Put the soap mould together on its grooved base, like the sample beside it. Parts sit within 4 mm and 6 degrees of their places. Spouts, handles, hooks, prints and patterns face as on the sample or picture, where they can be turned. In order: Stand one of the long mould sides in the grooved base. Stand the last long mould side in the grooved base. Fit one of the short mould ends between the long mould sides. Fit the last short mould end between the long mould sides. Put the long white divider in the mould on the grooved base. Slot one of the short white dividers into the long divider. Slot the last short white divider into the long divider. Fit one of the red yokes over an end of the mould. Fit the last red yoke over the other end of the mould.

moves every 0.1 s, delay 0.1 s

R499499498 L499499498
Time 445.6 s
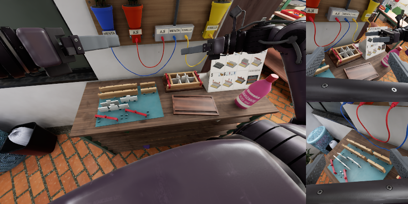C556 R534559355414537534548538579110e620576275 L472531313563525574577466446110e379564240 E479555

R499496498 L499496498
R500490499e500489501 L500490499e500491501
R500482499e500481500 L500482499e500483500
R500476498e500476501 L500476498e500479500
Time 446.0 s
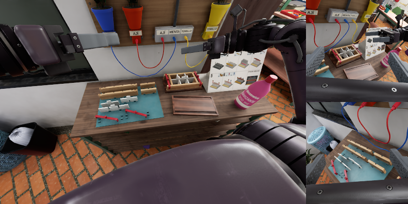C556 R534559355414537534548538579110e620576275 L472531313563525574577466446110e379564241 E479555

R499474498e501475502 L499475497e500477501
R499476498e501477502 L499477498e500479502
R499481499e500481501 L499482499e500483500
R500489499e499486498 L499489499e500489497
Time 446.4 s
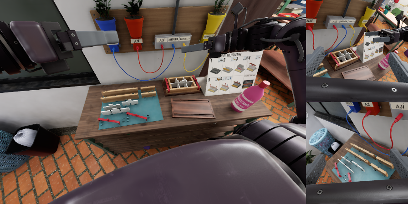C556 R534558355414537534548538579110e620575276 L472530313563525574577466446110e379563241 E479555

hold
hold
hold
hold
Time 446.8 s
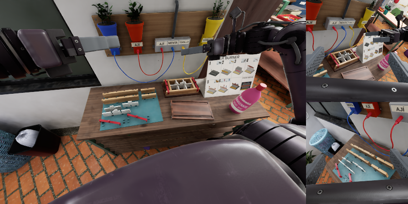C556 R534560355414537534548538579110e620577275 L471532313563525574577466446110e379565240 E479555

L500499498
B500500497
R499499498 B499499488
B497499477
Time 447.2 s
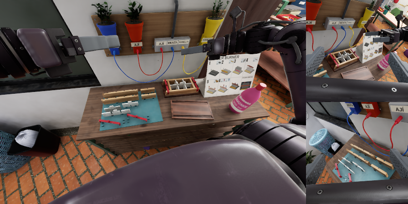C556 R534560355414537534548538579110e620577275 L472532313563525574577466446110e379565240 E479555

B495498465
B494497455
B493497446
B492497439
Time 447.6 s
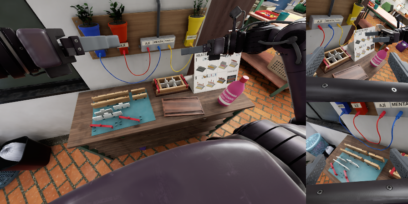C556 R534560354414537534548538579110e620577275 L472532313563525574577466446110e379565240 E479555

B491496432
B491496428
B490496425
B490496424
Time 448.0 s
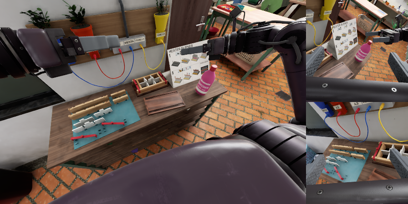C556 R534560355414537534548538579110e620577275 L472532313563525574577466446110e379565240 E479555

B490496424
B490497426
B491497431
B492497437
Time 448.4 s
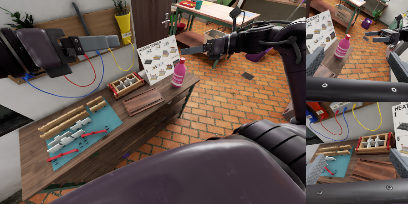C556 R534560355414537534548538579110e620577275 L471532313563525574577466446110e379565240 E479555

B493497445
B494497454
B495498463
B497498473
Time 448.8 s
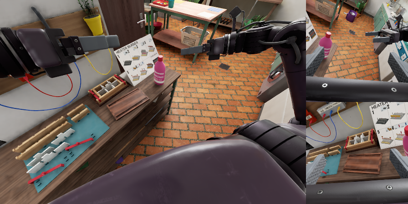C556 R534560355414537534548538579110e620577275 L471532313563525574577466446110e379565240 E479555

B498499485
hold
hold
hold
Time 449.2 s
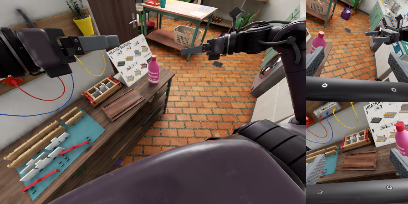C556 R534560355414537534548538579110e620576275 L471532313563525574577466446110e379565240 E479555

hold
hold
hold
hold
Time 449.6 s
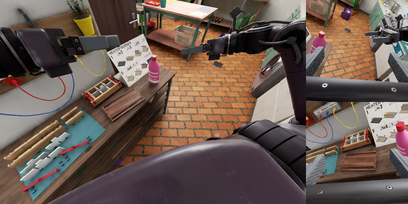C556 R534560355414537534548538579110e620577275 L472532313563525574577466446110e379565240 E479555

hold
E505500
E524499
E555497
E589495
E616493
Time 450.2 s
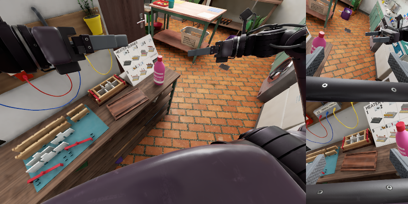C555 R551560349419537546558538572110e625577258 L483532316572525564569466436110e382565257 E487554

E630492
E630492
E615493
E587495
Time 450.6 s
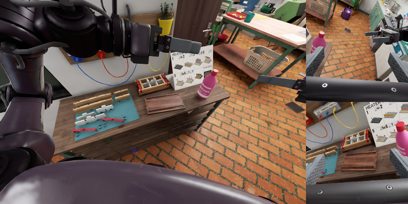C553 R605561306455537581587538531110e621577189 L531532313595525517525466409110e413565315 E518552

E551497
hold
hold
hold
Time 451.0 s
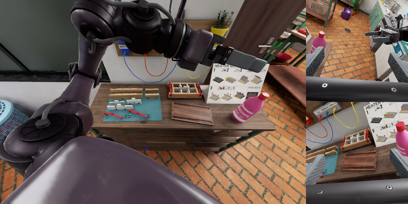C552 R620561280475537589592538510110e609578163 L549533304597525495504466406110e436566334 E532552

hold
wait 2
L498498503500498500460
L499498509500496501460
L499502518501493502460
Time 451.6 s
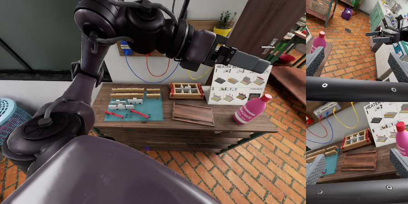C552 R620561279475537590592538509110e608578162 L550532305597525496505466406110e436565334 E532552

L498507526501489503500
L497513533501486504460
L495518537501483504460e490491497
L493520537501482505463e488489498
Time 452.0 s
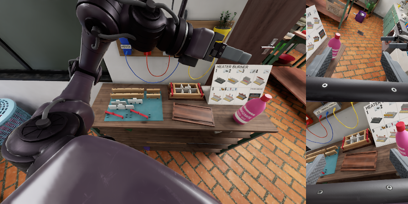C552 R620561279475537590592538509110e608578162 L549537317594531513523468408069e433562334 E532552

L491520535501482505500e489486498
L490521534500481505500e489480498
L488520532500481505500e491478499
L486520530500482505500e495480499
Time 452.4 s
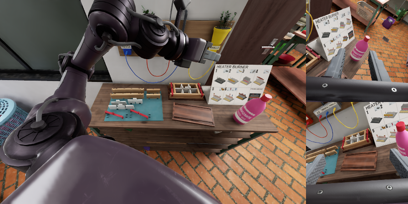C552 R620561279475537590592538509110e609578162 L546546333584537539551471419039e428554333 E532552

L484521529499482505500e499481500
L483521527498482505500e502480500
L482520525498482505500e506480501
L481520523498482505500e509478501
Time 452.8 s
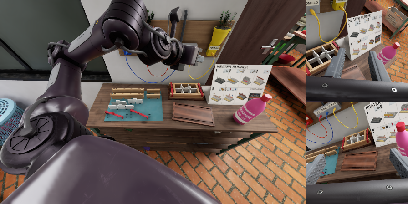C552 R620561279475537590592538509110e609578162 L539556346567544559573474436039e428545332 E532552

L481520522498482505500e508468498
L480520521497481504500e507457494
L478521520496481504500e509455491
L476521519496482504500e513459489
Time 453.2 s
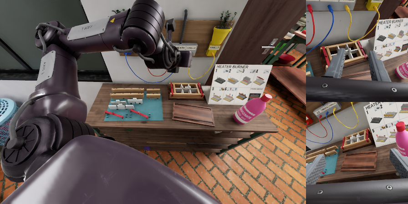C552 R620561279475537590592538509110e608578162 L531565355546551573589477460039e432529330 E532552

L476521518496482504500e517462489
L476521518496481504500e520466490
L476520518496481503500e522472491
L476520517496482503500e522478492
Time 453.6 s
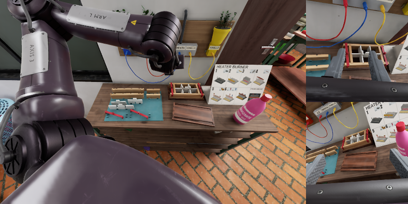C552 R620561279475537590592538509110e608578162 L521574364521557579597481488039e439514325 E532552

L476520515495482503500e523482494
L475520514495482502500e523485494
L476520514495482501500e523487494
L477520514495482501500e524489494
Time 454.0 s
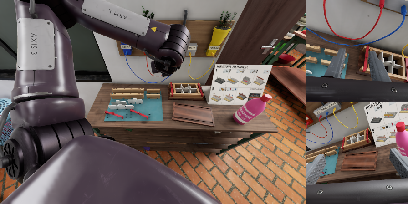C552 R620561279475537590592538509110e608578162 L511583371498563578597484516039e448507322 E532552

L477519514495482501500e524492495
L476519513495482501500e519501501
L476519512495482500500e513510507
L476520511495482499500e510513509
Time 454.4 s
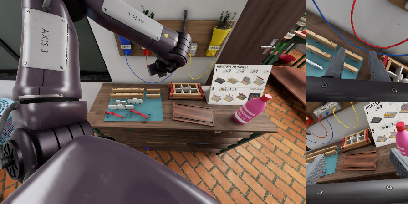C552 R620561279475537590592538509110e608578162 L501592377476569569589488543039e456507323 E532552

L476520510495483499500
L475519509495483499500
L474519508496482499500
L475519507496482499500e507513508
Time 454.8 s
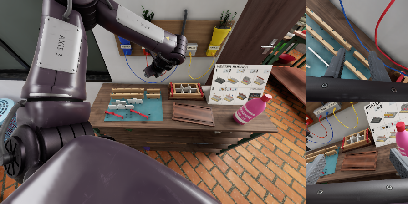C552 R620561279475537590592538509110e608578162 L490601382460574555574490567039e458513327 E532552

L475519506495483498500e509508504
L474518505496483497500e505508504
L473519504496483497500
L472520502496483497500
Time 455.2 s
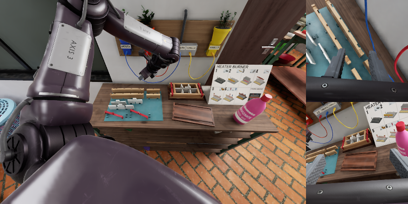C552 R620561279475537590592538509110e608578162 L480609384450578537553493584039e459517329 E532552

L471521501496483497500
L471521500497483497500
L470522499497483497500
L470524497497484496500
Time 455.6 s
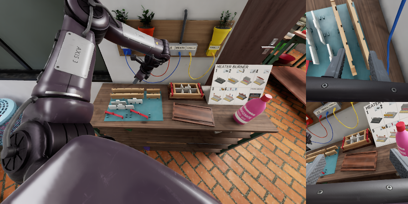C552 R620561279475537590592538509110e608578162 L467619384446582519529497596039e455524332 E532552

L470526496498484496500
L472527495498485497500e486522506
L475527495498488497500e486524506
L481525496499491498500e492519504
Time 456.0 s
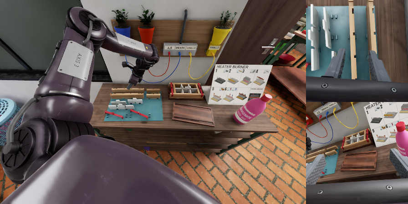C552 R620561279475537590592538509110e608578162 L455631383448585503506499600039e448533335 E532552

L487522496500494498500
L494516497500497499500
L498509499
L501504500
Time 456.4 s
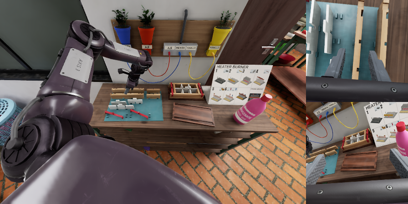C552 R620561279475537590592538509110e609578162 L450640382450586499497500600039e447538336 E532552

hold
hold
hold
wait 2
L498499498
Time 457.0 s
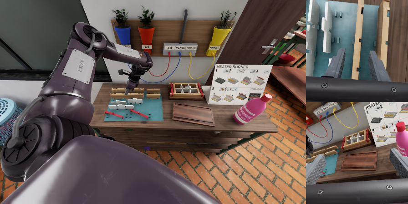C552 R620561279475537590592538509110e608578162 L451640382450586499498500600039e447538336 E532552

hold
hold
hold
L499505500500500500487
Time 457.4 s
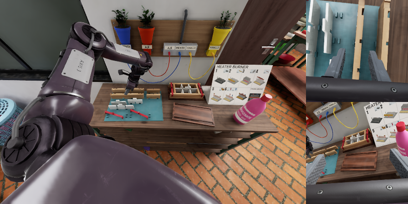C552 R620561279475537590592538509110e608578162 L450640381450586499498500600039e447538336 E532552

L498512500
L496519499
L496523499
L497519500501500499500e500516502
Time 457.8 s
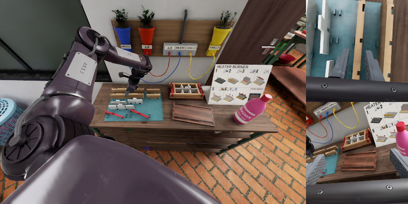C552 R620561279475537590592538509110e608578162 L450648382450586499498500600026e448543337 E532552

L497512500e498512501
L497505499e501508501
L499501499500501500500
L500499499
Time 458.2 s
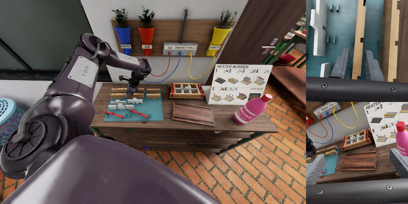C552 R620560279475537590592538509110e609578162 L449651382450587499498500600026e447546337 E532552

L500499499500500500474
hold
hold
hold
hold
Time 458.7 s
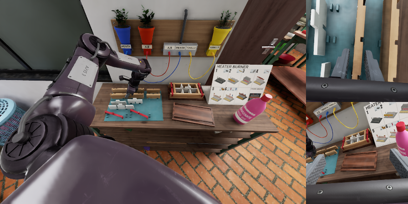C552 R620560279475537590592538509110e609578162 L449651382450587499498500600013e447546337 E532552

hold
L499498499
L499494499
L499489499
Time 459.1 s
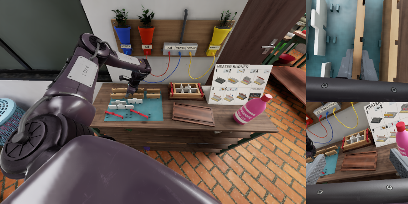C552 R620560279475537590592538509110e609578162 L449650382450587499498500600012e447545337 E532552

L499486499
L499487499
L500492499
hold
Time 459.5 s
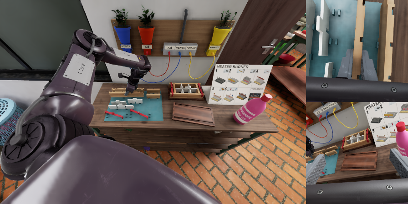C552 R620560279475537590592538509110e609578162 L449645382450587499498500600012e445542336 E532552

hold
hold
L499494499
L500488498500501500500
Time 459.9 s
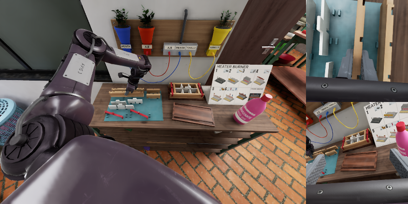C552 R620560279475537590592538509110e609578162 L449645381450587499498500600012e445542336 E532552

L505481496500505500500
L510476494500510500500
L515476492500514500500
L519481490500516500500
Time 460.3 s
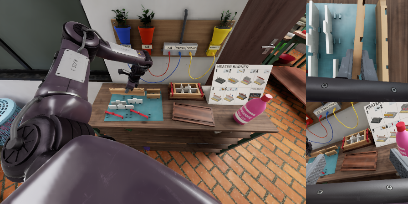C552 R620560279475537590592538509110e609578162 L454636380451587506512500599012e442536334 E532552

L520485490500518500500
L520489490500518500500e502487497
L521492491500518500500
L521493491499518500500
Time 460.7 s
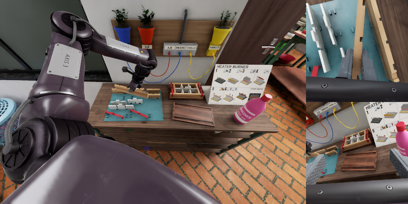C552 R620561279475537590592538509110e609578162 L463631376454587520539500592012e441530333 E532552

L522494492499518500500
L521495492500518500500
L521497492500518500500
L522497493500518499500
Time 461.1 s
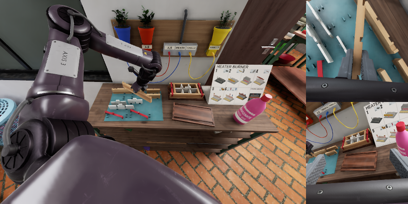C552 R620561279475537590592538509110e608578162 L473629372461587531563501578012e442528332 E532552

L523497493500519499500
L522498493500519500500
L522499494500518500500e508494499
L522499494500518500500
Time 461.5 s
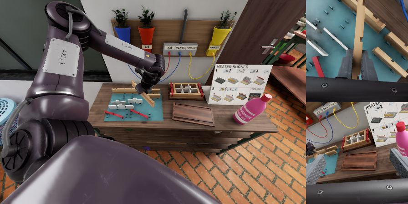C552 R620561279475537590592538509110e609578162 L483628370472587541582500557012e444526332 E532552

L522499494500518500500
L523499494500518499500e501502501
L523499495500518499500e498508503
L523500495500518500500e498508503
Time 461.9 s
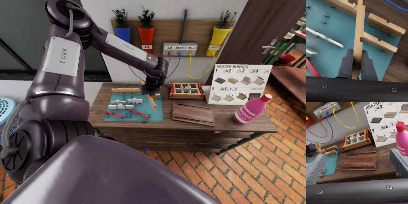C552 R620561279475537590592538509110e608578162 L494628368484587547595500532012e444526332 E532552

L523500495500519500500e497510503
L523499495500519499500e495510502
L523500495500518499500e495513503
L523499495500518500500e497512503
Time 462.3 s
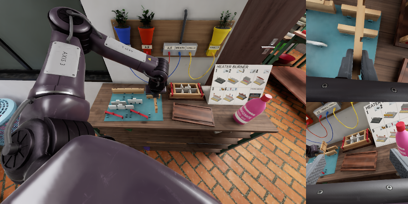C552 R620561279475537590592538509110e608578162 L505628366498587550600500504012e442531333 E532552

L523499495500518500500e497508502
L523500495500518499500e496511502
L524499495500518499500e497510502
L523499495500518500500
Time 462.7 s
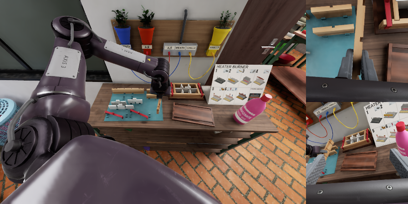C552 R620561279475537590592538509110e608578162 L516628364512587548597500476012e441535334 E532552

L523499495500519500500
L523499495500519499500
L523499495500518499500
L523499495500518500500
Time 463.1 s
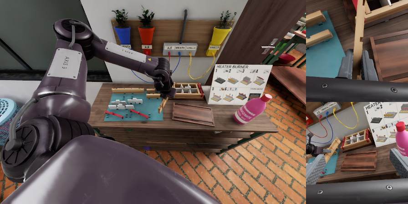C552 R620561279475537590592538509110e608578162 L527628362525587543586500450012e441535334 E532552

L523499496500518500500
L523499496500519499500
L523500496500519499500e509499501
L523500496500518500500
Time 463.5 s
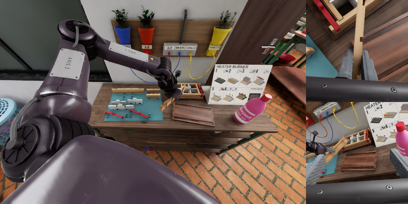C552 R620561279475537590592538509110e608578162 L537629361536587534568500427012e444535335 E532552

L523499497500518500500
L523500496500518499500
L523501497500518499500
L522502497500518500500
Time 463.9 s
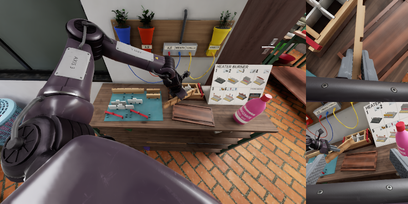C552 R620561279475537590592538509110e608578162 L548629360544587523546500411012e450536336 E532552

L522503498500519500500
L522504499500518499500
L522505499500518499500
L522506499501518499500
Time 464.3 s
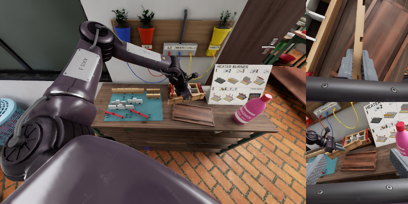C552 R620561279475537590592538509110e608578162 L559631359549587509519500402012e458538336 E532552

L522508499501518500500
L521511500500518500500
L520515501500516499500
L517519501500513499500
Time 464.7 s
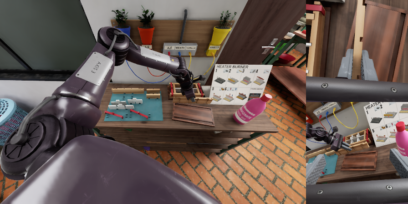C552 R620561279475537590592538509110e608578162 L569637360550586496492500400012e470542336 E532552

L510521501500509500500
L504521500500505500500e515520497
L501516500e508518498
L499510500
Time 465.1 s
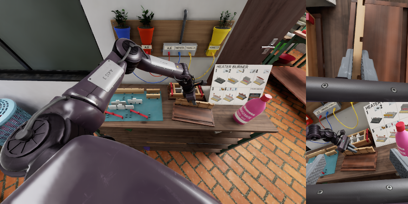C552 R620561279475537590592538509110e608578162 L572646360549587491483500402012e476550335 E532552

hold
hold
hold
L499499499500501500500
hold
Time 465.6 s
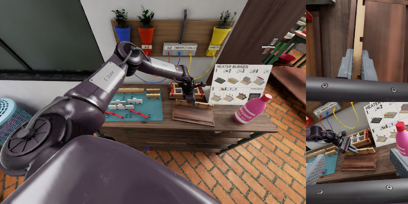C552 R620561279475537590592538509110e608578162 L572647360549586491483500402012e477550335 E532552

L499501500501500500500
L499503501
L499503500
L499503500
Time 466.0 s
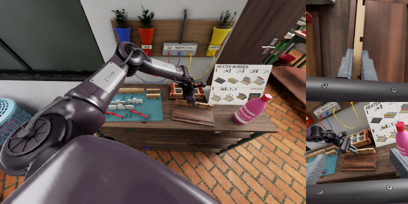C552 R620561279475537590592538509110e608578162 L573648360549587492482501402012e477551334 E532552

L499503500
L498503500
L498503499
L499503499
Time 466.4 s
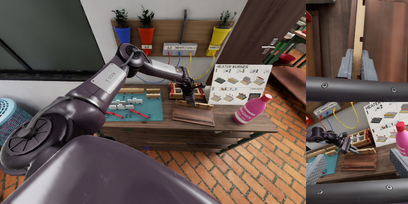C552 R620561279475537590592538509110e608578162 L573650360550587492482501402012e478552334 E532552

hold
L498500499
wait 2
L499500499500501500513
hold
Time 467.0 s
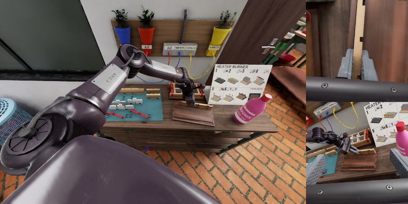C552 R620561279475537590592538509110e608578162 L573650360549587492482501402012e478553334 E532552

hold
L499500499500500500500
hold
hold
hold
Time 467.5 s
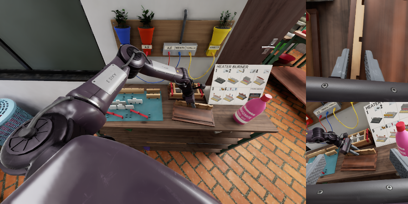C552 R620561279475537590592538509110e608578162 L573651360549587492482501402025e478553334 E532552

hold
hold
L498499500
hold
L498499500
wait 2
L499494499
L498487499
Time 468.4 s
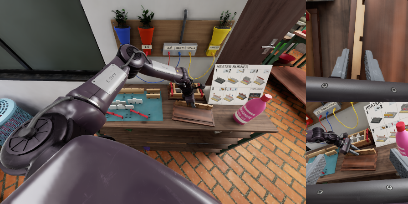C552 R620561279475537590592538509110e608578162 L572650360549587492482501402025e478552334 E532552

L496479500
L492474500500499499513
L480476499499499497500
L466483499499498496500
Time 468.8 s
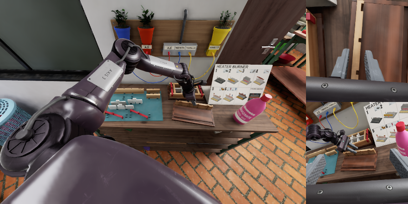C552 R620561279475537590592538509110e608578162 L570641360551586492483501401025e470546336 E532552

L455491500499497494500
L449495501499496493500
L446498502498496493500e441507497
L447499504498497494500e443509493
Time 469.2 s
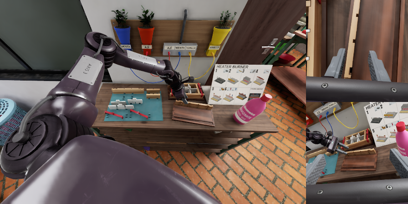C552 R620560279475537590592538510110e608578162 L551637360558581494488501401038e444545336 E532552

L447499507499497494500
L448498509499497494500
L447500510499497495500e453511482
L449498512499497495500
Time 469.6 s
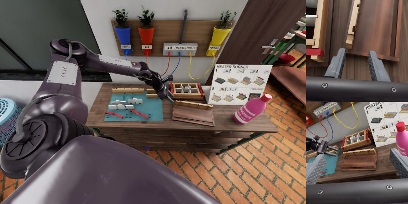C552 R620561279475537590592538510110e608578162 L527637364566575496493501400038e421549329 E532552

L448499513499498495500
L449499514500498496500
L449499515500498496500
L449499516499498496500
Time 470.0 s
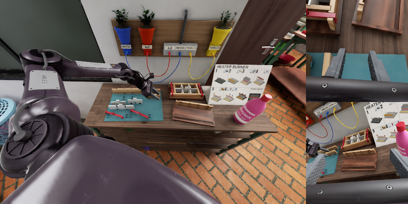C552 R620561279475537590592538509110e609578162 L505637369571570499497501400038e407552319 E532552

L449500517499498497500
L450499518500498497500
L451499520
L451499522500499498500
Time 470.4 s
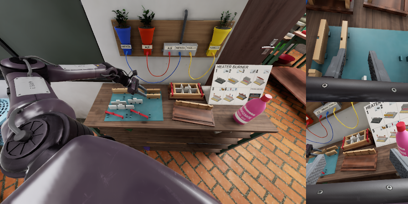C552 R620561279475537590592538509110e609578162 L482637377575567500500500400038e401553313 E532552

L453498523500499498500
L454499524500499498500
L459500523500499499500
L465500521
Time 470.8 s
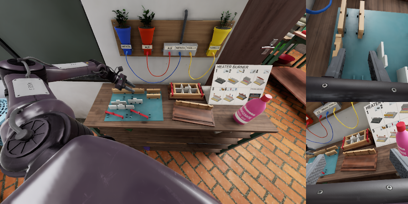C552 R620561279475537590592538509110e609578162 L461637388577564501502500400038e402553315 E532552

L472501518
L479504513
L489506507
L496506502
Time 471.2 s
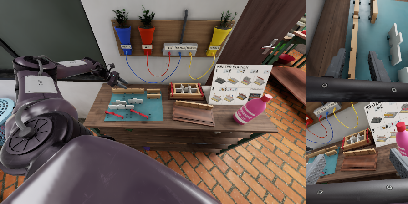C552 R620561279475537590592538509110e609578162 L450638395576565501502500400038e407555319 E532552

hold
hold
L500499499
hold
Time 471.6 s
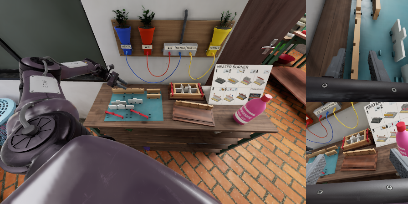C552 R620561279475537590592538509110e609578162 L450640395576565501502500400038e407556319 E532552

L500500499500500499488
L502504500
L504510500
L507517499
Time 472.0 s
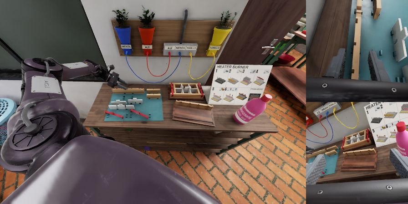C552 R620561279475537590592538509110e609578162 L450642396577564501502500400038e409557320 E532552

L508520499501499500500
L506517499
L503510499
L501504499
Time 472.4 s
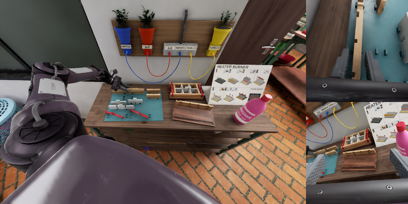C552 R620561279475537590592538509110e609578162 L453650395577564502502500400026e410562321 E532552

hold
hold
L500499499500500500474
hold
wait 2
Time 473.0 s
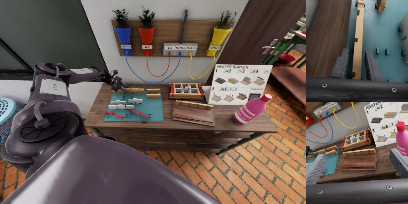C552 R620561279475537590592538509110e609578162 L453650396577564502502500400014e411562321 E532552

hold
hold
L500498498
L500493499
L500488499
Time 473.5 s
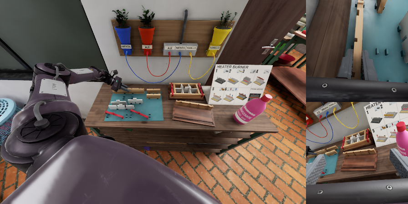C552 R620561279475537590592538509110e609578162 L453649396577564502503500400012e410561321 E532552

L500486499
L500487498
L500492498
hold
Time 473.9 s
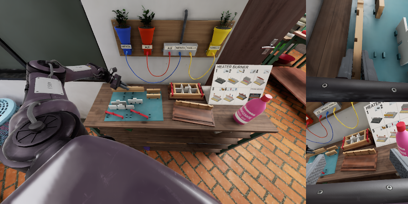C552 R620561279475537590592538509110e609578162 L453645396577564502503500400012e409559320 E532552

hold
hold
L500498499
L500497499
L500494499
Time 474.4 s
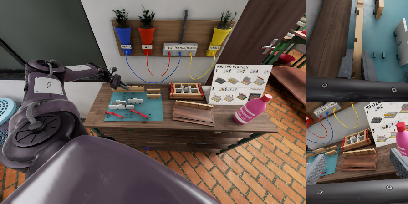C552 R620561279475537590592538509110e609578162 L453644395577564502502500400012e409558320 E532552

L501488498
L505480494
L510473488
L519471478
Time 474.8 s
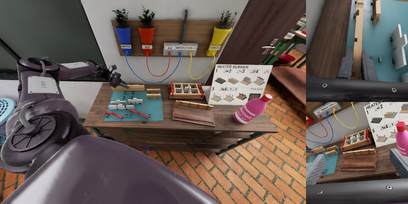C552 R620561279475537590592538509110e609578161 L455637393577564502503501400012e405554317 E532552

L527474470500501500500
L534480466
L537486465
L539491466499501500500
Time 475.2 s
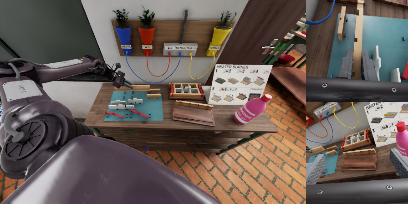C552 R620561279475537590592538509110e609578162 L470628380577564502502501400012e396553307 E532552

L540494467500502500500
L542497468500502499500
L542498469500502499500
L543499471
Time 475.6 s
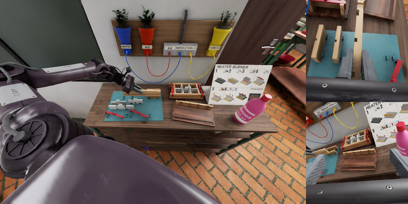C552 R620561279475537590592538509110e609578162 L488627366577564500499500400012e395553306 E532552

L544499472500502500500
L544498473500502500500
L544499473500502500500e515495518
Re501498500 L544499474500502499500e520493522
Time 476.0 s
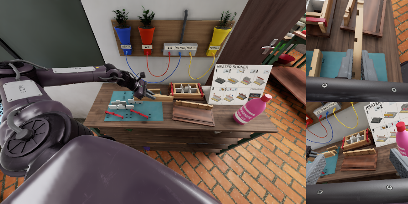C552 R620561279475537590592538509110e609578162 L508627355576564498497500400012e399553312 E532552

L545498475500503499500
L546499476500503500500
L546499477500503500500
L546500479500503500500
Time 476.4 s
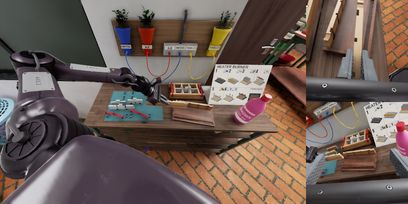C552 R620561279475537590592538509110e609577162 L529627345576564494492500400012e411550323 E532552

L547501480500503499500
L547503482500503499500e543499523
L547506484501503500500
L546511486501504500500
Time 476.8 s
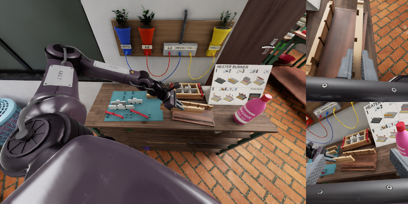C552 R620561279475537590592538509110e608578162 L550629337576564490487500401012e430551333 E532552

L543516488500504499500
L534521491
L524525494500501500500
L513525498501501500500
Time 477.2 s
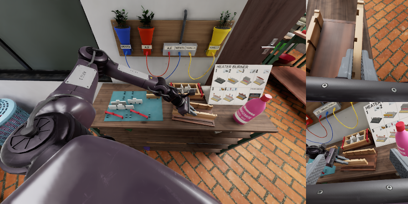C552 R620561279475537590592538509110e608578162 L566638333576564487483500401012e447557337 E532552

L505522500
L500515500
L498509500
hold
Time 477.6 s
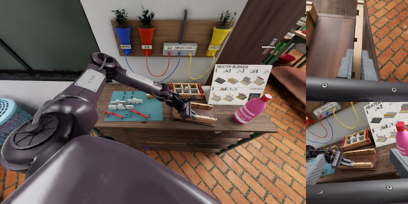C552 R620561279475537590592538509110e608578162 L568646333576564487483501402012e451561337 E532552

hold
hold
L499500500
L500502500499500500500
L500503499
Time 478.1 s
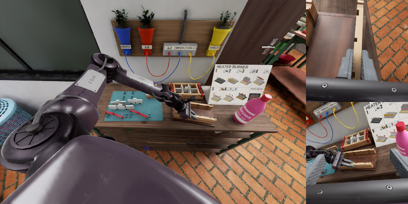C552 R620561279475537590592538509110e608578162 L569647333576564487483500401012e451562337 E532552

L500503499
L499503500
L498503500
L498503500
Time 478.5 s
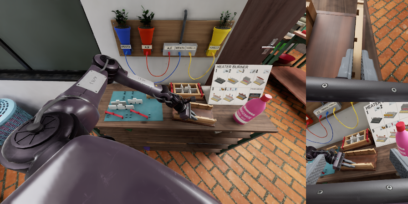C552 R620561279475537590592538509110e608578162 L569648333576563487483500402012e452563337 E532552

L499504500
L500502500
hold
hold
L499499500
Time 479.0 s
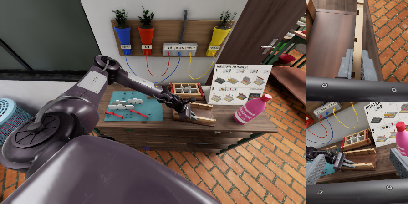C552 R620561279475537590592538509110e608578162 L569649333576564487483500402012e452563337 E532552

hold
hold
hold
L499499500500500500512
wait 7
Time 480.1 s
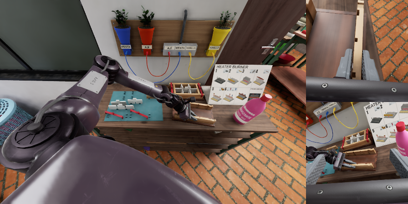C552 R620561279475537590592538509110e608578162 L569649333576564486483500402024e452563337 E532552

hold
hold
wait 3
L499495499
L498489499
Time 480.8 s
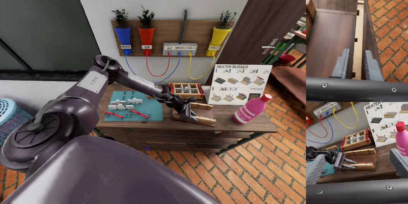C552 R620561279475537590592538509110e608578162 L569649333576564486483500402024e452563337 E532552

L496478499
L493469498501500500515
L483465493500499500500
L470465490500497500500
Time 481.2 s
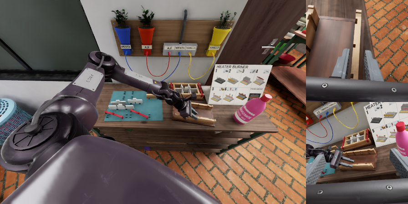C552 R620561279475537590592538509110e608578162 L567638332576564487483500401024e445556337 E532552

L459470490500493501500
L454477493500490502500
L454484498500487502500
L458488503500483502500e461494482
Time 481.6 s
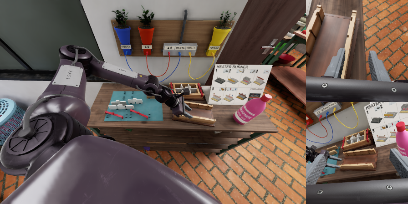C552 R620561279475537590592538510110e608578162 L549626329576565497495500400039e424552331 E532552

L465492508500482503500
L471496511499482503500
L475498513499482503500
L478498513499482503500
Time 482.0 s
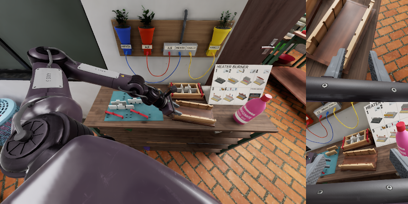C552 R620561279475537590592538510110e609577162 L536623332572568514519500402039e414550325 E532552

L481498513499481503500
L482499513499481503500
L483500513499482503500
L484500512499482503500
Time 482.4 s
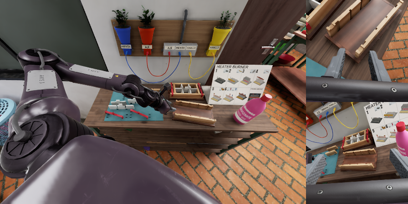C552 R620561279475537590592538509110e609577162 L526623338561572534549500413039e411550323 E532552

L485500512499482503500
L485500511498482502500
L485500511498481502500e517493511
L486500511498481502500e522490512
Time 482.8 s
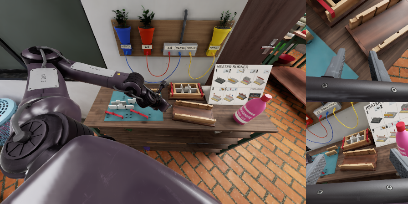C552 R620561279475537590592538509110e609577162 L520623343547575547571500430039e416548326 E532552

L486501510498482502500
L486500510498482502500
L487500509497481502500
L487500509497481502500
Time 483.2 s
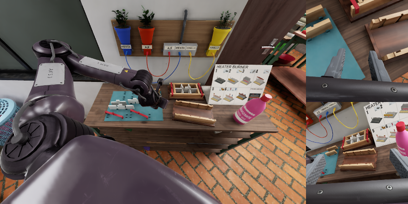C552 R620561279475537590592538509110e608578162 L514623348531577555588500452039e425545331 E532552

L488500509497481501500e529491510
L488500509497481501500e528483507
L488501508497481501500e529478505
L489501508497481501500e528477503
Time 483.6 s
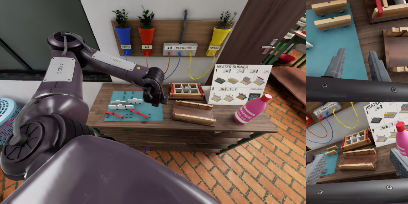C552 R620561279475537590592538509110e608578162 L509624352513581558598500479039e437539334 E532552

L489500508498481501500e527478501
L490500509498482500500e525478498
L490501509497482500500e523479497
L491501508497481500500e520485498
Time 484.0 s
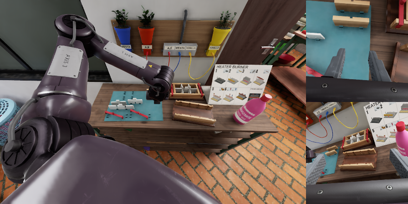C552 R620561279475537590592538509110e608577162 L505624356496583556600500507039e447529334 E532552

L492501508497481499500e519488497
L492501509497482499500e515492498
L493501509497482499500e512499500
L493502509497482499500e511503501
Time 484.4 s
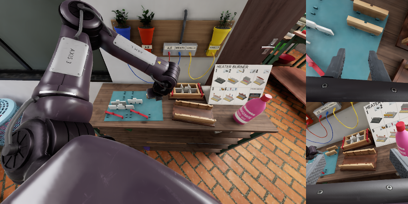C552 R620561279475537590592538509110e608578162 L502625360482585549594500535039e454526333 E532552

L494502509498482499500e514498499
L494502509498482499500e514497499
L495502509498482498500e511501500
L496503510498482498500e510505501
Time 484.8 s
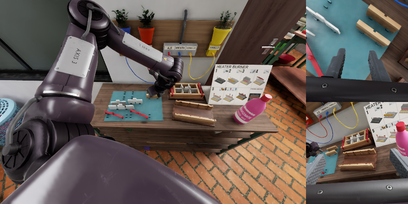C552 R620561279475537590592538509110e608578162 L499626364471587539581500559039e459526333 E532552

L496503510498483498500e513502500
L497503510498483498500e514501499
L498503511498482498500e512505500
L498504510498482497500
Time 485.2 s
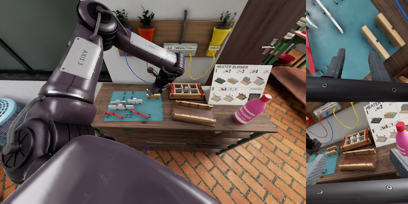C552 R620561279475537590592538509110e608578162 L498628369465589527562500579039e464527333 E532552

L498505511499483497500
L499506511499483497500
L500506511499482497500
L500506512499482498500
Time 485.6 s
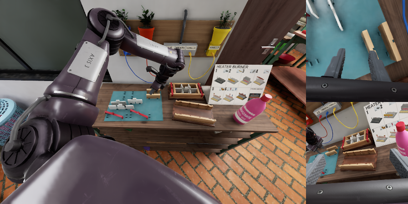C552 R620561279475537590592538509110e608578162 L498630374463592515538500593039e467532334 E532552

L501508512499483498500
L502510512500484497500
L501511511500485497500
L500512509500487498500
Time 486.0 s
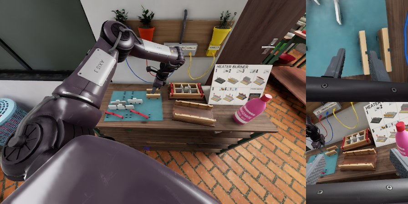C552 R620561279475537590592538509110e608578162 L499634380464593505513500599039e473539334 E532552

L500514507500490498500
L500515505500493498500
L500513503500496499500
L499509501
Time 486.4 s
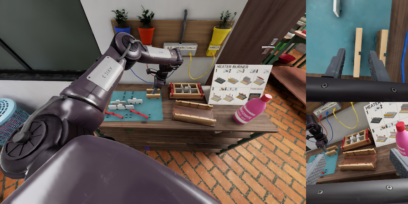C552 R620561279475537590592538509110e608578161 L500640383466594499498501600039e477546334 E532552

L498504499
hold
hold
hold
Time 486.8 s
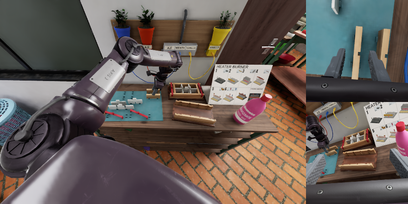C552 R620561279475537590592538509110e608578162 L500642383466594499498500600039e477547334 E532552

L498505499501500500487
L498512499
L497520499
L497524499
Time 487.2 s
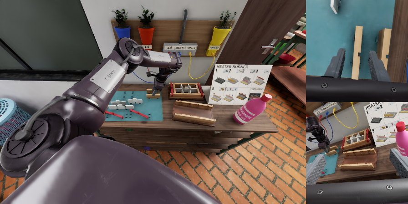C552 R620561279475537590592538509110e608578162 L500646383465594500498500600039e478550334 E532552

L498520499
L498512499
L498505499
hold
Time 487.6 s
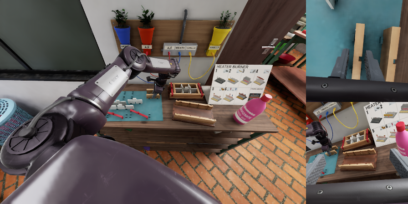C552 R620561279475537590592538509110e608578161 L499654383465594500498500600026e479554334 E532552

hold
L498500499500500500474
hold
hold
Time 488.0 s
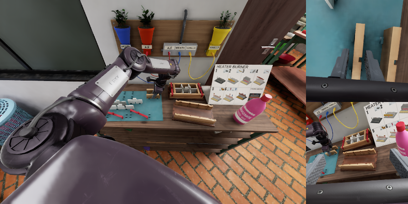C552 R620561279475537590592538509110e608578162 L499654383465594500498500600026e479554334 E532552

hold
hold
hold
L499499499
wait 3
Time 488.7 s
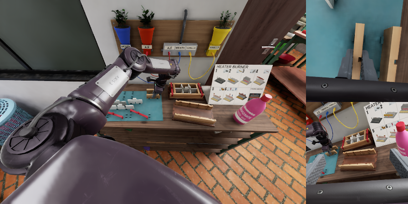C552 R620561279475537590592538509110e608578162 L499654383465594500498500600012e479554334 E532552

L498496499
L498491499
L498487499
L499487499e502491500
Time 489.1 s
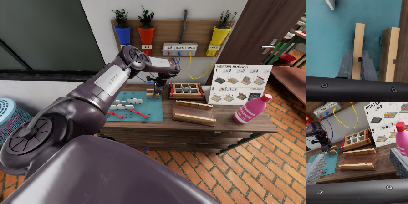C552 R620561279475537590592538509110e608578161 L499651383465594500498500600012e478552334 E532552

L499490499
hold
L498498499
hold
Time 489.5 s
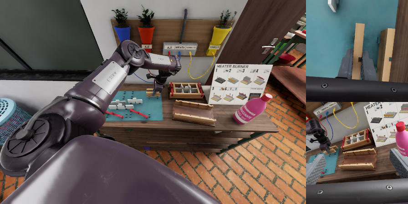C552 R620560279475537590592538509110e608577162 L499648383465594500498500600012e478549334 E532552

hold
hold
L498495498
L497489496500501499500
L492483488500504499500
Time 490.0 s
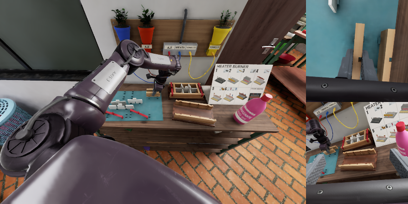C552 R620560279475537590592538509110e608577162 L499646382466594500498500600012e476547334 E532552

L486479478500507500500
L481478468500511500500
L479480461499514500500
L480484458499517500500e464479498
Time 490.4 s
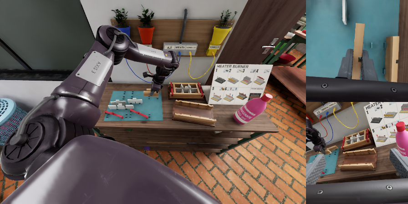C552 R620560279475537590592538510110e608578162 L493638372466594505512499599012e458536336 E532552

L482487459499518501500e470482496
L485489463499518501500e476486495
L489491466499518500500e483485494
L492492470500518500500e490483493
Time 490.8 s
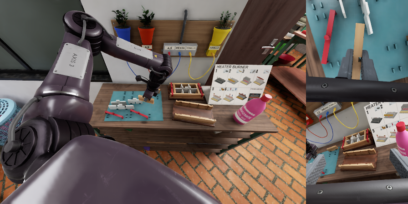C552 R620561279475537590592538509110e608578162 L487632355469594514538500592012e446528333 E532552

L495493474500518500500e493487494
L498494477499518500500e495492496
L500495480499518500500
L503496483500518500500
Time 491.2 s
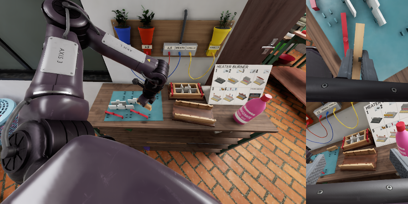C552 R620561279475537590592538510110e608578162 L486630344474594522562500578012e443524331 E532552

L506496485500519500500
L508496487500519500500
L510497488500518500500
L512498488500518500500
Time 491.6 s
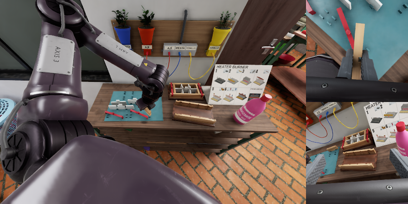C552 R620561279475537590592538509110e608578162 L489628338480594528582500557012e443522331 E532552

L514498488500518500500
L514499488500518500500
L515500489500518500500
L517500488500518500500
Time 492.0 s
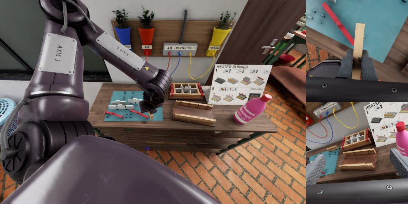C552 R620561279475537590592538509110e608578162 L496628333489594533595500532012e447522331 E532552

L520499487500518500500
L524499488500518500500
L528501491500518499500
L535502499500515499500
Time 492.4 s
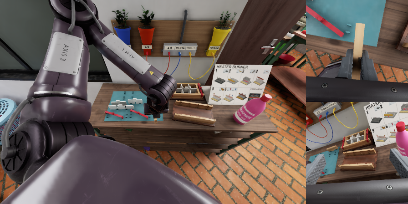C552 R620561279475537590592538509110e608578162 L506628328498594535600501505012e455521331 E532552

L541503509499512500500
L544504518499509500500
L544505525500507499500
L541506530501504499500e527507498
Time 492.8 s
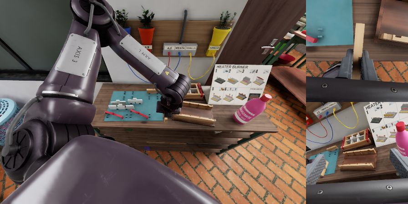C552 R620561279475537590592538509110e608578162 L524630333503594534599501488012e466524332 E532552

L539506531501503499500
L534507529
L528509526
L521511520
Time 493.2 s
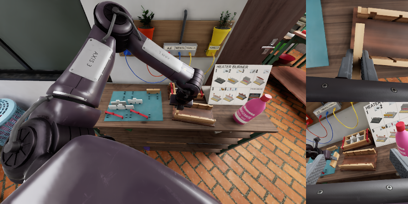C552 R620561279475537590592538509110e608578162 L541633347505594534599500484012e477529331 E532552

L513512514500501500500e512517501
L505510506e506515502
L500507501500500499500e503511502
L499503500e501508502
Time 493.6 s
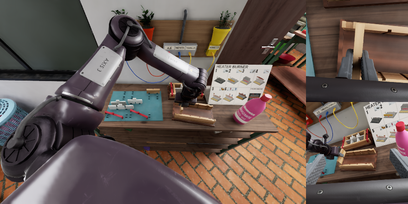C552 R620561279475537590592538509110e608578162 L546638351505594534598501483012e479534331 E532552

Le501504501
hold
hold
hold
L499501500
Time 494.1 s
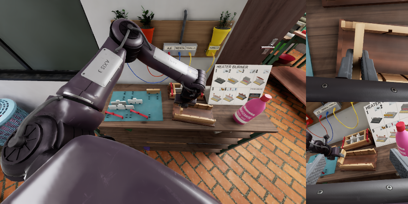C552 R620561279475537590592538509110e608578162 L547639352506594534599500483012e479535332 E532552

L500503500
L500504500
L499503500
L498503499
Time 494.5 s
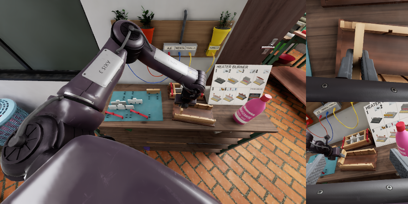C552 R620561279475537590592538509110e608578162 L547641352506594534599500483012e480536332 E532552

L498504499
L499505500
L499505500
L499504500
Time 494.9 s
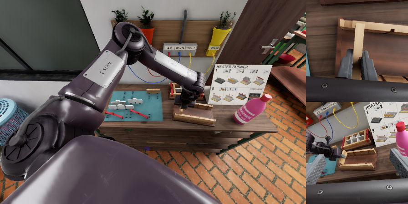C552 R620561279475537590592538509110e608578162 L547643352506594534599500483012e480537332 E532552

L499504500e502509501
L498505499e501512502
L498505499e500511502
L499504500e501508501
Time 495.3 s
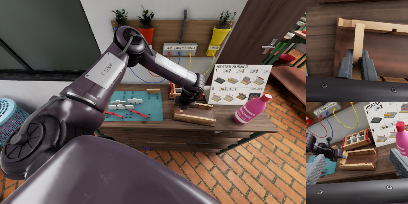C552 R620561279475537590592538509110e608578162 L547645352506594534599500483012e480541333 E532552

L499505499
L499504500
L499504500
L499505499
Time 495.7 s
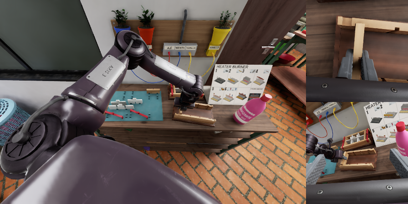C552 R620561279475537590592538509110e608578162 L547647352506594534599500483012e480542333 E532552

L498505499
L498504500
L499504500
L499505499
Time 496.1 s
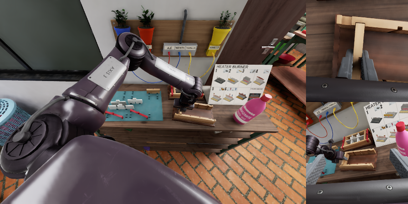C552 R620561279475537590592538509110e608578162 L547650352506594534599500483012e481544333 E532552

L499504499
L498502500
L498501500500500500500
hold
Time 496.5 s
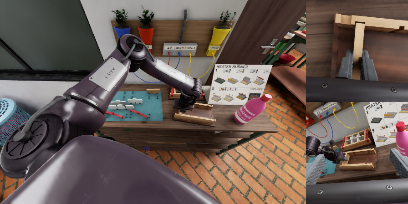C552 R620561279475537590592538509110e608578162 L547651352506594534599500483012e481545333 E532552

hold
L498501499500500500512
hold
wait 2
L499500500
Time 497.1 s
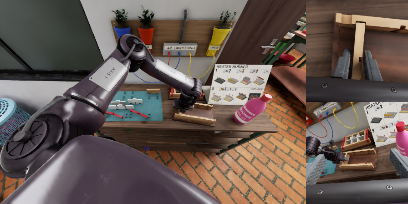C552 R620561279475537590592538509110e608578162 L547652352506594534599500483024e481545333 E532552

hold
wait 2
L499495500
L499488500
L498478499
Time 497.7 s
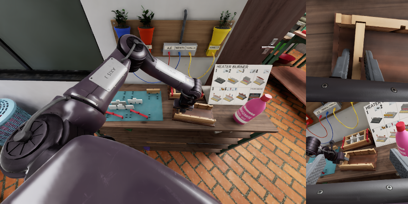C552 R620561279475537590592538509110e608578162 L547650352506594534599500483024e480544333 E532552

L498468499500500500514
L495459498
L490453495e485473499
L483452493e480470498
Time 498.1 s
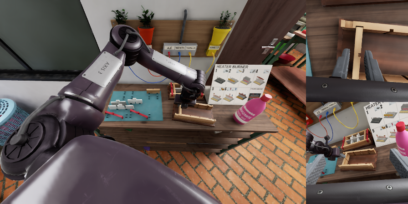C552 R620561279475537590592538509110e608578162 L545635351506594534599500483024e475534333 E532552

L476454491501501500500
L470459490501502500500
L465462491501503500500
L460467493501504500500e460474491
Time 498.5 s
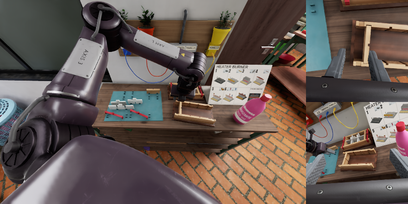C552 R620561279475537590592538510110e608578162 L535616347507593535598500481038e459523332 E532552

L457471496502506500500e454476488
L458476501503508500500
L461483507504509499500
L467492511504509499500
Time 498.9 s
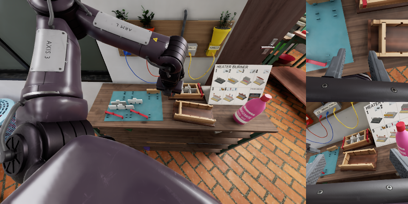C552 R620561279475537590592538510110e608578162 L519605346511592538596500472038e443517328 E532552

L473502512504510499500
L476515513504511498500
L476527515504512497500
L476533517505514497500e454550488
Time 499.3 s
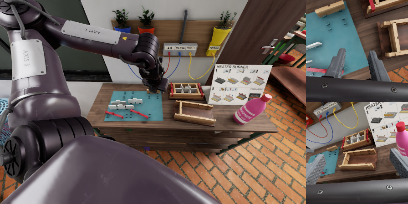C552 R620561279475537590592538509110e608578162 L506607352521589541590500455038e417529323 E532552

L476535518506516496500e450557478
L476533519506516495500e454548470
L478529519506516495500
L482526518506517495500
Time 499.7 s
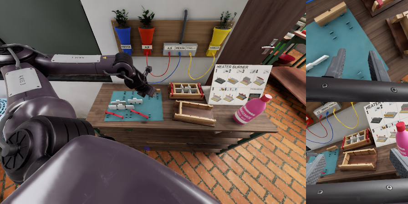C552 R620561279475537590592538509110e609578162 L496622360535584542577499436038e399550311 E532552

L485525518506517494500
L487524519505517494500
L488523520505517494500
L490520521505517493500
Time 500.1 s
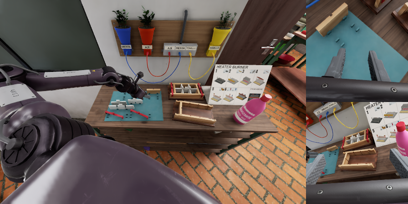C552 R620561279475537590592538509110e609578162 L489634369552577537558500419038e394554304 E532552

L492517521504517493500
L495514522503517494500e514499517
Re501501501 L497511524503517493500e517502521
L498507525502516493500
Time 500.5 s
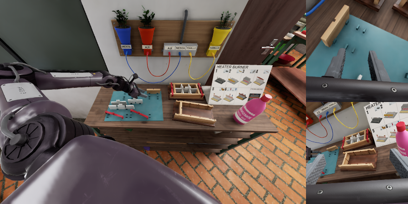C552 R620560279475537590592538509110e609577162 L486641379567569526535500406038e399554311 E532552

L500504525501515493500
L502499524502514493500
L501499521501513495500
L502499517501510496500
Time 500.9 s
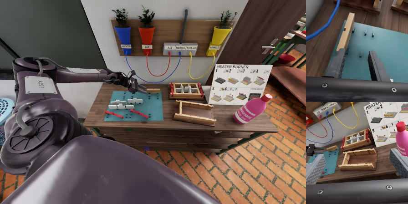C552 R620560279475537590592538509110e609578162 L486643390578561510513500401038e409556321 E532552

L502499514500507496500
L501499509500505497500
L501498505
L500499502500501500500
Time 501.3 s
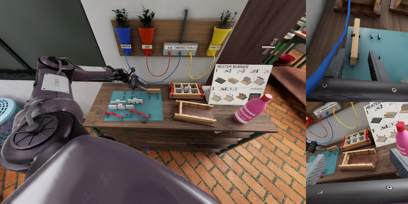C552 R620560279475537590592538509110e609578162 L487643395582557502502500400038e415558325 E532552

hold
hold
hold
hold
hold
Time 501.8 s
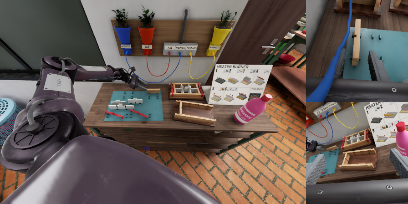C552 R620560279475537590592538509110e609578162 L487643396582557501502500400038e416559326 E532552

L500499498
hold
L500499499
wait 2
L504501499501500500488
L508504499
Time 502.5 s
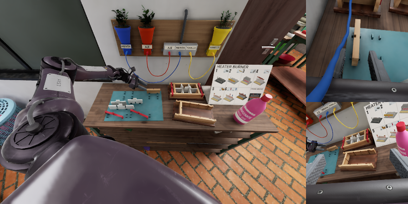C552 R620560279475537590592538509110e609578162 L487643396582558501502500400038e416559326 E532552

L514508500
L519511500
L521512499
L518510500
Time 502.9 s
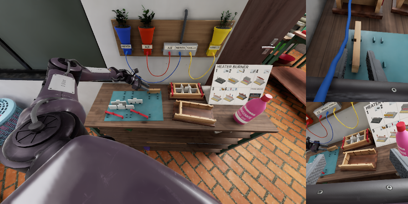C552 R620560279475537590592538509110e609578162 L494647396582557501502500400026e421562328 E532552

L512506499
L507503499
hold
hold
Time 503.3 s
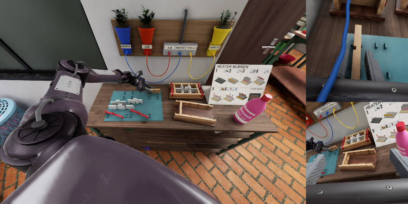C552 R620560279475537590592538509110e609578162 L499650396582557502502500400026e424564329 E532552

L500499499500500500473
hold
hold
L499499499
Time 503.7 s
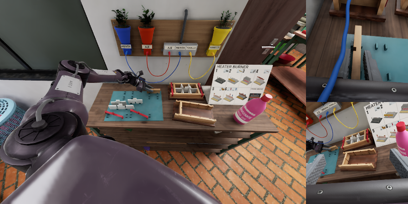C552 R620560279475537590592538509110e609578162 L499650396582558502502500400013e424564329 E532552

hold
hold
L499499499
L497497499
L494494499
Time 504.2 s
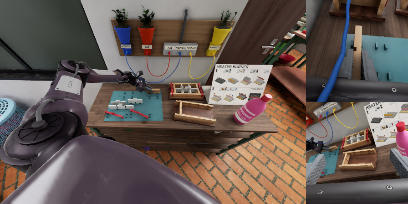C552 R620560279475537590592538509110e609578162 L499650396582558502502500400012e423564329 E532552

L490491499
L488489499
L490490499
L494493499
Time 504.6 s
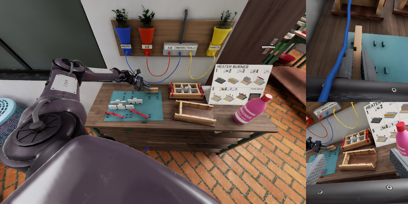C552 R620560279475537590592538509110e609578162 L495646396582557502502500400012e420561328 E532552

L496497499
hold
hold
hold
Le500505499
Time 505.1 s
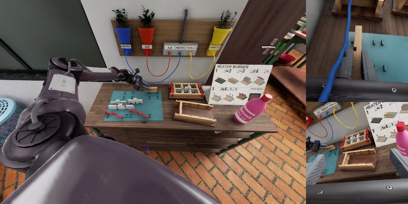C552 R620560279475537590592538509110e609578162 L494646396582558502502500400012e420560327 E532552

L500498499e499509499
Le499510498
Le500511498
hold
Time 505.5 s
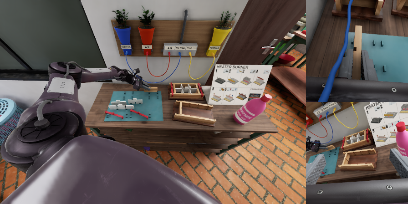C552 R620561279475537590592538509110e609578162 L494646396582558502502500400012e418565326 E532552

Le502511500
Le502514498
Le503513499
Le505512499
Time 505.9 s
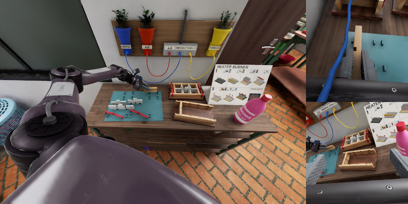C552 R620561279475537590592538509110e609578162 L493646396582558502502500400012e418569325 E532552

Le506512500
Le507512500
Le507512500
Le508512500
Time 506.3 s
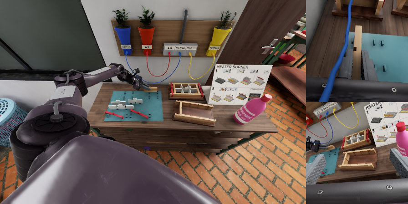C552 R620561279475537590592538509110e609578162 L494646396582558502502500400012e420574324 E532552

L500499500e511512500
Le512511501
Le512511500
L500499495
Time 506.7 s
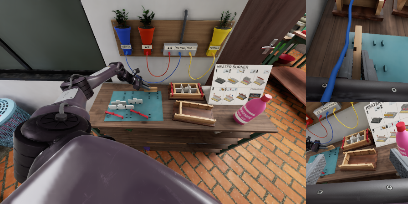C552 R620561279475537590592538509110e609578162 L494646396582558502502500400012e424580324 E532552

L501499490500498500500
L503498481500496499500
L505497472500494499500
L507495466500491500500e463507467
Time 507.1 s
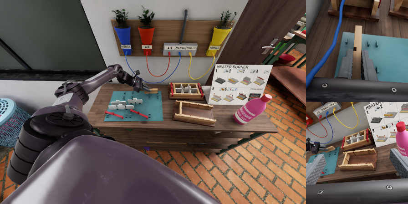C552 R620561279475537590592538509110e609578162 L495646389582558506507500400012e413583316 E532552

L510492463501490500500e465501467
L514487462501489499500e469493471
L518478462500489499500
L521471463499488499500
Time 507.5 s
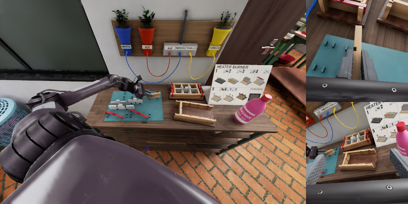C552 R620561279475537590592538510110e609578162 L501640374579557520524501403012e399579303 E532552

L522467466500488500500
L523464469500489500500
L525462473500489499500
L525462477500489499500
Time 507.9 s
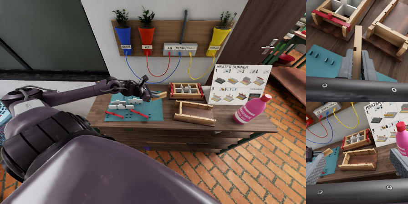C552 R620561279475537590592538509110e609578162 L512624361574557535542501409012e395571301 E532552

L525462479500489500500
L524466481500489500500
L524474483500489500500
L527484483500488500500
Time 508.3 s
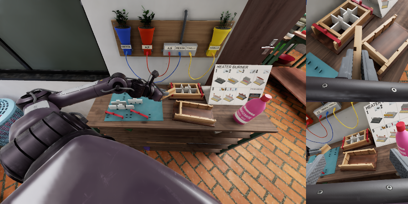C552 R620561279475537590592538509110e609578162 L523610353567557547557500418012e402582305 E532552

L534493480500486500500
L539498477500484500500
L542500477500483500500
L543501478500483500500
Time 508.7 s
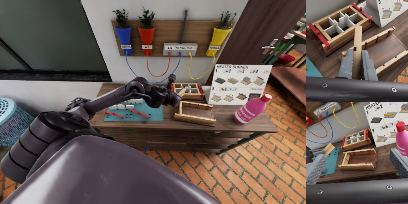C552 R620561279475537590592538509110e609578162 L540609344555557561575500433012e430603311 E532552

L544502480500483500500
L544504483500483500500
L545507488500483500500
L545511494500484500500
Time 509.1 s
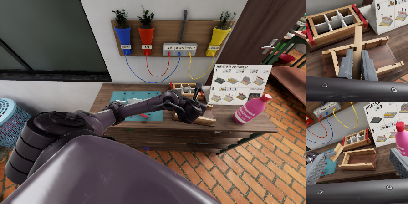C552 R620561279475537590592538509110e608578162 L558611337539558572588500452012e454607313 E532552

L545514499500486499500
L544517503500487499500
L541521507500488500500
L536525509500491500500
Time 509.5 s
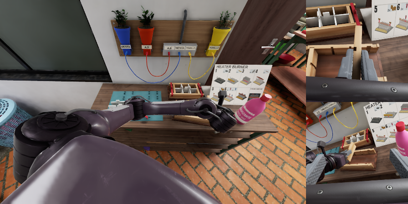C552 R620561279475537590592538509110e608578162 L580619338520557580597501475012e485596315 E532552

L528529509499493499500
L519529507499495499500
L509527504
L502522502
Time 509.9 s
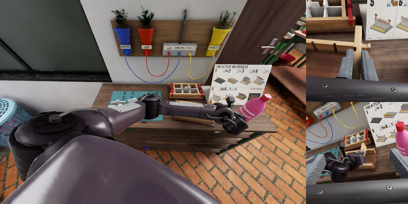C552 R620561279475537590592538509110e608578162 L590631341514557581598501483012e496590313 E532552

L499515501
L499508500
L499503499
L499501499
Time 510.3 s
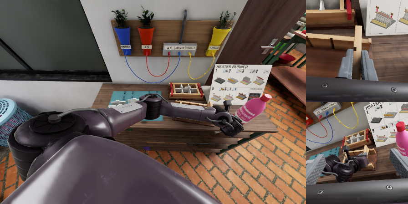C552 R620561279475537590592538509110e608578162 L590636342514557581598500482012e496590313 E532552

hold
hold
L498499499500499500500
hold
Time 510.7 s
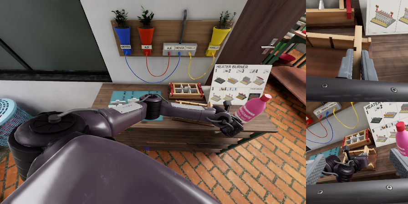C552 R620561279475537590592538509110e608578162 L590636342514557581599500483012e496590312 E532552

L499500500
L499501501
L498502501
L498503500
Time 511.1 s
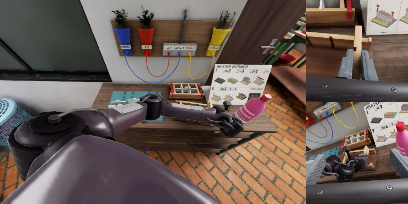C552 R620561279475537590592538509110e608578162 L590637342514557581599500483012e497590312 E532552

L498503500
L499503499
L499504499
L498505500
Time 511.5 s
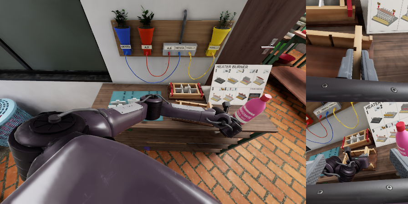C552 R620561279475537590592538509110e608578162 L590639342514557581599500483012e497590312 E532552

L498505500
L498504500
L499504499
L499504499
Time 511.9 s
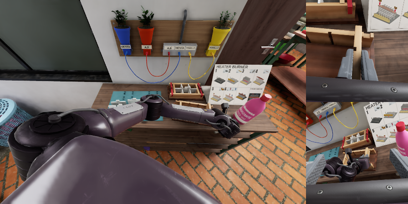C552 R620561279475537590592538509110e608578162 L590641342514557581599500483012e497590312 E532552

L499504500
L498504500
L498504500
L498505500
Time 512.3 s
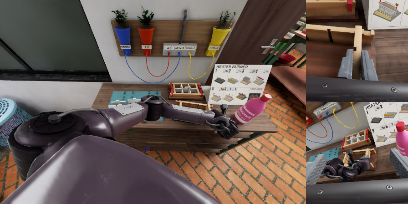C552 R620561279475537590592538509110e608578162 L590644342514557581599501483012e497590311 E532552

L499505499
L499504499
L498504499
L498504500
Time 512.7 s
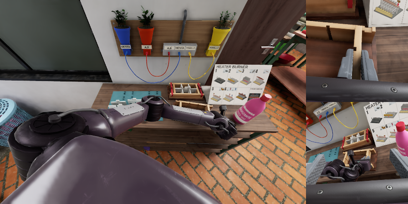C552 R620561279475537590592538509110e608578162 L590646342514557581599501483012e498591311 E532552

L499504500
L499504500
hold
hold
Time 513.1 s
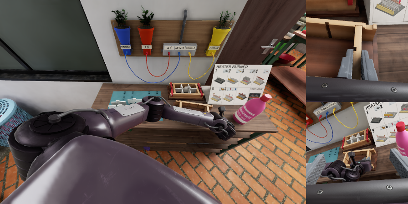C552 R620561279475537590592538509110e608578162 L590648342514557581599500483012e498591311 E532552

hold
L498500499500499500512
hold
hold
hold
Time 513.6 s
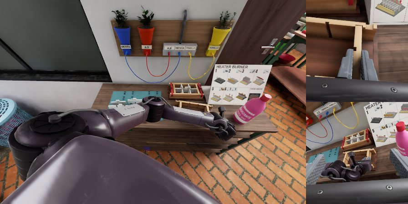C552 R620561279475537590592538509110e608578162 L590648342513557581599500484016e499591310 E532552

L499500500
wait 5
L498499500
hold
L498499500
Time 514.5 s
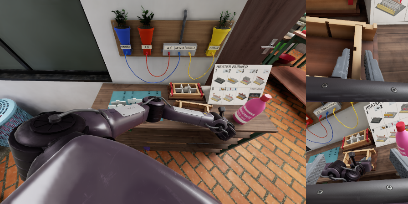C552 R620561279475537590592538509110e608578162 L590648342513557581599500484024e499591310 E532552

L498499500
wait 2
L499495499
L499489500
L497481502500501499500
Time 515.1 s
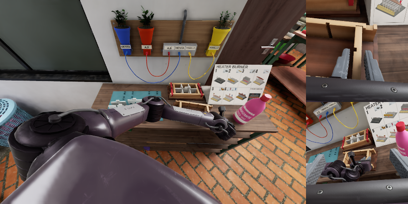C552 R620561279475537590592538509110e608578162 L590646342513557581599500484024e498591311 E532552

L495475504500502500491
L488477513499506500500
L481482523498511500500
L473488530498515501500
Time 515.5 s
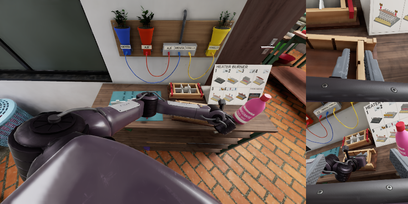C552 R620561279475537590592538510110e608578162 L585637348521559578597500474015e488589319 E532552

L468492532498518501500
L464496530498519501500e443478531
L462498527498518501500
L460500523498518501500
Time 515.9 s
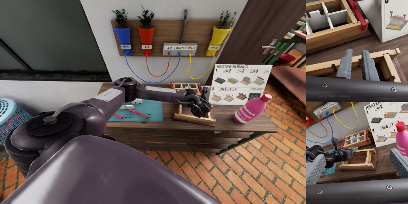C552 R620561279475537590592538509110e608578162 L571635361540561568586500449015e463580332 E532552

L459499520498519501500
L455500518498519501500
L453500516498518502500
L450499513498518502500
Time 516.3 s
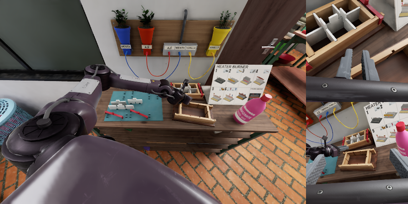C552 R620561279475537590592538510110e608578162 L552635369556564553568501427015e437569333 E532552

L449499510498518501500
L448500507498517501500
L447499506499517502500
L447499506499516502500
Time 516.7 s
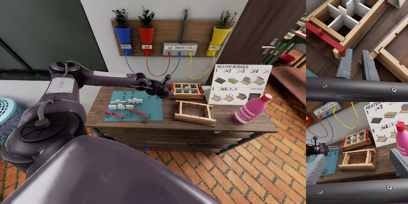C552 R620561279475537590592538510110e609578162 L529635372566567535546500411015e415562325 E532552

L447499505499514501500
L446500504499513501500
L446500503499512502500
L447499502499511502500
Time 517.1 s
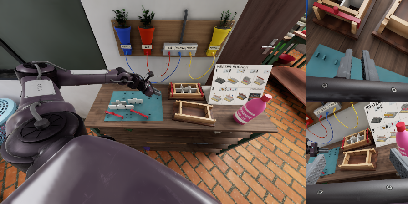C552 R620561279475537590592538509110e609578162 L505635374570569520528500404015e403557315 E532552

L447499500499510501500
L446499497500509501500
L446499494500508501500
L446499490500507501500
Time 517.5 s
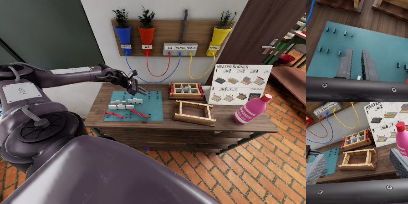C552 R620561279475537590592538509110e609578162 L482634373571570510514500401015e395554306 E532552

L447499487499506501500
L448499483499505501500
L451499479500504500500
L455500478500503500500e489493477
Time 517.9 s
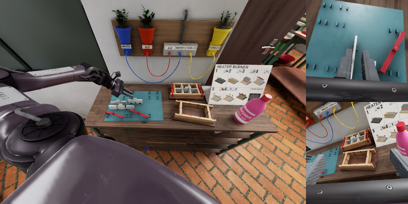C552 R620561279475537590592538509110e609578162 L459634366571570504506500400015e389550295 E532552

L461500478500503500500e490497479
L469502481e492497483
L477504484e496494488
L486505489e498496494
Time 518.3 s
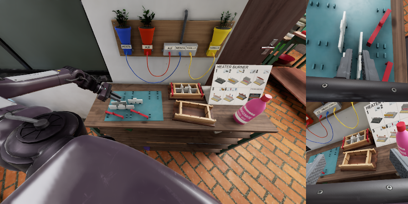C552 R621561279475537590592538509110e609578162 L445635357571570503504500400015e385548287 E532552

L494506495
hold
L500501499
L500500499
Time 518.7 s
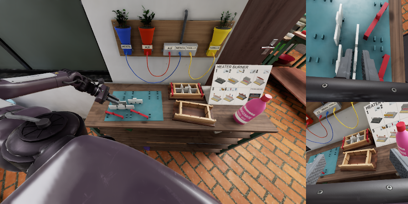C552 R621561279475537590592538509110e609578162 L443637356571570502504500400015e385548286 E532552

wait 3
L501499499
L502499499
hold
hold
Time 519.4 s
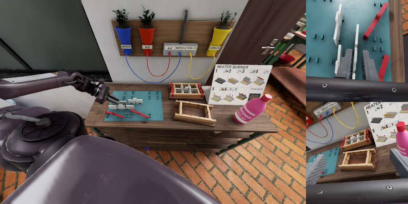C552 R621561279475537590592538509110e609578162 L444637356571570502504500400015e385548287 E532552

hold
L501504499500501501500
L502509499
L503516500
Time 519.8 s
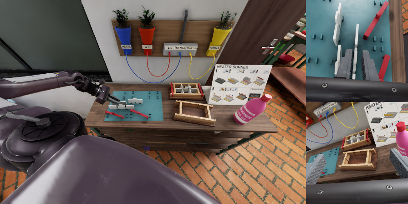C552 R621561279475537590592538509110e609578162 L444639356570571502503500400015e386548288 E532552

L504522500
L505523499
L505520499
L504514499
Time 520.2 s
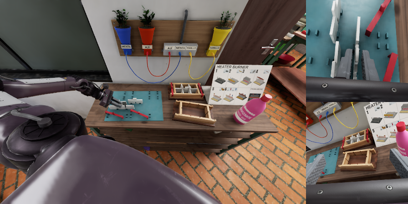C552 R621561279475537590592538509110e609578162 L446649356570571502503500400015e388550293 E532552

L502508499
L500503499
hold
hold
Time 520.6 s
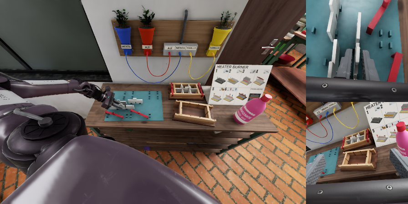C552 R621561279475537590592538509110e609578162 L447651356570571502503500400015e388551294 E532552

L500499499501500500485
hold
L500499499500500500500
hold
hold
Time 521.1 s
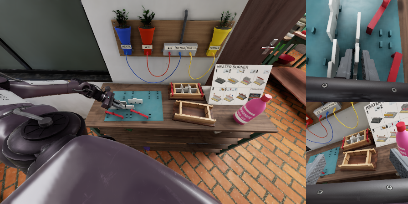C552 R621561279475537590592538509110e609578162 L447651356570571502503500400005e388550294 E532552

hold
L500498499
L500494499
L500488499
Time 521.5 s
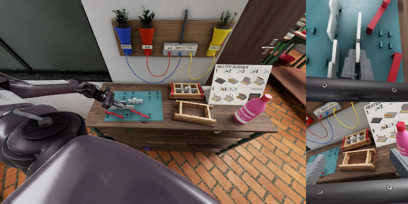C552 R621561279475537590592538509110e609578162 L447650356570571502503500400005e388550294 E532552

L500486499
L500488499
L500493500
L500497500
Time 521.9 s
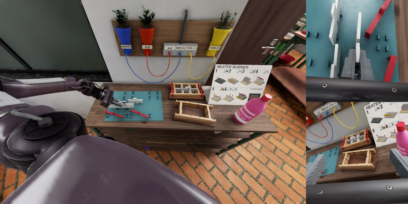C552 R621561279475537590592538509110e609578162 L447646356570571502503500400005e387549292 E532552

hold
hold
L500494499
L502487498
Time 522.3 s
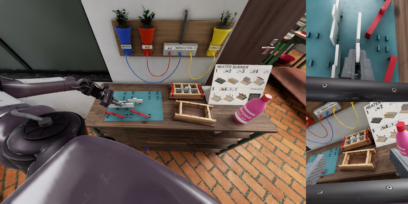C552 R621561279475537590592538509110e609578162 L447645356570571502503500400005e387549291 E532552

L510480498
L519475497500501500500e497500494
L533475496500502500500e500503499
L545480495500503500500e503506507
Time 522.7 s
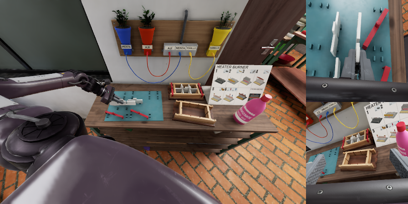C552 R621561279475537590592538509110e609578162 L455636356570571501502500400005e386549289 E532552

L551487495500503500500
L553492495500502500500
L554496494500502499500
L553498494500503499500
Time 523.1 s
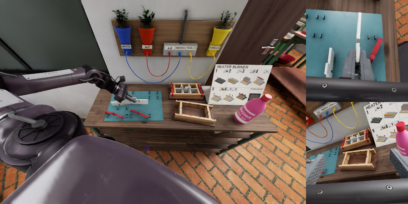C552 R621561279475537590592538509110e609578162 L479632354570571498497500400005e389551297 E532552

L552499494500503500500
L553499494501502500500
L553499494501502500500
L553499494500502500500
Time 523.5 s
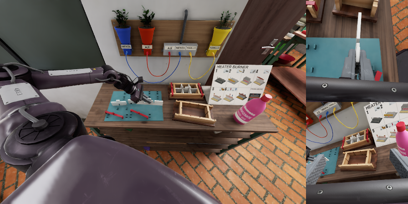C552 R620561279475537590592538509110e609578162 L503632352570571496493500400005e398555310 E532552

L552499494500502500500
L552499495500503499500e535507531
L553498494500503499500e538506529
L553498495501502500500e541506527
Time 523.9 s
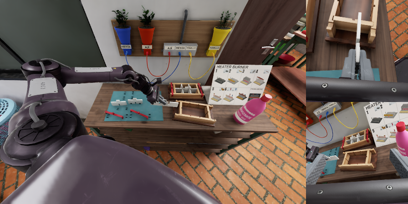C552 R620561279475537590592538509110e609578162 L526632350570571492489500401005e413559323 E532552

L552499494501502500500e543508524
L552499494500502500500e545507521
L552499494500502500500e547505518
L551499495501502499500
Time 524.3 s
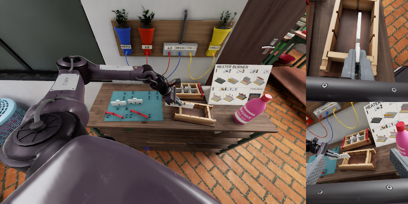C552 R620561279475537590592538509110e608578162 L550632348570571490486500401005e432561333 E532552

L547499495501502499500
L540501496500502500500
L530505497
L520509498500501499500
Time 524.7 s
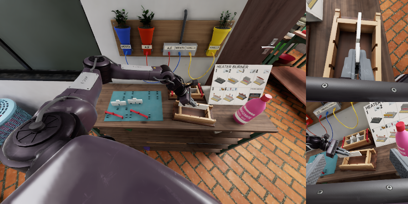C552 R620561279475537590592538509110e608578162 L568633347569571488483500401005e449563336 E532552

L509510498
L501507499
L498503500
hold
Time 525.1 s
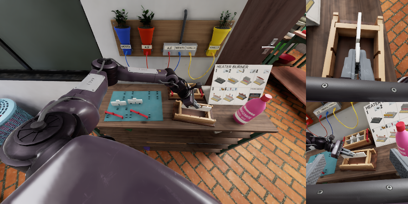C552 R620561279475537590592538509110e608578162 L571636346570571488482500402005e452565336 E532552

hold
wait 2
L498499500
L497499500
hold
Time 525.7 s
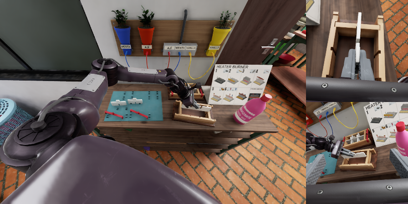C552 R620561279475537590592538509110e608578162 L571637346570571488482500402005e452565336 E532552

hold
hold
L499500500500500501500
L500501500
L500502499
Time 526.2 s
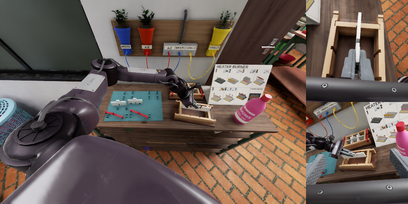C552 R620561279475537590592538509110e608578162 L571637347569571488482500402005e452565336 E532552

L499503499
L499503500
L499504500
L498504500
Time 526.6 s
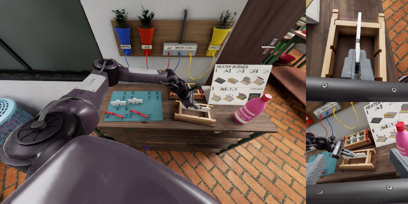C552 R620561279475537590592538509110e608578162 L571639347569571488482500402005e453566336 E532552

L498504499
L499504500
L499504500
L499505499
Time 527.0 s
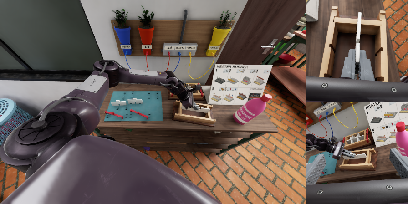C552 R620561279475537590592538509110e608578162 L571641347569571488482500402005e453567336 E532552

L499505499
L498504499
L498504500
L499505500
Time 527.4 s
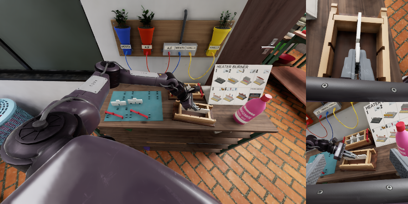C552 R620561279475537590592538509110e608578162 L571643346569571488482500402005e454568336 E532552

L499505500
L499504500
L498504500
L498504499
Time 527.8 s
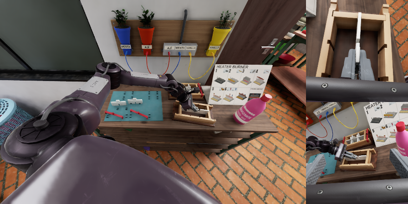C552 R620561279475537590592538509110e608578162 L571646347569571488482500402005e454569335 E532552

L499505499
L499505500
L499504500
L499503500
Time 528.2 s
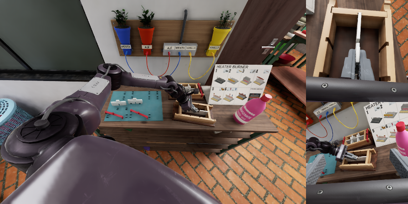C552 R620561279475537590592538509110e608578162 L571648347569571488482500402005e455571335 E532552

hold
hold
L499499500500500500500
hold
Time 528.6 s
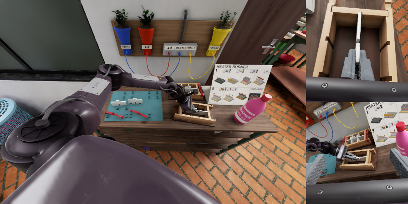C552 R620561279475537590592538509110e608578162 L571649347569571488482500402005e455571335 E532552

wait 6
L499499499500500500513
hold
hold
hold
L498499500
hold
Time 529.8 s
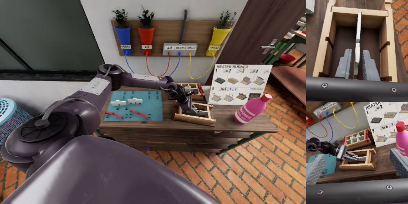C552 R620561279475537590592538509110e608578162 L571649347569571488482500402018e455571335 E532552

hold
hold
hold
hold
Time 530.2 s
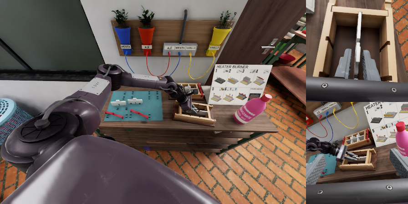C552 R620561279475537590592538509110e608578162 L571649347569571488482500402018e455571335 E532552

L499495499
L499490499
L499481500
L497475500500499500532
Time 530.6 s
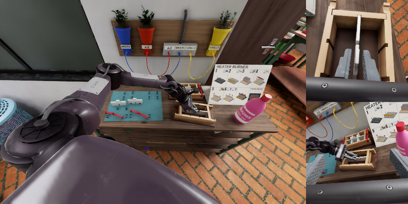C552 R620561279475537590592538509110e608578162 L571644347569571488482500402018e454569336 E532552

L492476501500497500500
L486482503500494500500
L477489505500489500500
L470494507500485499500
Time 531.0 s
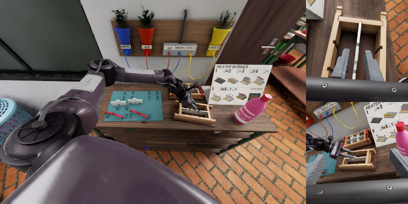C552 R620561279475537590592538509110e608578162 L565636348570571495492500400039e445566336 E532552

L466497508500483499500
L465498508500482499500
L464499508500482499500
L463499509500482499500
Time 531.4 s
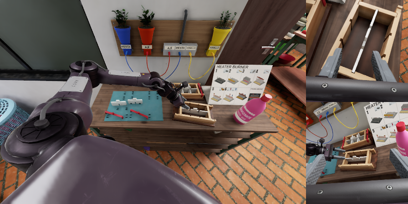C552 R620561279475537590592538510110e608578162 L550635351570570514519500402050e429566331 E532552

L463499509501482499500
L463499508501482499500
L463499508500482499500
L462499509500482499500
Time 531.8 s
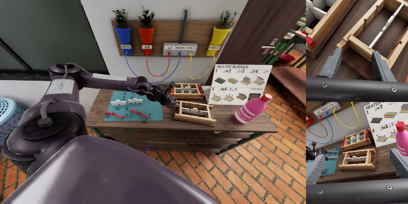C552 R620561279475537590592538510110e609578162 L534635355564569533546500411050e416565325 E532552

L462499509501482499500
L462499508501482499500
L462499508501481499500
L462499508501481499500
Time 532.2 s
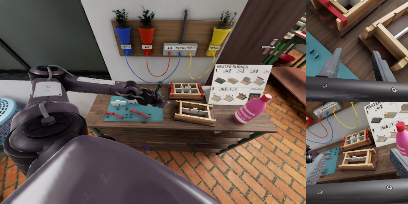C552 R620561279475537590592538509110e609578162 L517635359553567551569500428050e406562318 E532552

L462499507501482499500
L461499508501482499500
L461499508500482500500
L461499507501482500500
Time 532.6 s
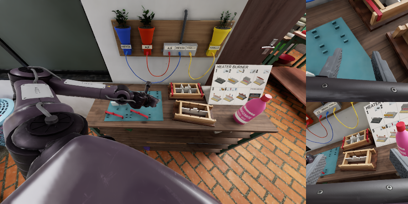C552 R620561279475537590592538509110e609578162 L500634363538567564586500449050e400559312 E532552

L461499507501482500500
L461500506501481500500
L461499507501481500500
L461499506501482500500
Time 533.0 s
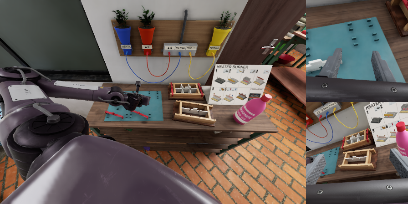C552 R620561279475537590592538509110e609578162 L483634366518566573597500476050e396556307 E532552

L465499505501484500500
L469501504501486500500
L475502504501489500500
L481504502501491500500
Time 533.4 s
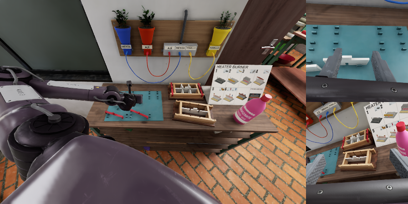C552 R620561279475537590592538509110e609578162 L470634368502564577600500497050e394554305 E532552

L488506501500494500500
L495507499
L498504499
hold
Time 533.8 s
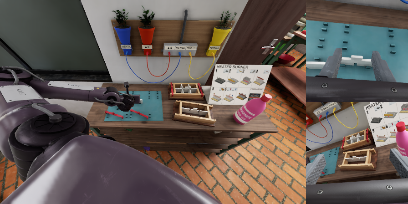C552 R620561279475537590592538509110e609578162 L467637368498564576600500502050e394555305 E532552

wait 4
L500500499
L501500499
hold
hold
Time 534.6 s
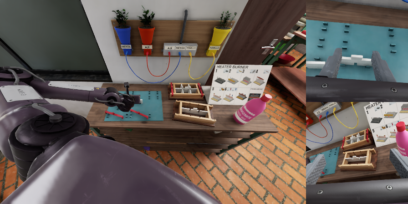C552 R620561279475537590592538509110e609578162 L467637368498564576600500502050e394555305 E532552

hold
L499504501500500500487
L499509503
L499515504501500500500
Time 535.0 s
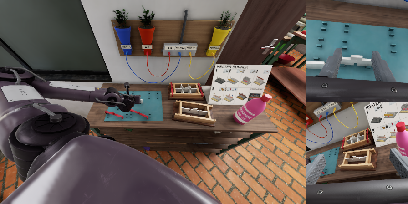C552 R620561279475537590592538509110e609578162 L467639369498564576600500502050e395556306 E532552

L499518505
L500515504
L500509503
hold
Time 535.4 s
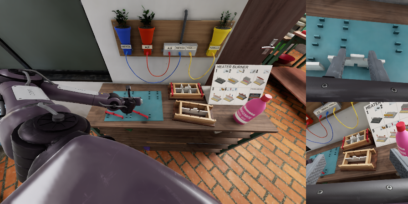C552 R620561279475537590592538509110e609578162 L467645371498564577600500502037e397559308 E532552

hold
hold
L499500499500500500463
hold
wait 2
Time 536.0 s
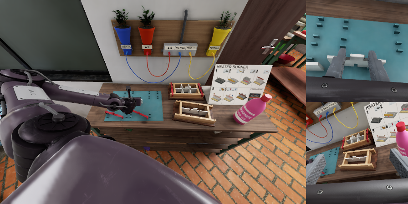C552 R620561279475537590592538509110e609578162 L467646371498564577600500502037e397559308 E532552

hold
hold
hold
hold
L499496499
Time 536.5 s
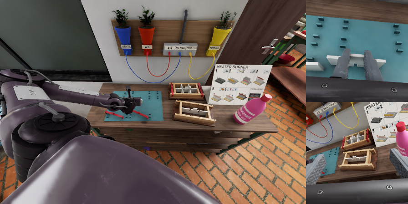C552 R620561279475537590592538509110e609578162 L467646371498564577600500502023e397559308 E532552

L499491499
L499487500
L499487500
L500490499
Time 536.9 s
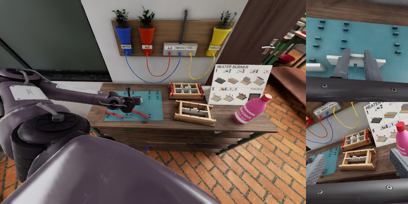C552 R620561279475537590592538509110e609578162 L467642371498564577600500502023e395557307 E532552

hold
hold
hold
hold
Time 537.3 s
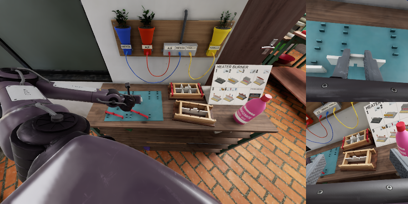C552 R620561279475537590592538509110e609578162 L467640371498564577600500502023e395556307 E532552

L500494499
L501488499500501500500
L506479498500503500500
L514472497500506499500
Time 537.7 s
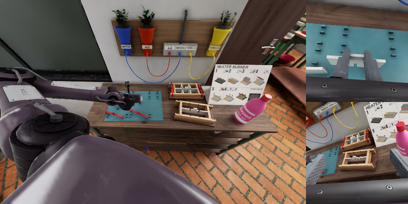C552 R620561279475537590592538509110e609578162 L469635371500564577600500500023e395555306 E532552

L525471495500511500500
L534474493500516500500
L540480491500518500500
L541485491500519500500
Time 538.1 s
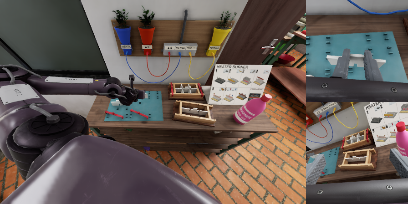C552 R620561279475537590592538509110e609578162 L483624368517564575598500478023e395554306 E532552

L541489491500519500500
L541492490500519500500
L541494490500518499500e512503514
L541496490500518499500
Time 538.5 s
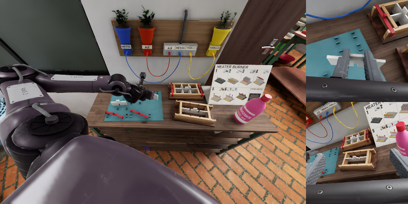C552 R620561279475537590592538509110e609578162 L501621364537564567588500452023e399556311 E532552

L541496491500519500500
L540499489500519500500
L540499489500518499500
L539499489500518499500
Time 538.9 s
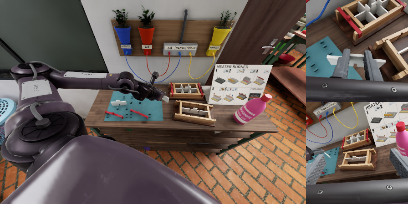C552 R620561279475537590592538509110e609578162 L520620360554564554571500429023e406559318 E532552

L539499489500519500500
L539499489500519500500
L539499489500518500500
L538499489500518500500
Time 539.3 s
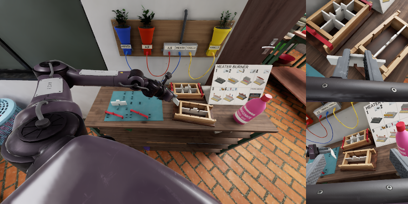C552 R620561279475537590592538509110e609578162 L538620356567564537548500412023e416562325 E532552

L538499489500518500500
L538498489500519499500
L538499488500519499500e534500514
L537500488500518500500e535500513
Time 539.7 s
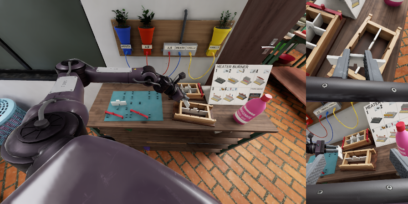C552 R620561279475537590592538509110e608578162 L555620351575564516520500402023e429563332 E532552

L536501489500518500500e537502511
L535504489500518500500
L532508490500516500500
L527512491500513500500
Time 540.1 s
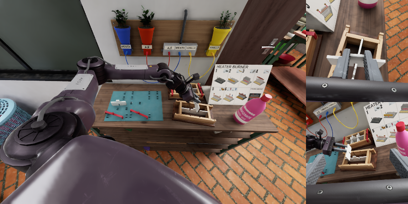C552 R620561279475537590592538509110e608578162 L571622347576564495494500400023e445564336 E532552

L518517494500509499500
L509519496500506499500
L502515498
L499509500
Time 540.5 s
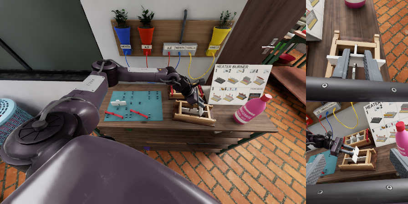C552 R620561279475537590592538509110e608578162 L577630345576564487483500401023e452567336 E532552

hold
L499500499
hold
hold
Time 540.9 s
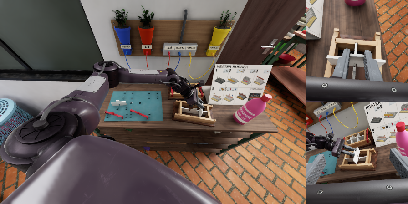C552 R620561279475537590592538509110e608578162 L577631345576564487484500401023e453568336 E532552

hold
hold
L498499500
hold
L498499500
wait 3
L499500500
L500502500
L500503500
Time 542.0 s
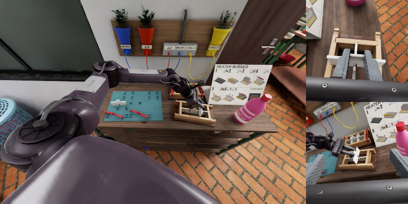C552 R620561279475537590592538509110e608578162 L577631346576564487484500401023e453568336 E532552

L499503500
L499503499
L499504499
L498505500
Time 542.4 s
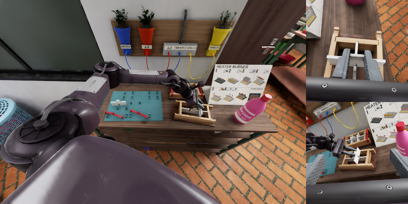C552 R620561279475537590592538509110e608578162 L577633345576564487484500401023e453569336 E532552

L498505500
L499504499
L499504499
L499504500
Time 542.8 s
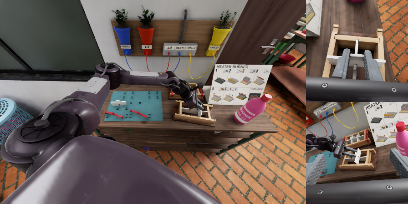C552 R620561279475537590592538509110e608578162 L577636345576564487484500401023e454570335 E532552

L499504500
L498504500
L498505500
L499505500
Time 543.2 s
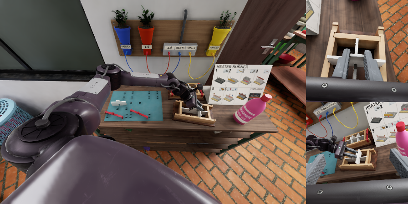C552 R620561279475537590592538509110e608578162 L577638346576564487484500401023e454571335 E532552

L499505499
L499504499
L498504499
L498504499
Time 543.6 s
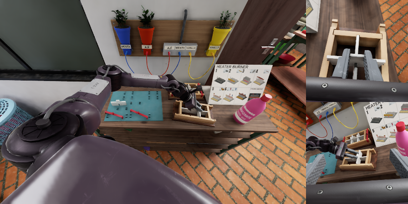C552 R620561279475537590592538509110e608578162 L577640346576564487484500401023e454572335 E532552

L499505500
L499505500
L499504500
hold
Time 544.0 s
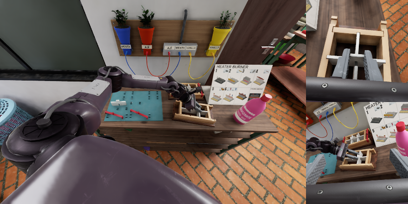C552 R620561279475537590592538509110e608578162 L577643346576564487484500401023e455573334 E532552

L498501499
hold
hold
L498501499500500501513
hold
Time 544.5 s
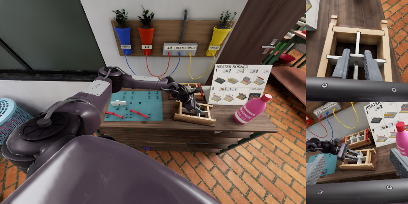C552 R620561279475537590592538509110e608578162 L577643346576564488484500401023e455573335 E532552

hold
hold
hold
L499500500
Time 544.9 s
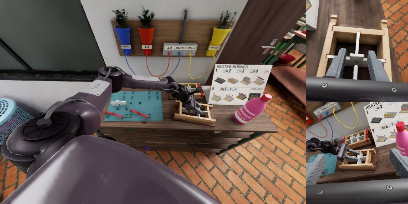C552 R620561279475537590592538509110e608578162 L577643346576564488484500401036e455573335 E532552

L499500500
hold
hold
hold
L498495500
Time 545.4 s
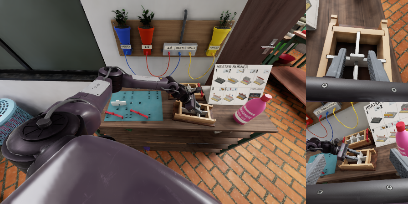C552 R620561279475537590592538509110e608578162 L577643346576564488484500401036e455573335 E532552

L498489500
L498481501
L494478502500498499514
L483482507500493499500
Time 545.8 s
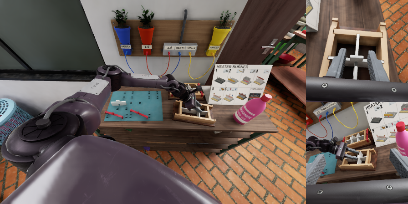C552 R620561279475537590592538509110e608578162 L576638346576564488484500401036e452570335 E532552

L472489513500489500500
L463495517500486500500
L457498519500484500500
L454499518500482500500
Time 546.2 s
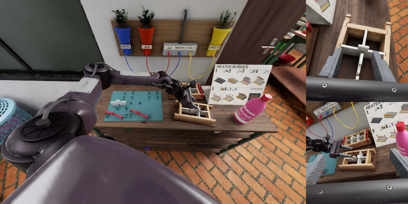C552 R620561279475537590592538510110e608578162 L563634352577564502502500400050e436569333 E532552

L453499517500482500500
L453500515500482500500
L453500514500482500500e464491485
L453500513500482500500e467490484
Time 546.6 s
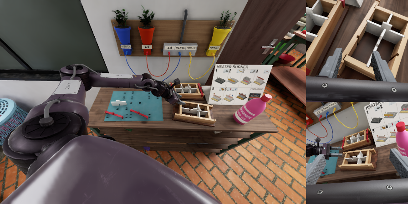C552 R620561279475537590592538510110e608578162 L543634359573564523530500405050e419566326 E532552

L453499512500482500500e469492482
L452500510500482500500e470490481
L451500509500482500500
L451500508500482500500
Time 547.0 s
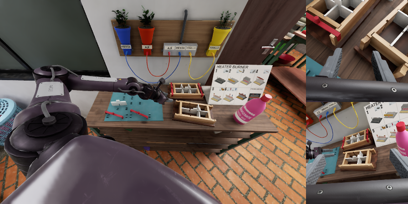C552 R620561279475537590592538510110e609578162 L522634364564564542555500417050e406562317 E532552

L451500507500482500500
L451500506500482500500
L451499505501482500500
L451500504500482500500
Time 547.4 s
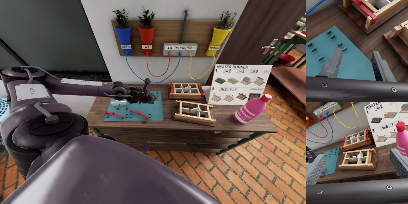C552 R620561279475537590592538509110e609578162 L500634367550564558576500435050e396556307 E532552

L450500503500482500500
L449500502500482500500
L450500501500482500500
L450499499500482500500
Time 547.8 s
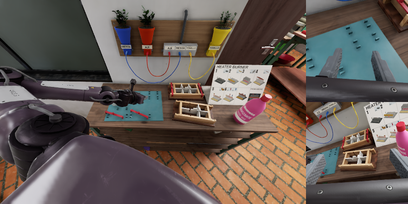C552 R620561279475537590592538509110e609578162 L478634368532564570591500458050e390549298 E532552

L450500497500482500500e490489479
L449500496500482500500
L450499495500482500500
L454500493500484501500
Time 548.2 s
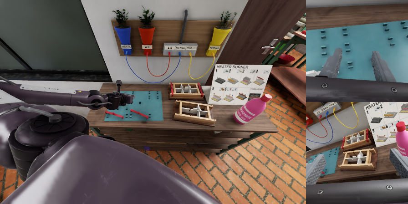C552 R621561279475537590592538509110e609578162 L456634367512564576599499485050e386543288 E532552

L461501493500486501500
L468503493500489500500
L475504494501491500500
L485506496
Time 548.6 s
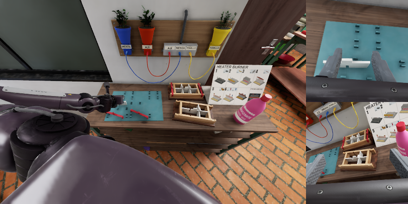C552 R621561279475537590592538509110e609578162 L440635364497564576600500504050e385540284 E532552

L494506499500498500500
L499504499
hold
hold
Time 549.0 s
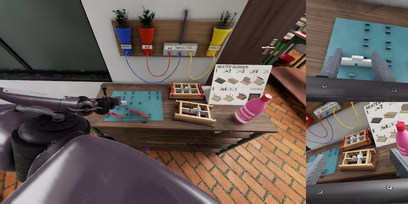C552 R621561279475537590592538509110e609578162 L437637363494564576600500508050e385540285 E532552

hold
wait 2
L501500500
hold
hold
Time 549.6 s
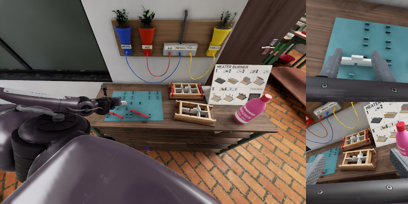C552 R621561279475537590592538509110e609578162 L438637363494564576600500508050e385540285 E532552

hold
L500504500500500500487
L500509502
L499515504
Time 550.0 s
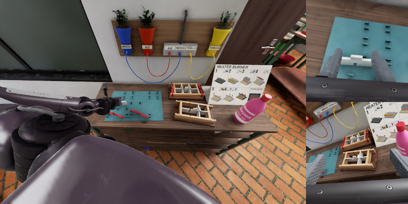C552 R621561279475537590592538509110e609578162 L438639364494564576600500508050e386541287 E532552

L499518505
L499515504
L500509502
L500503500
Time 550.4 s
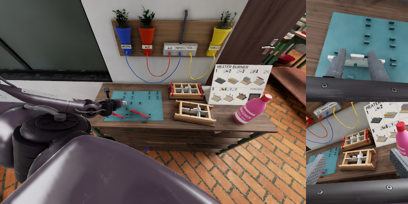C552 R621561279475537590592538509110e609578162 L438645366494564576600500508037e387545292 E532552

hold
hold
L500500499500500500463
hold
hold
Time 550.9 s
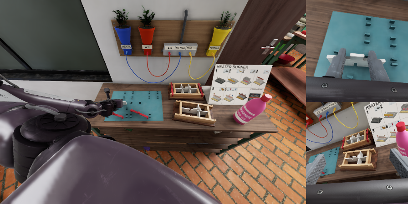C552 R621561279475537590592538509110e609578162 L438646366494564576600500508037e388545292 E532552

L499499499
hold
hold
hold
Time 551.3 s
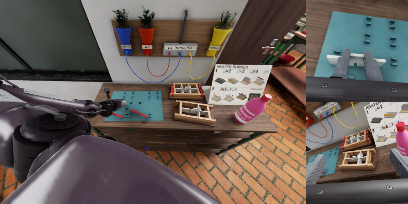C552 R621561279475537590592538509110e609578162 L438646366494564576600500508023e387545292 E532552

hold
L500496500
L500491500
L499487499
L499487498
L500490499
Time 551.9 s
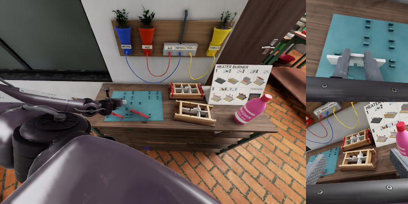C552 R621561279475537590592538509110e609578162 L438643366494564576600500508023e387543290 E532552

L500495500
hold
hold
hold
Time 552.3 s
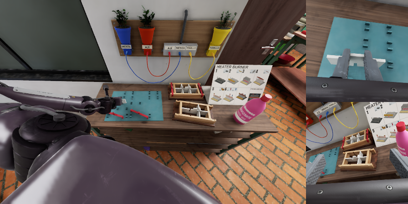C552 R621561279475537590592538509110e609578162 L438640366494564576600500508023e386542288 E532552

L500494499e498500495
L502488499500501500500e497500490
L509480501500504500500
L519474504500508500500
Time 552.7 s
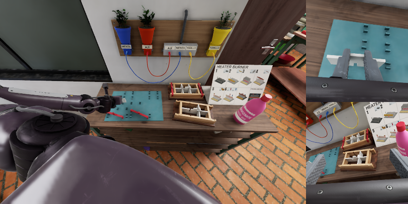C552 R621561279475537590592538509110e609578162 L439637366495564576600500506023e386542286 E532552

L532475506500513500500
L542480507500516500500
L546486507500518500500
L547490505500519500500
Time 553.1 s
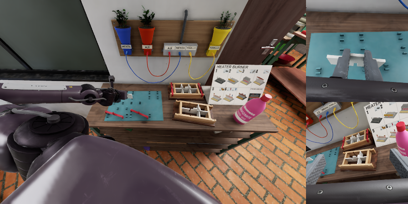C552 R621561279475537590592538509110e609578162 L457626370513565575598500482023e385543287 E532552

L547494503500519500500
L546496501500519499500
L546498499500519499500
L546499497501519500500
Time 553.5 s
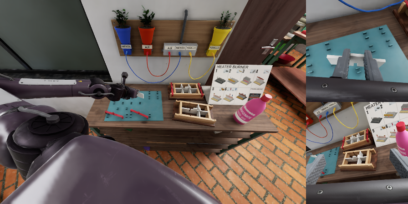C552 R621561279475537590592538509110e609578162 L478625371535565568589500455023e389548295 E532552

L546499495500519500500
L545499494500519500500
L545499493500519499500
L545499493500518499500
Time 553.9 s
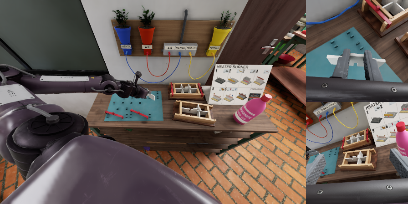C552 R620561279475537590592538509110e609578162 L498625369553564555572500431023e394554305 E532552

L544499492500518500500
L544499491500519500500
L544499489500519500500e523510524
L543499488500519500500
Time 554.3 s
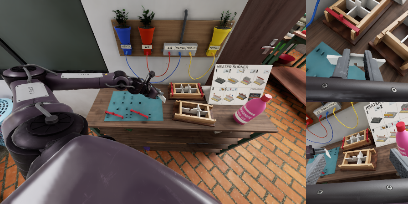C552 R620561279475537590592538509110e609578162 L518625366566565538550500413023e403559315 E532552

L543499487500519500500
L542499486500518500500
L542499485500518500500
L541499483500519500500
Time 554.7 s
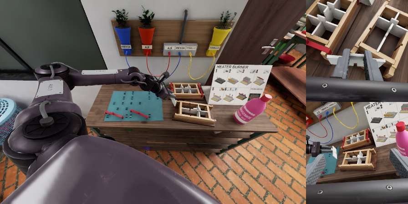C552 R620561279475537590592538509110e609578162 L538625360574565517523500403023e416564325 E532552

L541499482500519499500e537504519
L539499481500518499500
L535500481500516500500
L529503482500514500500
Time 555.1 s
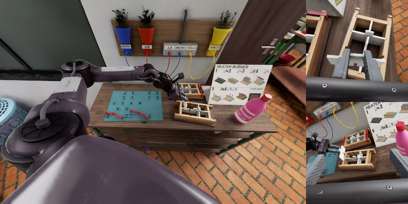C552 R620561279475537590592538509110e608578162 L555625352576565496495500400023e431565332 E532552

L522507486500510500500
L514512490500507500500
L506512495
L500509498
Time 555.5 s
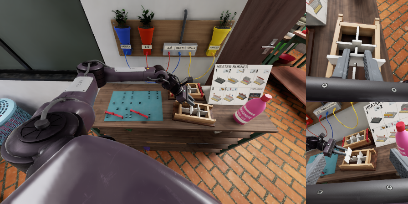C552 R620561279475537590592538509110e608578162 L563630348575565487484500401023e440568334 E532552

L498504500
hold
hold
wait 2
L498499500
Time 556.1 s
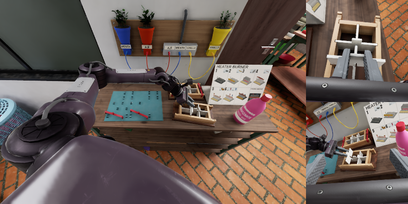C552 R620561279475537590592538509110e608578162 L563631348575565488484500401023e440568334 E532552

hold
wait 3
L499501500500501500500
L499502500
L499503500
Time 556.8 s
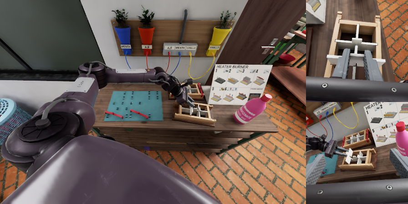C552 R620561279475537590592538509110e608578162 L563632348575565487483500401023e440568334 E532552

L499503499
L499504499
L499505500
L499505500
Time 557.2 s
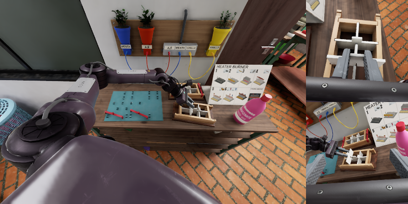C552 R620561279475537590592538509110e608578162 L563634348575565487483500401023e441569334 E532552

L499504499
L499504499
L499504500
L499504500
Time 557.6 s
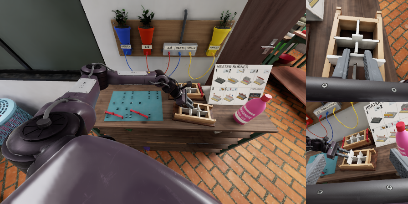C552 R620561279475537590592538509110e608578162 L563636348575565487483500401023e441570334 E532552

L499505499
L498505499
L498505500
L499504500
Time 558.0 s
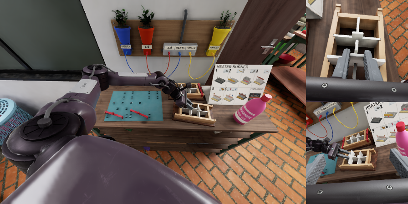C552 R620561279475537590592538509110e608578162 L563638348575565487483500401023e441571334 E532552

L499504499
L498505500
L498505500
L499504499
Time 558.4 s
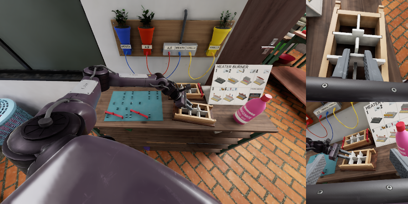C552 R620561279475537590592538509110e608578162 L563641348575565487483500401023e442572333 E532552

L499504499
L499505500
L499504500
hold
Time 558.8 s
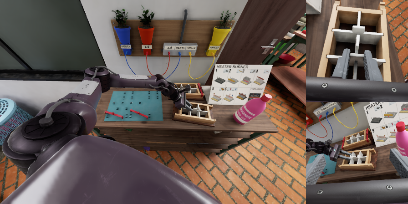C552 R620561279475537590592538509110e608578162 L563643348575565487483500401023e442573333 E532552

L498500499500500500500
hold
hold
L499500499500500500513
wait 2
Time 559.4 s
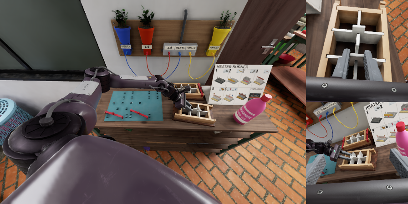C552 R620561279475537590592538509110e608578162 L563643348576564487483500401023e442573333 E532552

hold
hold
hold
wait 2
L499494500
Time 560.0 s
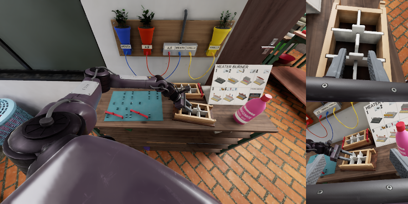C552 R620561279475537590592538509110e608578162 L563643348575564487483500401036e442573333 E532552

L498489500
L494487502500499500500
L488488503500497500500
L478491506500493500500
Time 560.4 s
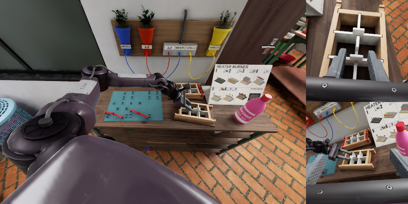C552 R620561279475537590592538509110e608578162 L560639349576565489485500401036e439571333 E532552

L467496509500489500500
L457499510500487500500
L450500510500485500500
L447500509500484499500
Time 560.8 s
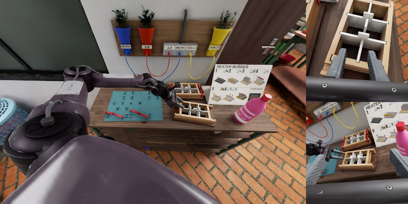C552 R620561279475537590592538510110e608578162 L543638353576565504505500400036e422569327 E532552

L447500507500483499500
L446499505500483500500
L446499503500483500500
L446500502500483500500
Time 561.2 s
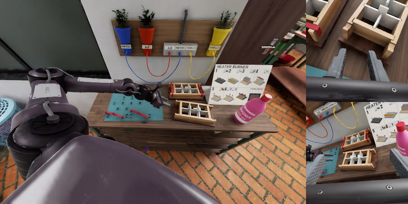C552 R620561279475537590592538510110e609578162 L519638355573565524531500405036e403562315 E532552

L446500500500483500500
L446500499500483500500
L446500497500484500500
L446500496500484500500
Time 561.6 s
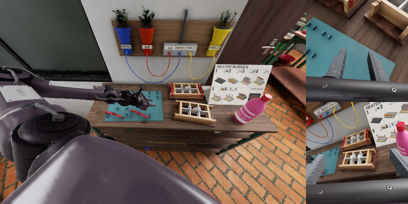C552 R620561279475537590592538509110e609578162 L495638355564565541554500416036e392551301 E532552

L446500496500483500500e485477470
L446500494501483500500e488479470
L446499493501483500500
L446500491500483500500
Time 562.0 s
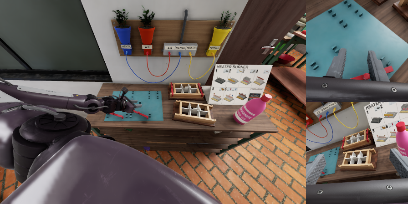C552 R621561279475537590592538509110e609578162 L471638352551564557574500433036e386541288 E532552

L446501489500483500500
L447500487500483500500
L448500485500484500500
L453500484500486500500e501487481
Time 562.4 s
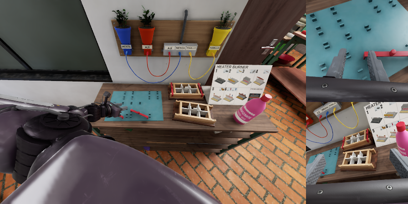C552 R621561279475537590592538509110e609578162 L448638346535565568589500454036e386531278 E532552

L460502485500487500500e500491485
L469505488500490500500e500497493
L477508491500493500500
L488509495
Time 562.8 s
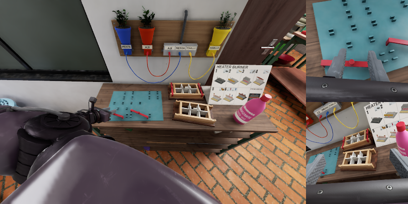C552 R621561279475537590592538509110e609578163 L434640341524565572595500468036e386529274 E532552

L496508498
L499504499
hold
hold
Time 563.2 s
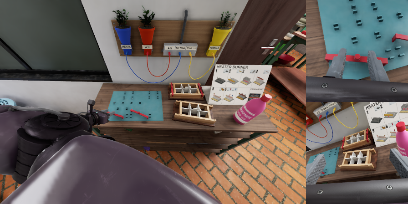C552 R621561279475537590592538509110e609578162 L433642340524565573595500469036e385530275 E532552

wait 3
L500500499
hold
hold
L500500500
hold
hold
L501503500501499500489
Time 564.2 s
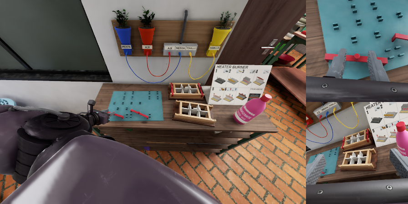C552 R621561279475537590592538509110e609578162 L433643341524565573595500469036e385531276 E532552

L502508502
L502513505
L502516506
L502513504
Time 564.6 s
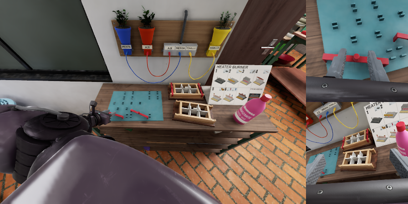C552 R621561279475537590592538509110e609578162 L434647342523564573595500470025e385536281 E532552

L501509502
hold
hold
L499499499
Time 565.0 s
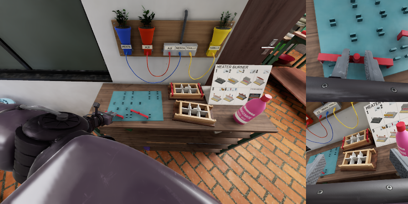C552 R621561279475537590592538509110e609578162 L435650343523564573595500470025e385539284 E532552

L499500499500500500475
hold
hold
L500499500
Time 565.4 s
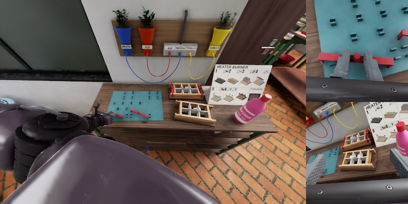C552 R621561279475537590592538509110e609578162 L434650343523564573595500470011e385539284 E532552

hold
hold
L500496499
L500491499
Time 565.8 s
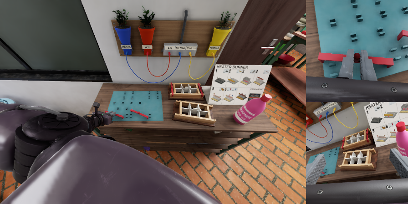C552 R621561279475537590592538509110e609578162 L435650343523564573595500470010e385538283 E532552

L499488499
L500487499
L500490499e499493489
hold
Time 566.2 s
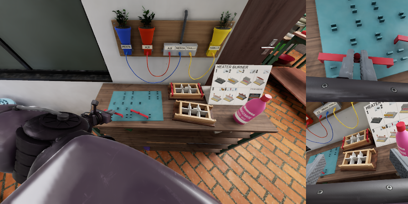C552 R621561279475537590592538509110e609578162 L434645343523564573595500470010e385534279 E532552

hold
hold
L500494500
L502488503
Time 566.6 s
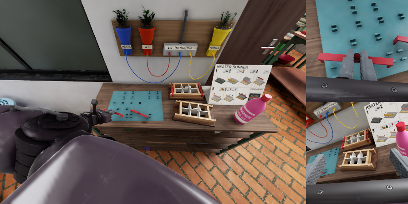C552 R621561279475537590592538509110e609578162 L435645343523564573595500470010e385534278 E532552

L507483511500503500500
L514479520500506500500
L523481529500510500500
L531485536500514500500
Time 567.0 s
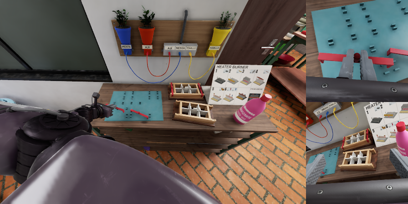C552 R621561279475537590592538509110e609578163 L441636352530564571592500461010e385530275 E532552

L537489537500516500500e499516516
L541493533500517500500
L545495526500518500500
L547498520500518500500
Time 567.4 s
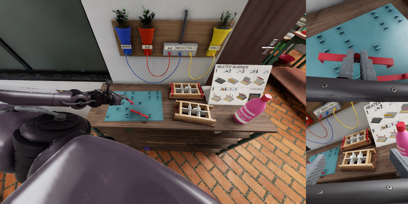C552 R621561279475537590592538509110e609578162 L456633366545564562581500442010e385536281 E532552

L549499514500518500500
L550499509500519500500
L549498506500519500500
L549498503500519500500
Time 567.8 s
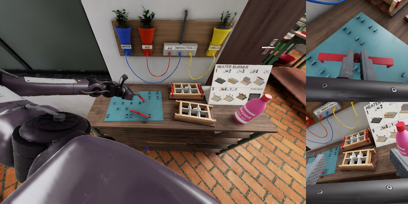C552 R621561279475537590592538509110e609578162 L481633373562565545558500419010e390548298 E532552

L549499501500519500500
L549499500500519500500
L549499498501518500500
L549499494501518500500
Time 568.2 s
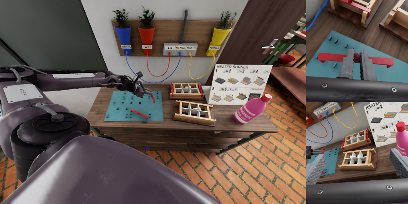C552 R620561279475537590592538509110e609578162 L503633373572565525533500406010e399558310 E532552

L550499489500519500500e531518528
L550499483500519500500e534514528
L549498476500518500500
L545499471500516500500
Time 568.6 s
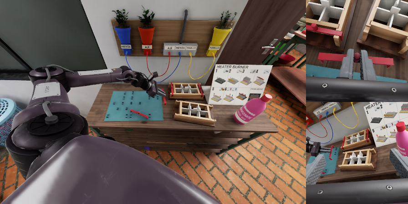C552 R620561279475537590592538509110e609578162 L525633366576565504504500400010e412565322 E532552

L539499470500514500500
L532500470500512500500
L524501474500509500500
L517503480500506500500
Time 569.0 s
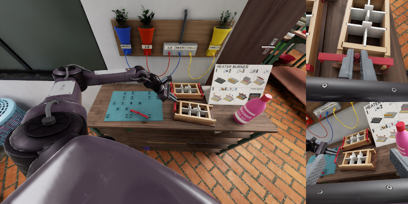C552 R620561279475537590592538509110e608578162 L540633354575565490486500401010e422568328 E532552

L508505489
L502507497
hold
L498501500
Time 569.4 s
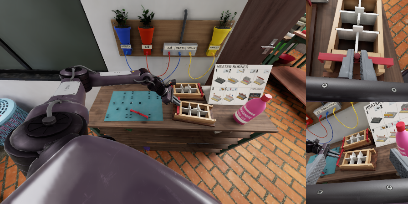C552 R620561279475537590592538509110e608578162 L543636352575565488484500401010e424570328 E532552

hold
L499499499
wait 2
L500500500
L501501500
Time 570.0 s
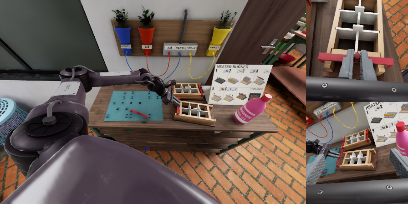C552 R620561279475537590592538509110e608578162 L543636352575565488484500401010e424570328 E532552

L500502499500501499500
L500502499
L499503500
L499503499
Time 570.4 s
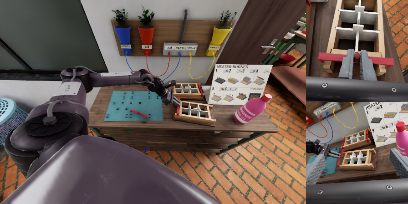C552 R620561279475537590592538509110e609578162 L543637352575564487483500401010e425571328 E532552

L499504499
L499504500
L499504500
L499504499
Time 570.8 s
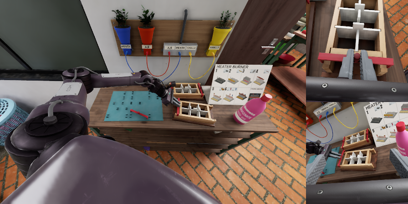C552 R620561279475537590592538509110e609578162 L543639352575564487483500401010e426571328 E532552

L499504499
L499504500
L499504500
L499504499
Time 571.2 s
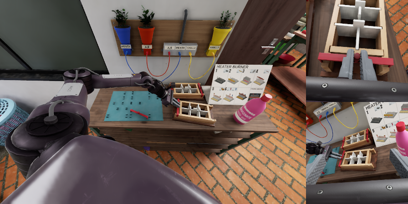C552 R620561279475537590592538509110e609578162 L543641352575564487483500401010e426572328 E532552

L499504499
L499504499
L499503499
hold
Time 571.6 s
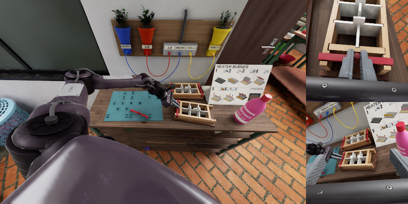C552 R620561279475537590592538509110e609578162 L543643352575564487483500401010e426573328 E532552

hold
L499501500500500500513
hold
hold
hold
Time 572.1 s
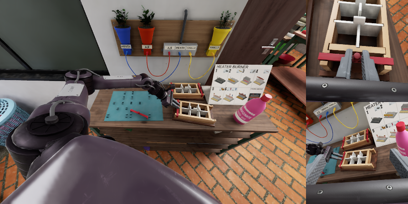C552 R620561279475537590592538509110e609578162 L543643352576564487483500401023e426573328 E532552

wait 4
L499495499
L498490499500500501500
L495486502
L488487505500502501514
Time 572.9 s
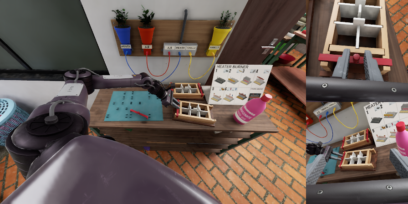C552 R620561279475537590592538509110e608578162 L543641352575565487483500401023e425571328 E532552

L477492508500504501500
L467497512501506501500
L456500512501508502500
L449501510500509503500
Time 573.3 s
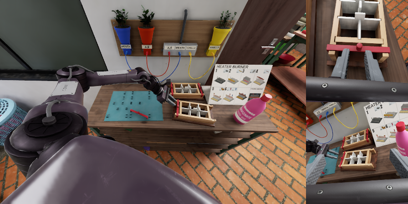C552 R620561279475537590592538509110e608578162 L532638356573566482476501403037e420567327 E532552

L446500505500508503500
L446500499500507502500
L446499495501507502500
L447500492501506502500
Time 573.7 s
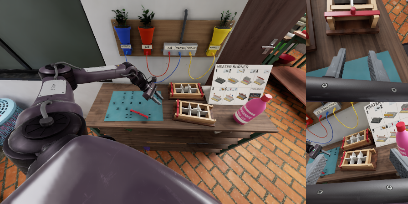C552 R620561279475537590592538509110e609578162 L508638357568569475465500406037e410562321 E532552

L448500487500505501500
L450500483500504501500
L457501481
L464502480
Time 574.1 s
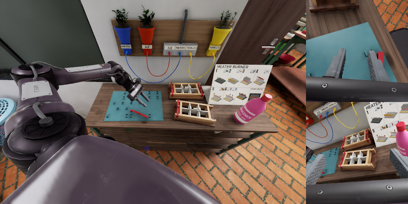C552 R620561279475537590592538509110e609578162 L486638351565571471459500409037e400557312 E532552

L473504482500501500500
L481507485
L490508491
L496507497
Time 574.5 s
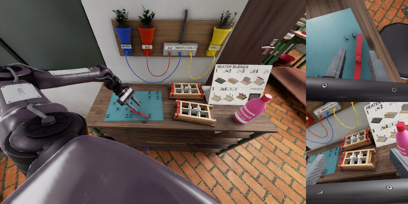C552 R621561279475537590592538509110e609578162 L475641344564571471458500409037e395554306 E532552

hold
hold
L500499499
hold
L500500499500501500488
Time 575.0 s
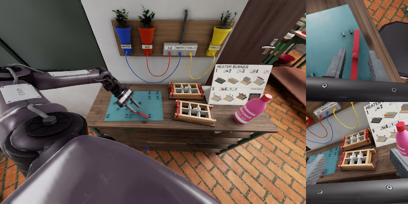C552 R620561279475537590592538509110e609578162 L475642344564571470458500409037e395555306 E532552

L501504499
L503508499
L504513498
L505515497
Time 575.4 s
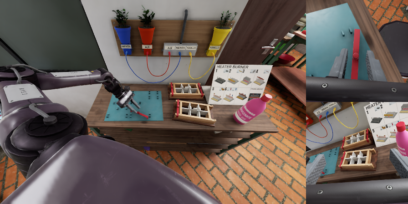C552 R620561279475537590592538509110e609578162 L476646344564571470457500410025e397556308 E532552

L504513496
L503508498
L501503499
hold
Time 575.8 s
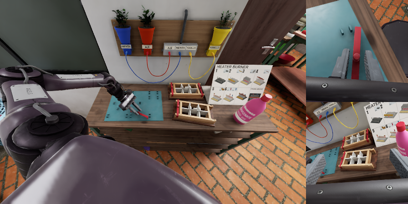C552 R620561279475537590592538509110e609578162 L478650343564571470457500410025e398557310 E532552

hold
L499499499500500500475
hold
hold
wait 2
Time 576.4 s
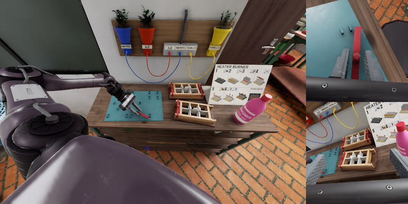C552 R620561279475537590592538509110e609578162 L478650343564571470457500410014e398557309 E532552

hold
hold
hold
L500497499
L500491499
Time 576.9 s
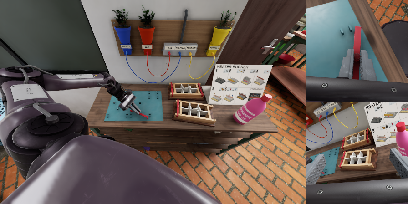C552 R620561279475537590592538509110e609578162 L478650343564571470457500410010e398557309 E532552

L500487499
L500487499
L500490500
L500495500
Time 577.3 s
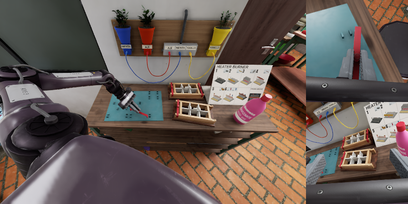C552 R620561279475537590592538509110e609578162 L478645343564571470457500410010e396556308 E532552

hold
hold
L500495499
L501488499500499500500
L506479501500497500500
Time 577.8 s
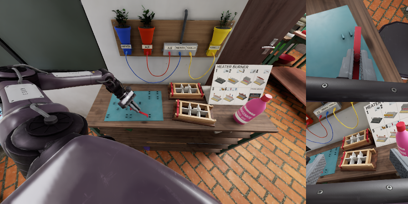C552 R620561279475537590592538509110e609578162 L478643343564571470457500410010e396555307 E532552

L513472504500495500500
L525470507500490500500
L535472511500485500500
L541478511500483500500
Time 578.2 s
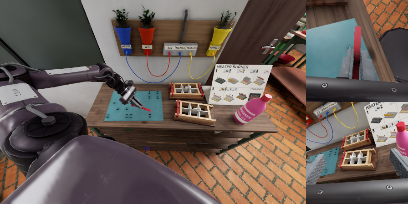C552 R620561279475537590592538509110e609578162 L484633345566571475466500406010e395554306 E532552

L543484510500482500500
L543489509500482500500
L543492508500482500500
L542495506500481500500e515505518
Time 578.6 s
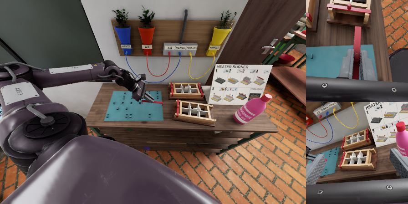C552 R620561279475537590592538509110e609578162 L505625351570571496495499400010e398556311 E532552

L541497504500481499500e519504520
L541497504501482499500e522507521
L540499502500482500500
L540499501500482500500
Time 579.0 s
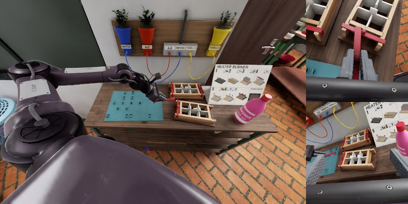C552 R620561279475537590592538509110e609578162 L524624354569571516523499403010e408559320 E532552

L540499501500482500500
L540500500500482500500
L539499499500482500500
L538499498501481500500
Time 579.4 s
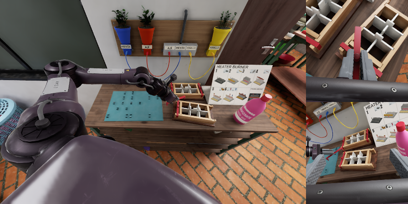C552 R620561279475537590592538509110e609578162 L542625354562571533549498413010e426564330 E532552

L539498498501481500500
L539498497500482500500
L538499496500482500500
L538499494500481500500
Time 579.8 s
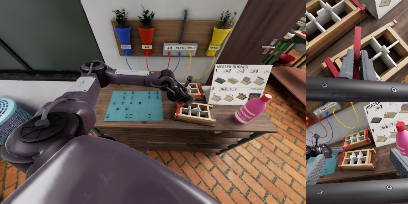C552 R620561279475537590592538509110e608578162 L559624353550571549571499430010e453569335 E532552

L538499493500481500500
L537499491500482500500
L537500489500482500500
L537501487500482500500
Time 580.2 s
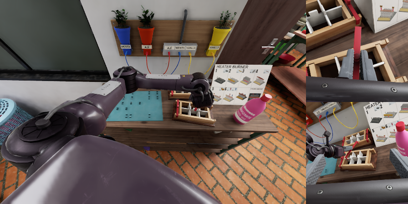C552 R620561279475537590592538509110e608578162 L577624351534571561588499452010e483574329 E532552

L536504485500482499500
L531509485500484499500
L526513487500487500500
L516517492500492500500
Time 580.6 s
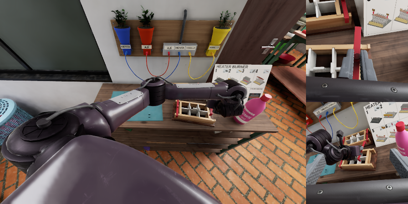C552 R620561279475537590592538509110e608578162 L592628345518571568597499476010e506574313 E532552

L508518496501496499500
L502515499500498499500
L499509499
L498504499
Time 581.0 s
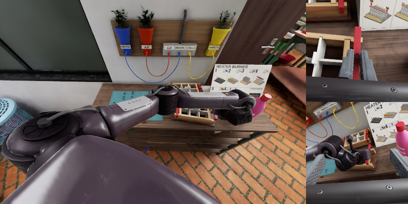C552 R620561279475537590592538509110e608578162 L596635344513571569599499483010e510575309 E532552

hold
hold
hold
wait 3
L497498499
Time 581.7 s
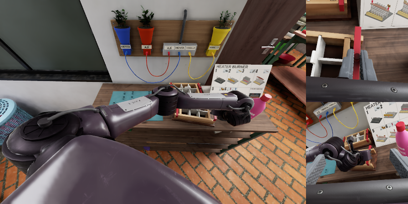C552 R620561279475537590592538509110e608578162 L596636343513571569598499483010e510575309 E532552

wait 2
L498499500
hold
L498500500
L499501500501500500500
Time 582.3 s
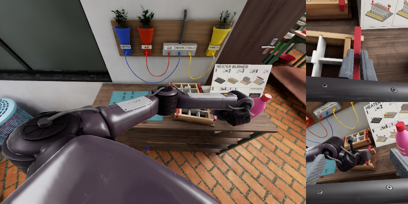C552 R620561279475537590592538509110e608578162 L596636343513571569598498483010e509575309 E532552

L499503500
L499503499
L499503499
L498503500
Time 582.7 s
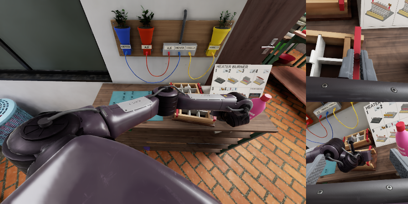C552 R620561279475537590592538509110e608578162 L596637344513571570598499483010e510576309 E532552

L498503500
L498503499
L499503499
L499503500
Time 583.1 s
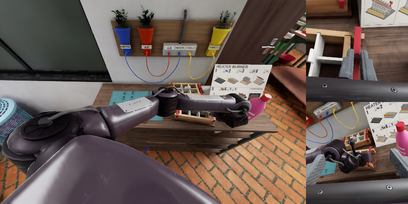C552 R620561279475537590592538509110e608578162 L596639344513571570598499483010e510576308 E532552

L498504500
L498504499
L498504499
L498503499
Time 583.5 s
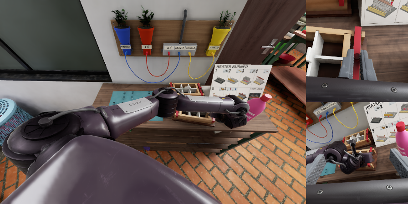C552 R620561279475537590592538509110e608578162 L596642344513571570598499483010e510577308 E532552

L498503500
L498504500
L499503499
hold
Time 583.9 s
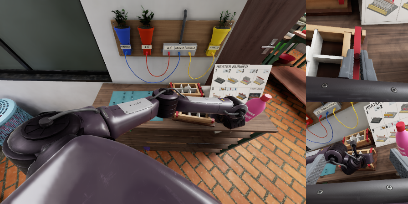C552 R620561279475537590592538509110e608578162 L596643344513570570598499483010e510577308 E532552

hold
L498499500
hold
hold
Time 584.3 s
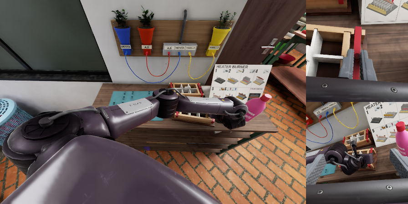C552 R620561279475537590592538509110e608578162 L596643344513571570598499483010e510577308 E532552

hold
hold
hold
L498499499500500500513
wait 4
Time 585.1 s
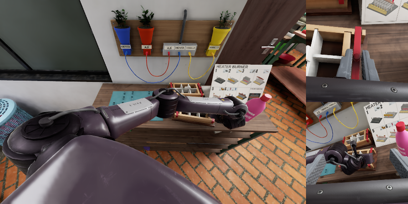C552 R620561279475537590592538509110e608578162 L596643344513571570598499483023e510577308 E532552

hold
L499498500
L499494500
L498486499
L498477499
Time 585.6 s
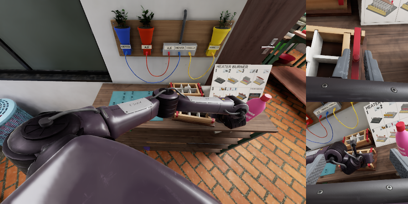C552 R620561279475537590592538509110e608578162 L596640344513571569598499482023e510576308 E532552

L498469500500500499527
L498461500
L498457500e502496499
L499460499e502502496
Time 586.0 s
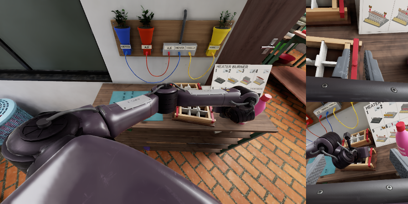C552 R620561279475537590592538509110e608578162 L596624344514571569598498482038e510573310 E532552

L498467499e503503494
L498473499e503503494
L498479499e503503495
L498486500e502502496
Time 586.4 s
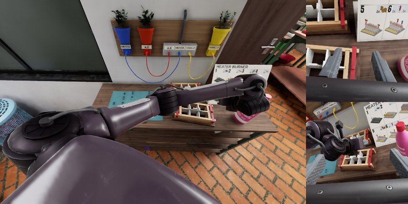C552 R620561279475537590592538509110e608578162 L596612344514571569598498482050e510576308 E532552

L498492500e501501498
hold
hold
hold
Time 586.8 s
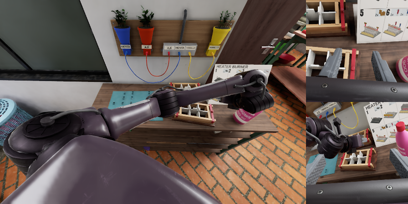C552 R620561279475537590592538509110e608578162 L596610344514571569598498482050e511576307 E532552

hold
hold
hold
hold
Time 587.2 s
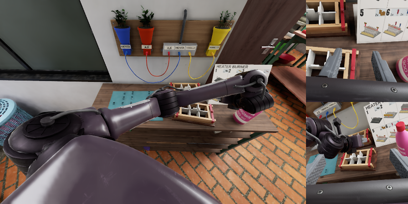C552 R620561279475537590592538509110e608578162 L596611344514571569598498482050e510576307 E532552

hold
hold
hold
hold
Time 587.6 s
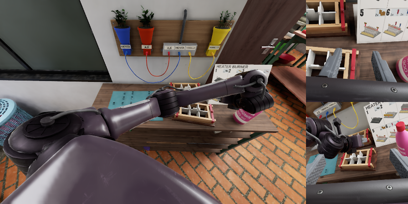C552 R620561279475537590592538509110e608578162 L596611344514571569598498483050e510576307 E532552

done
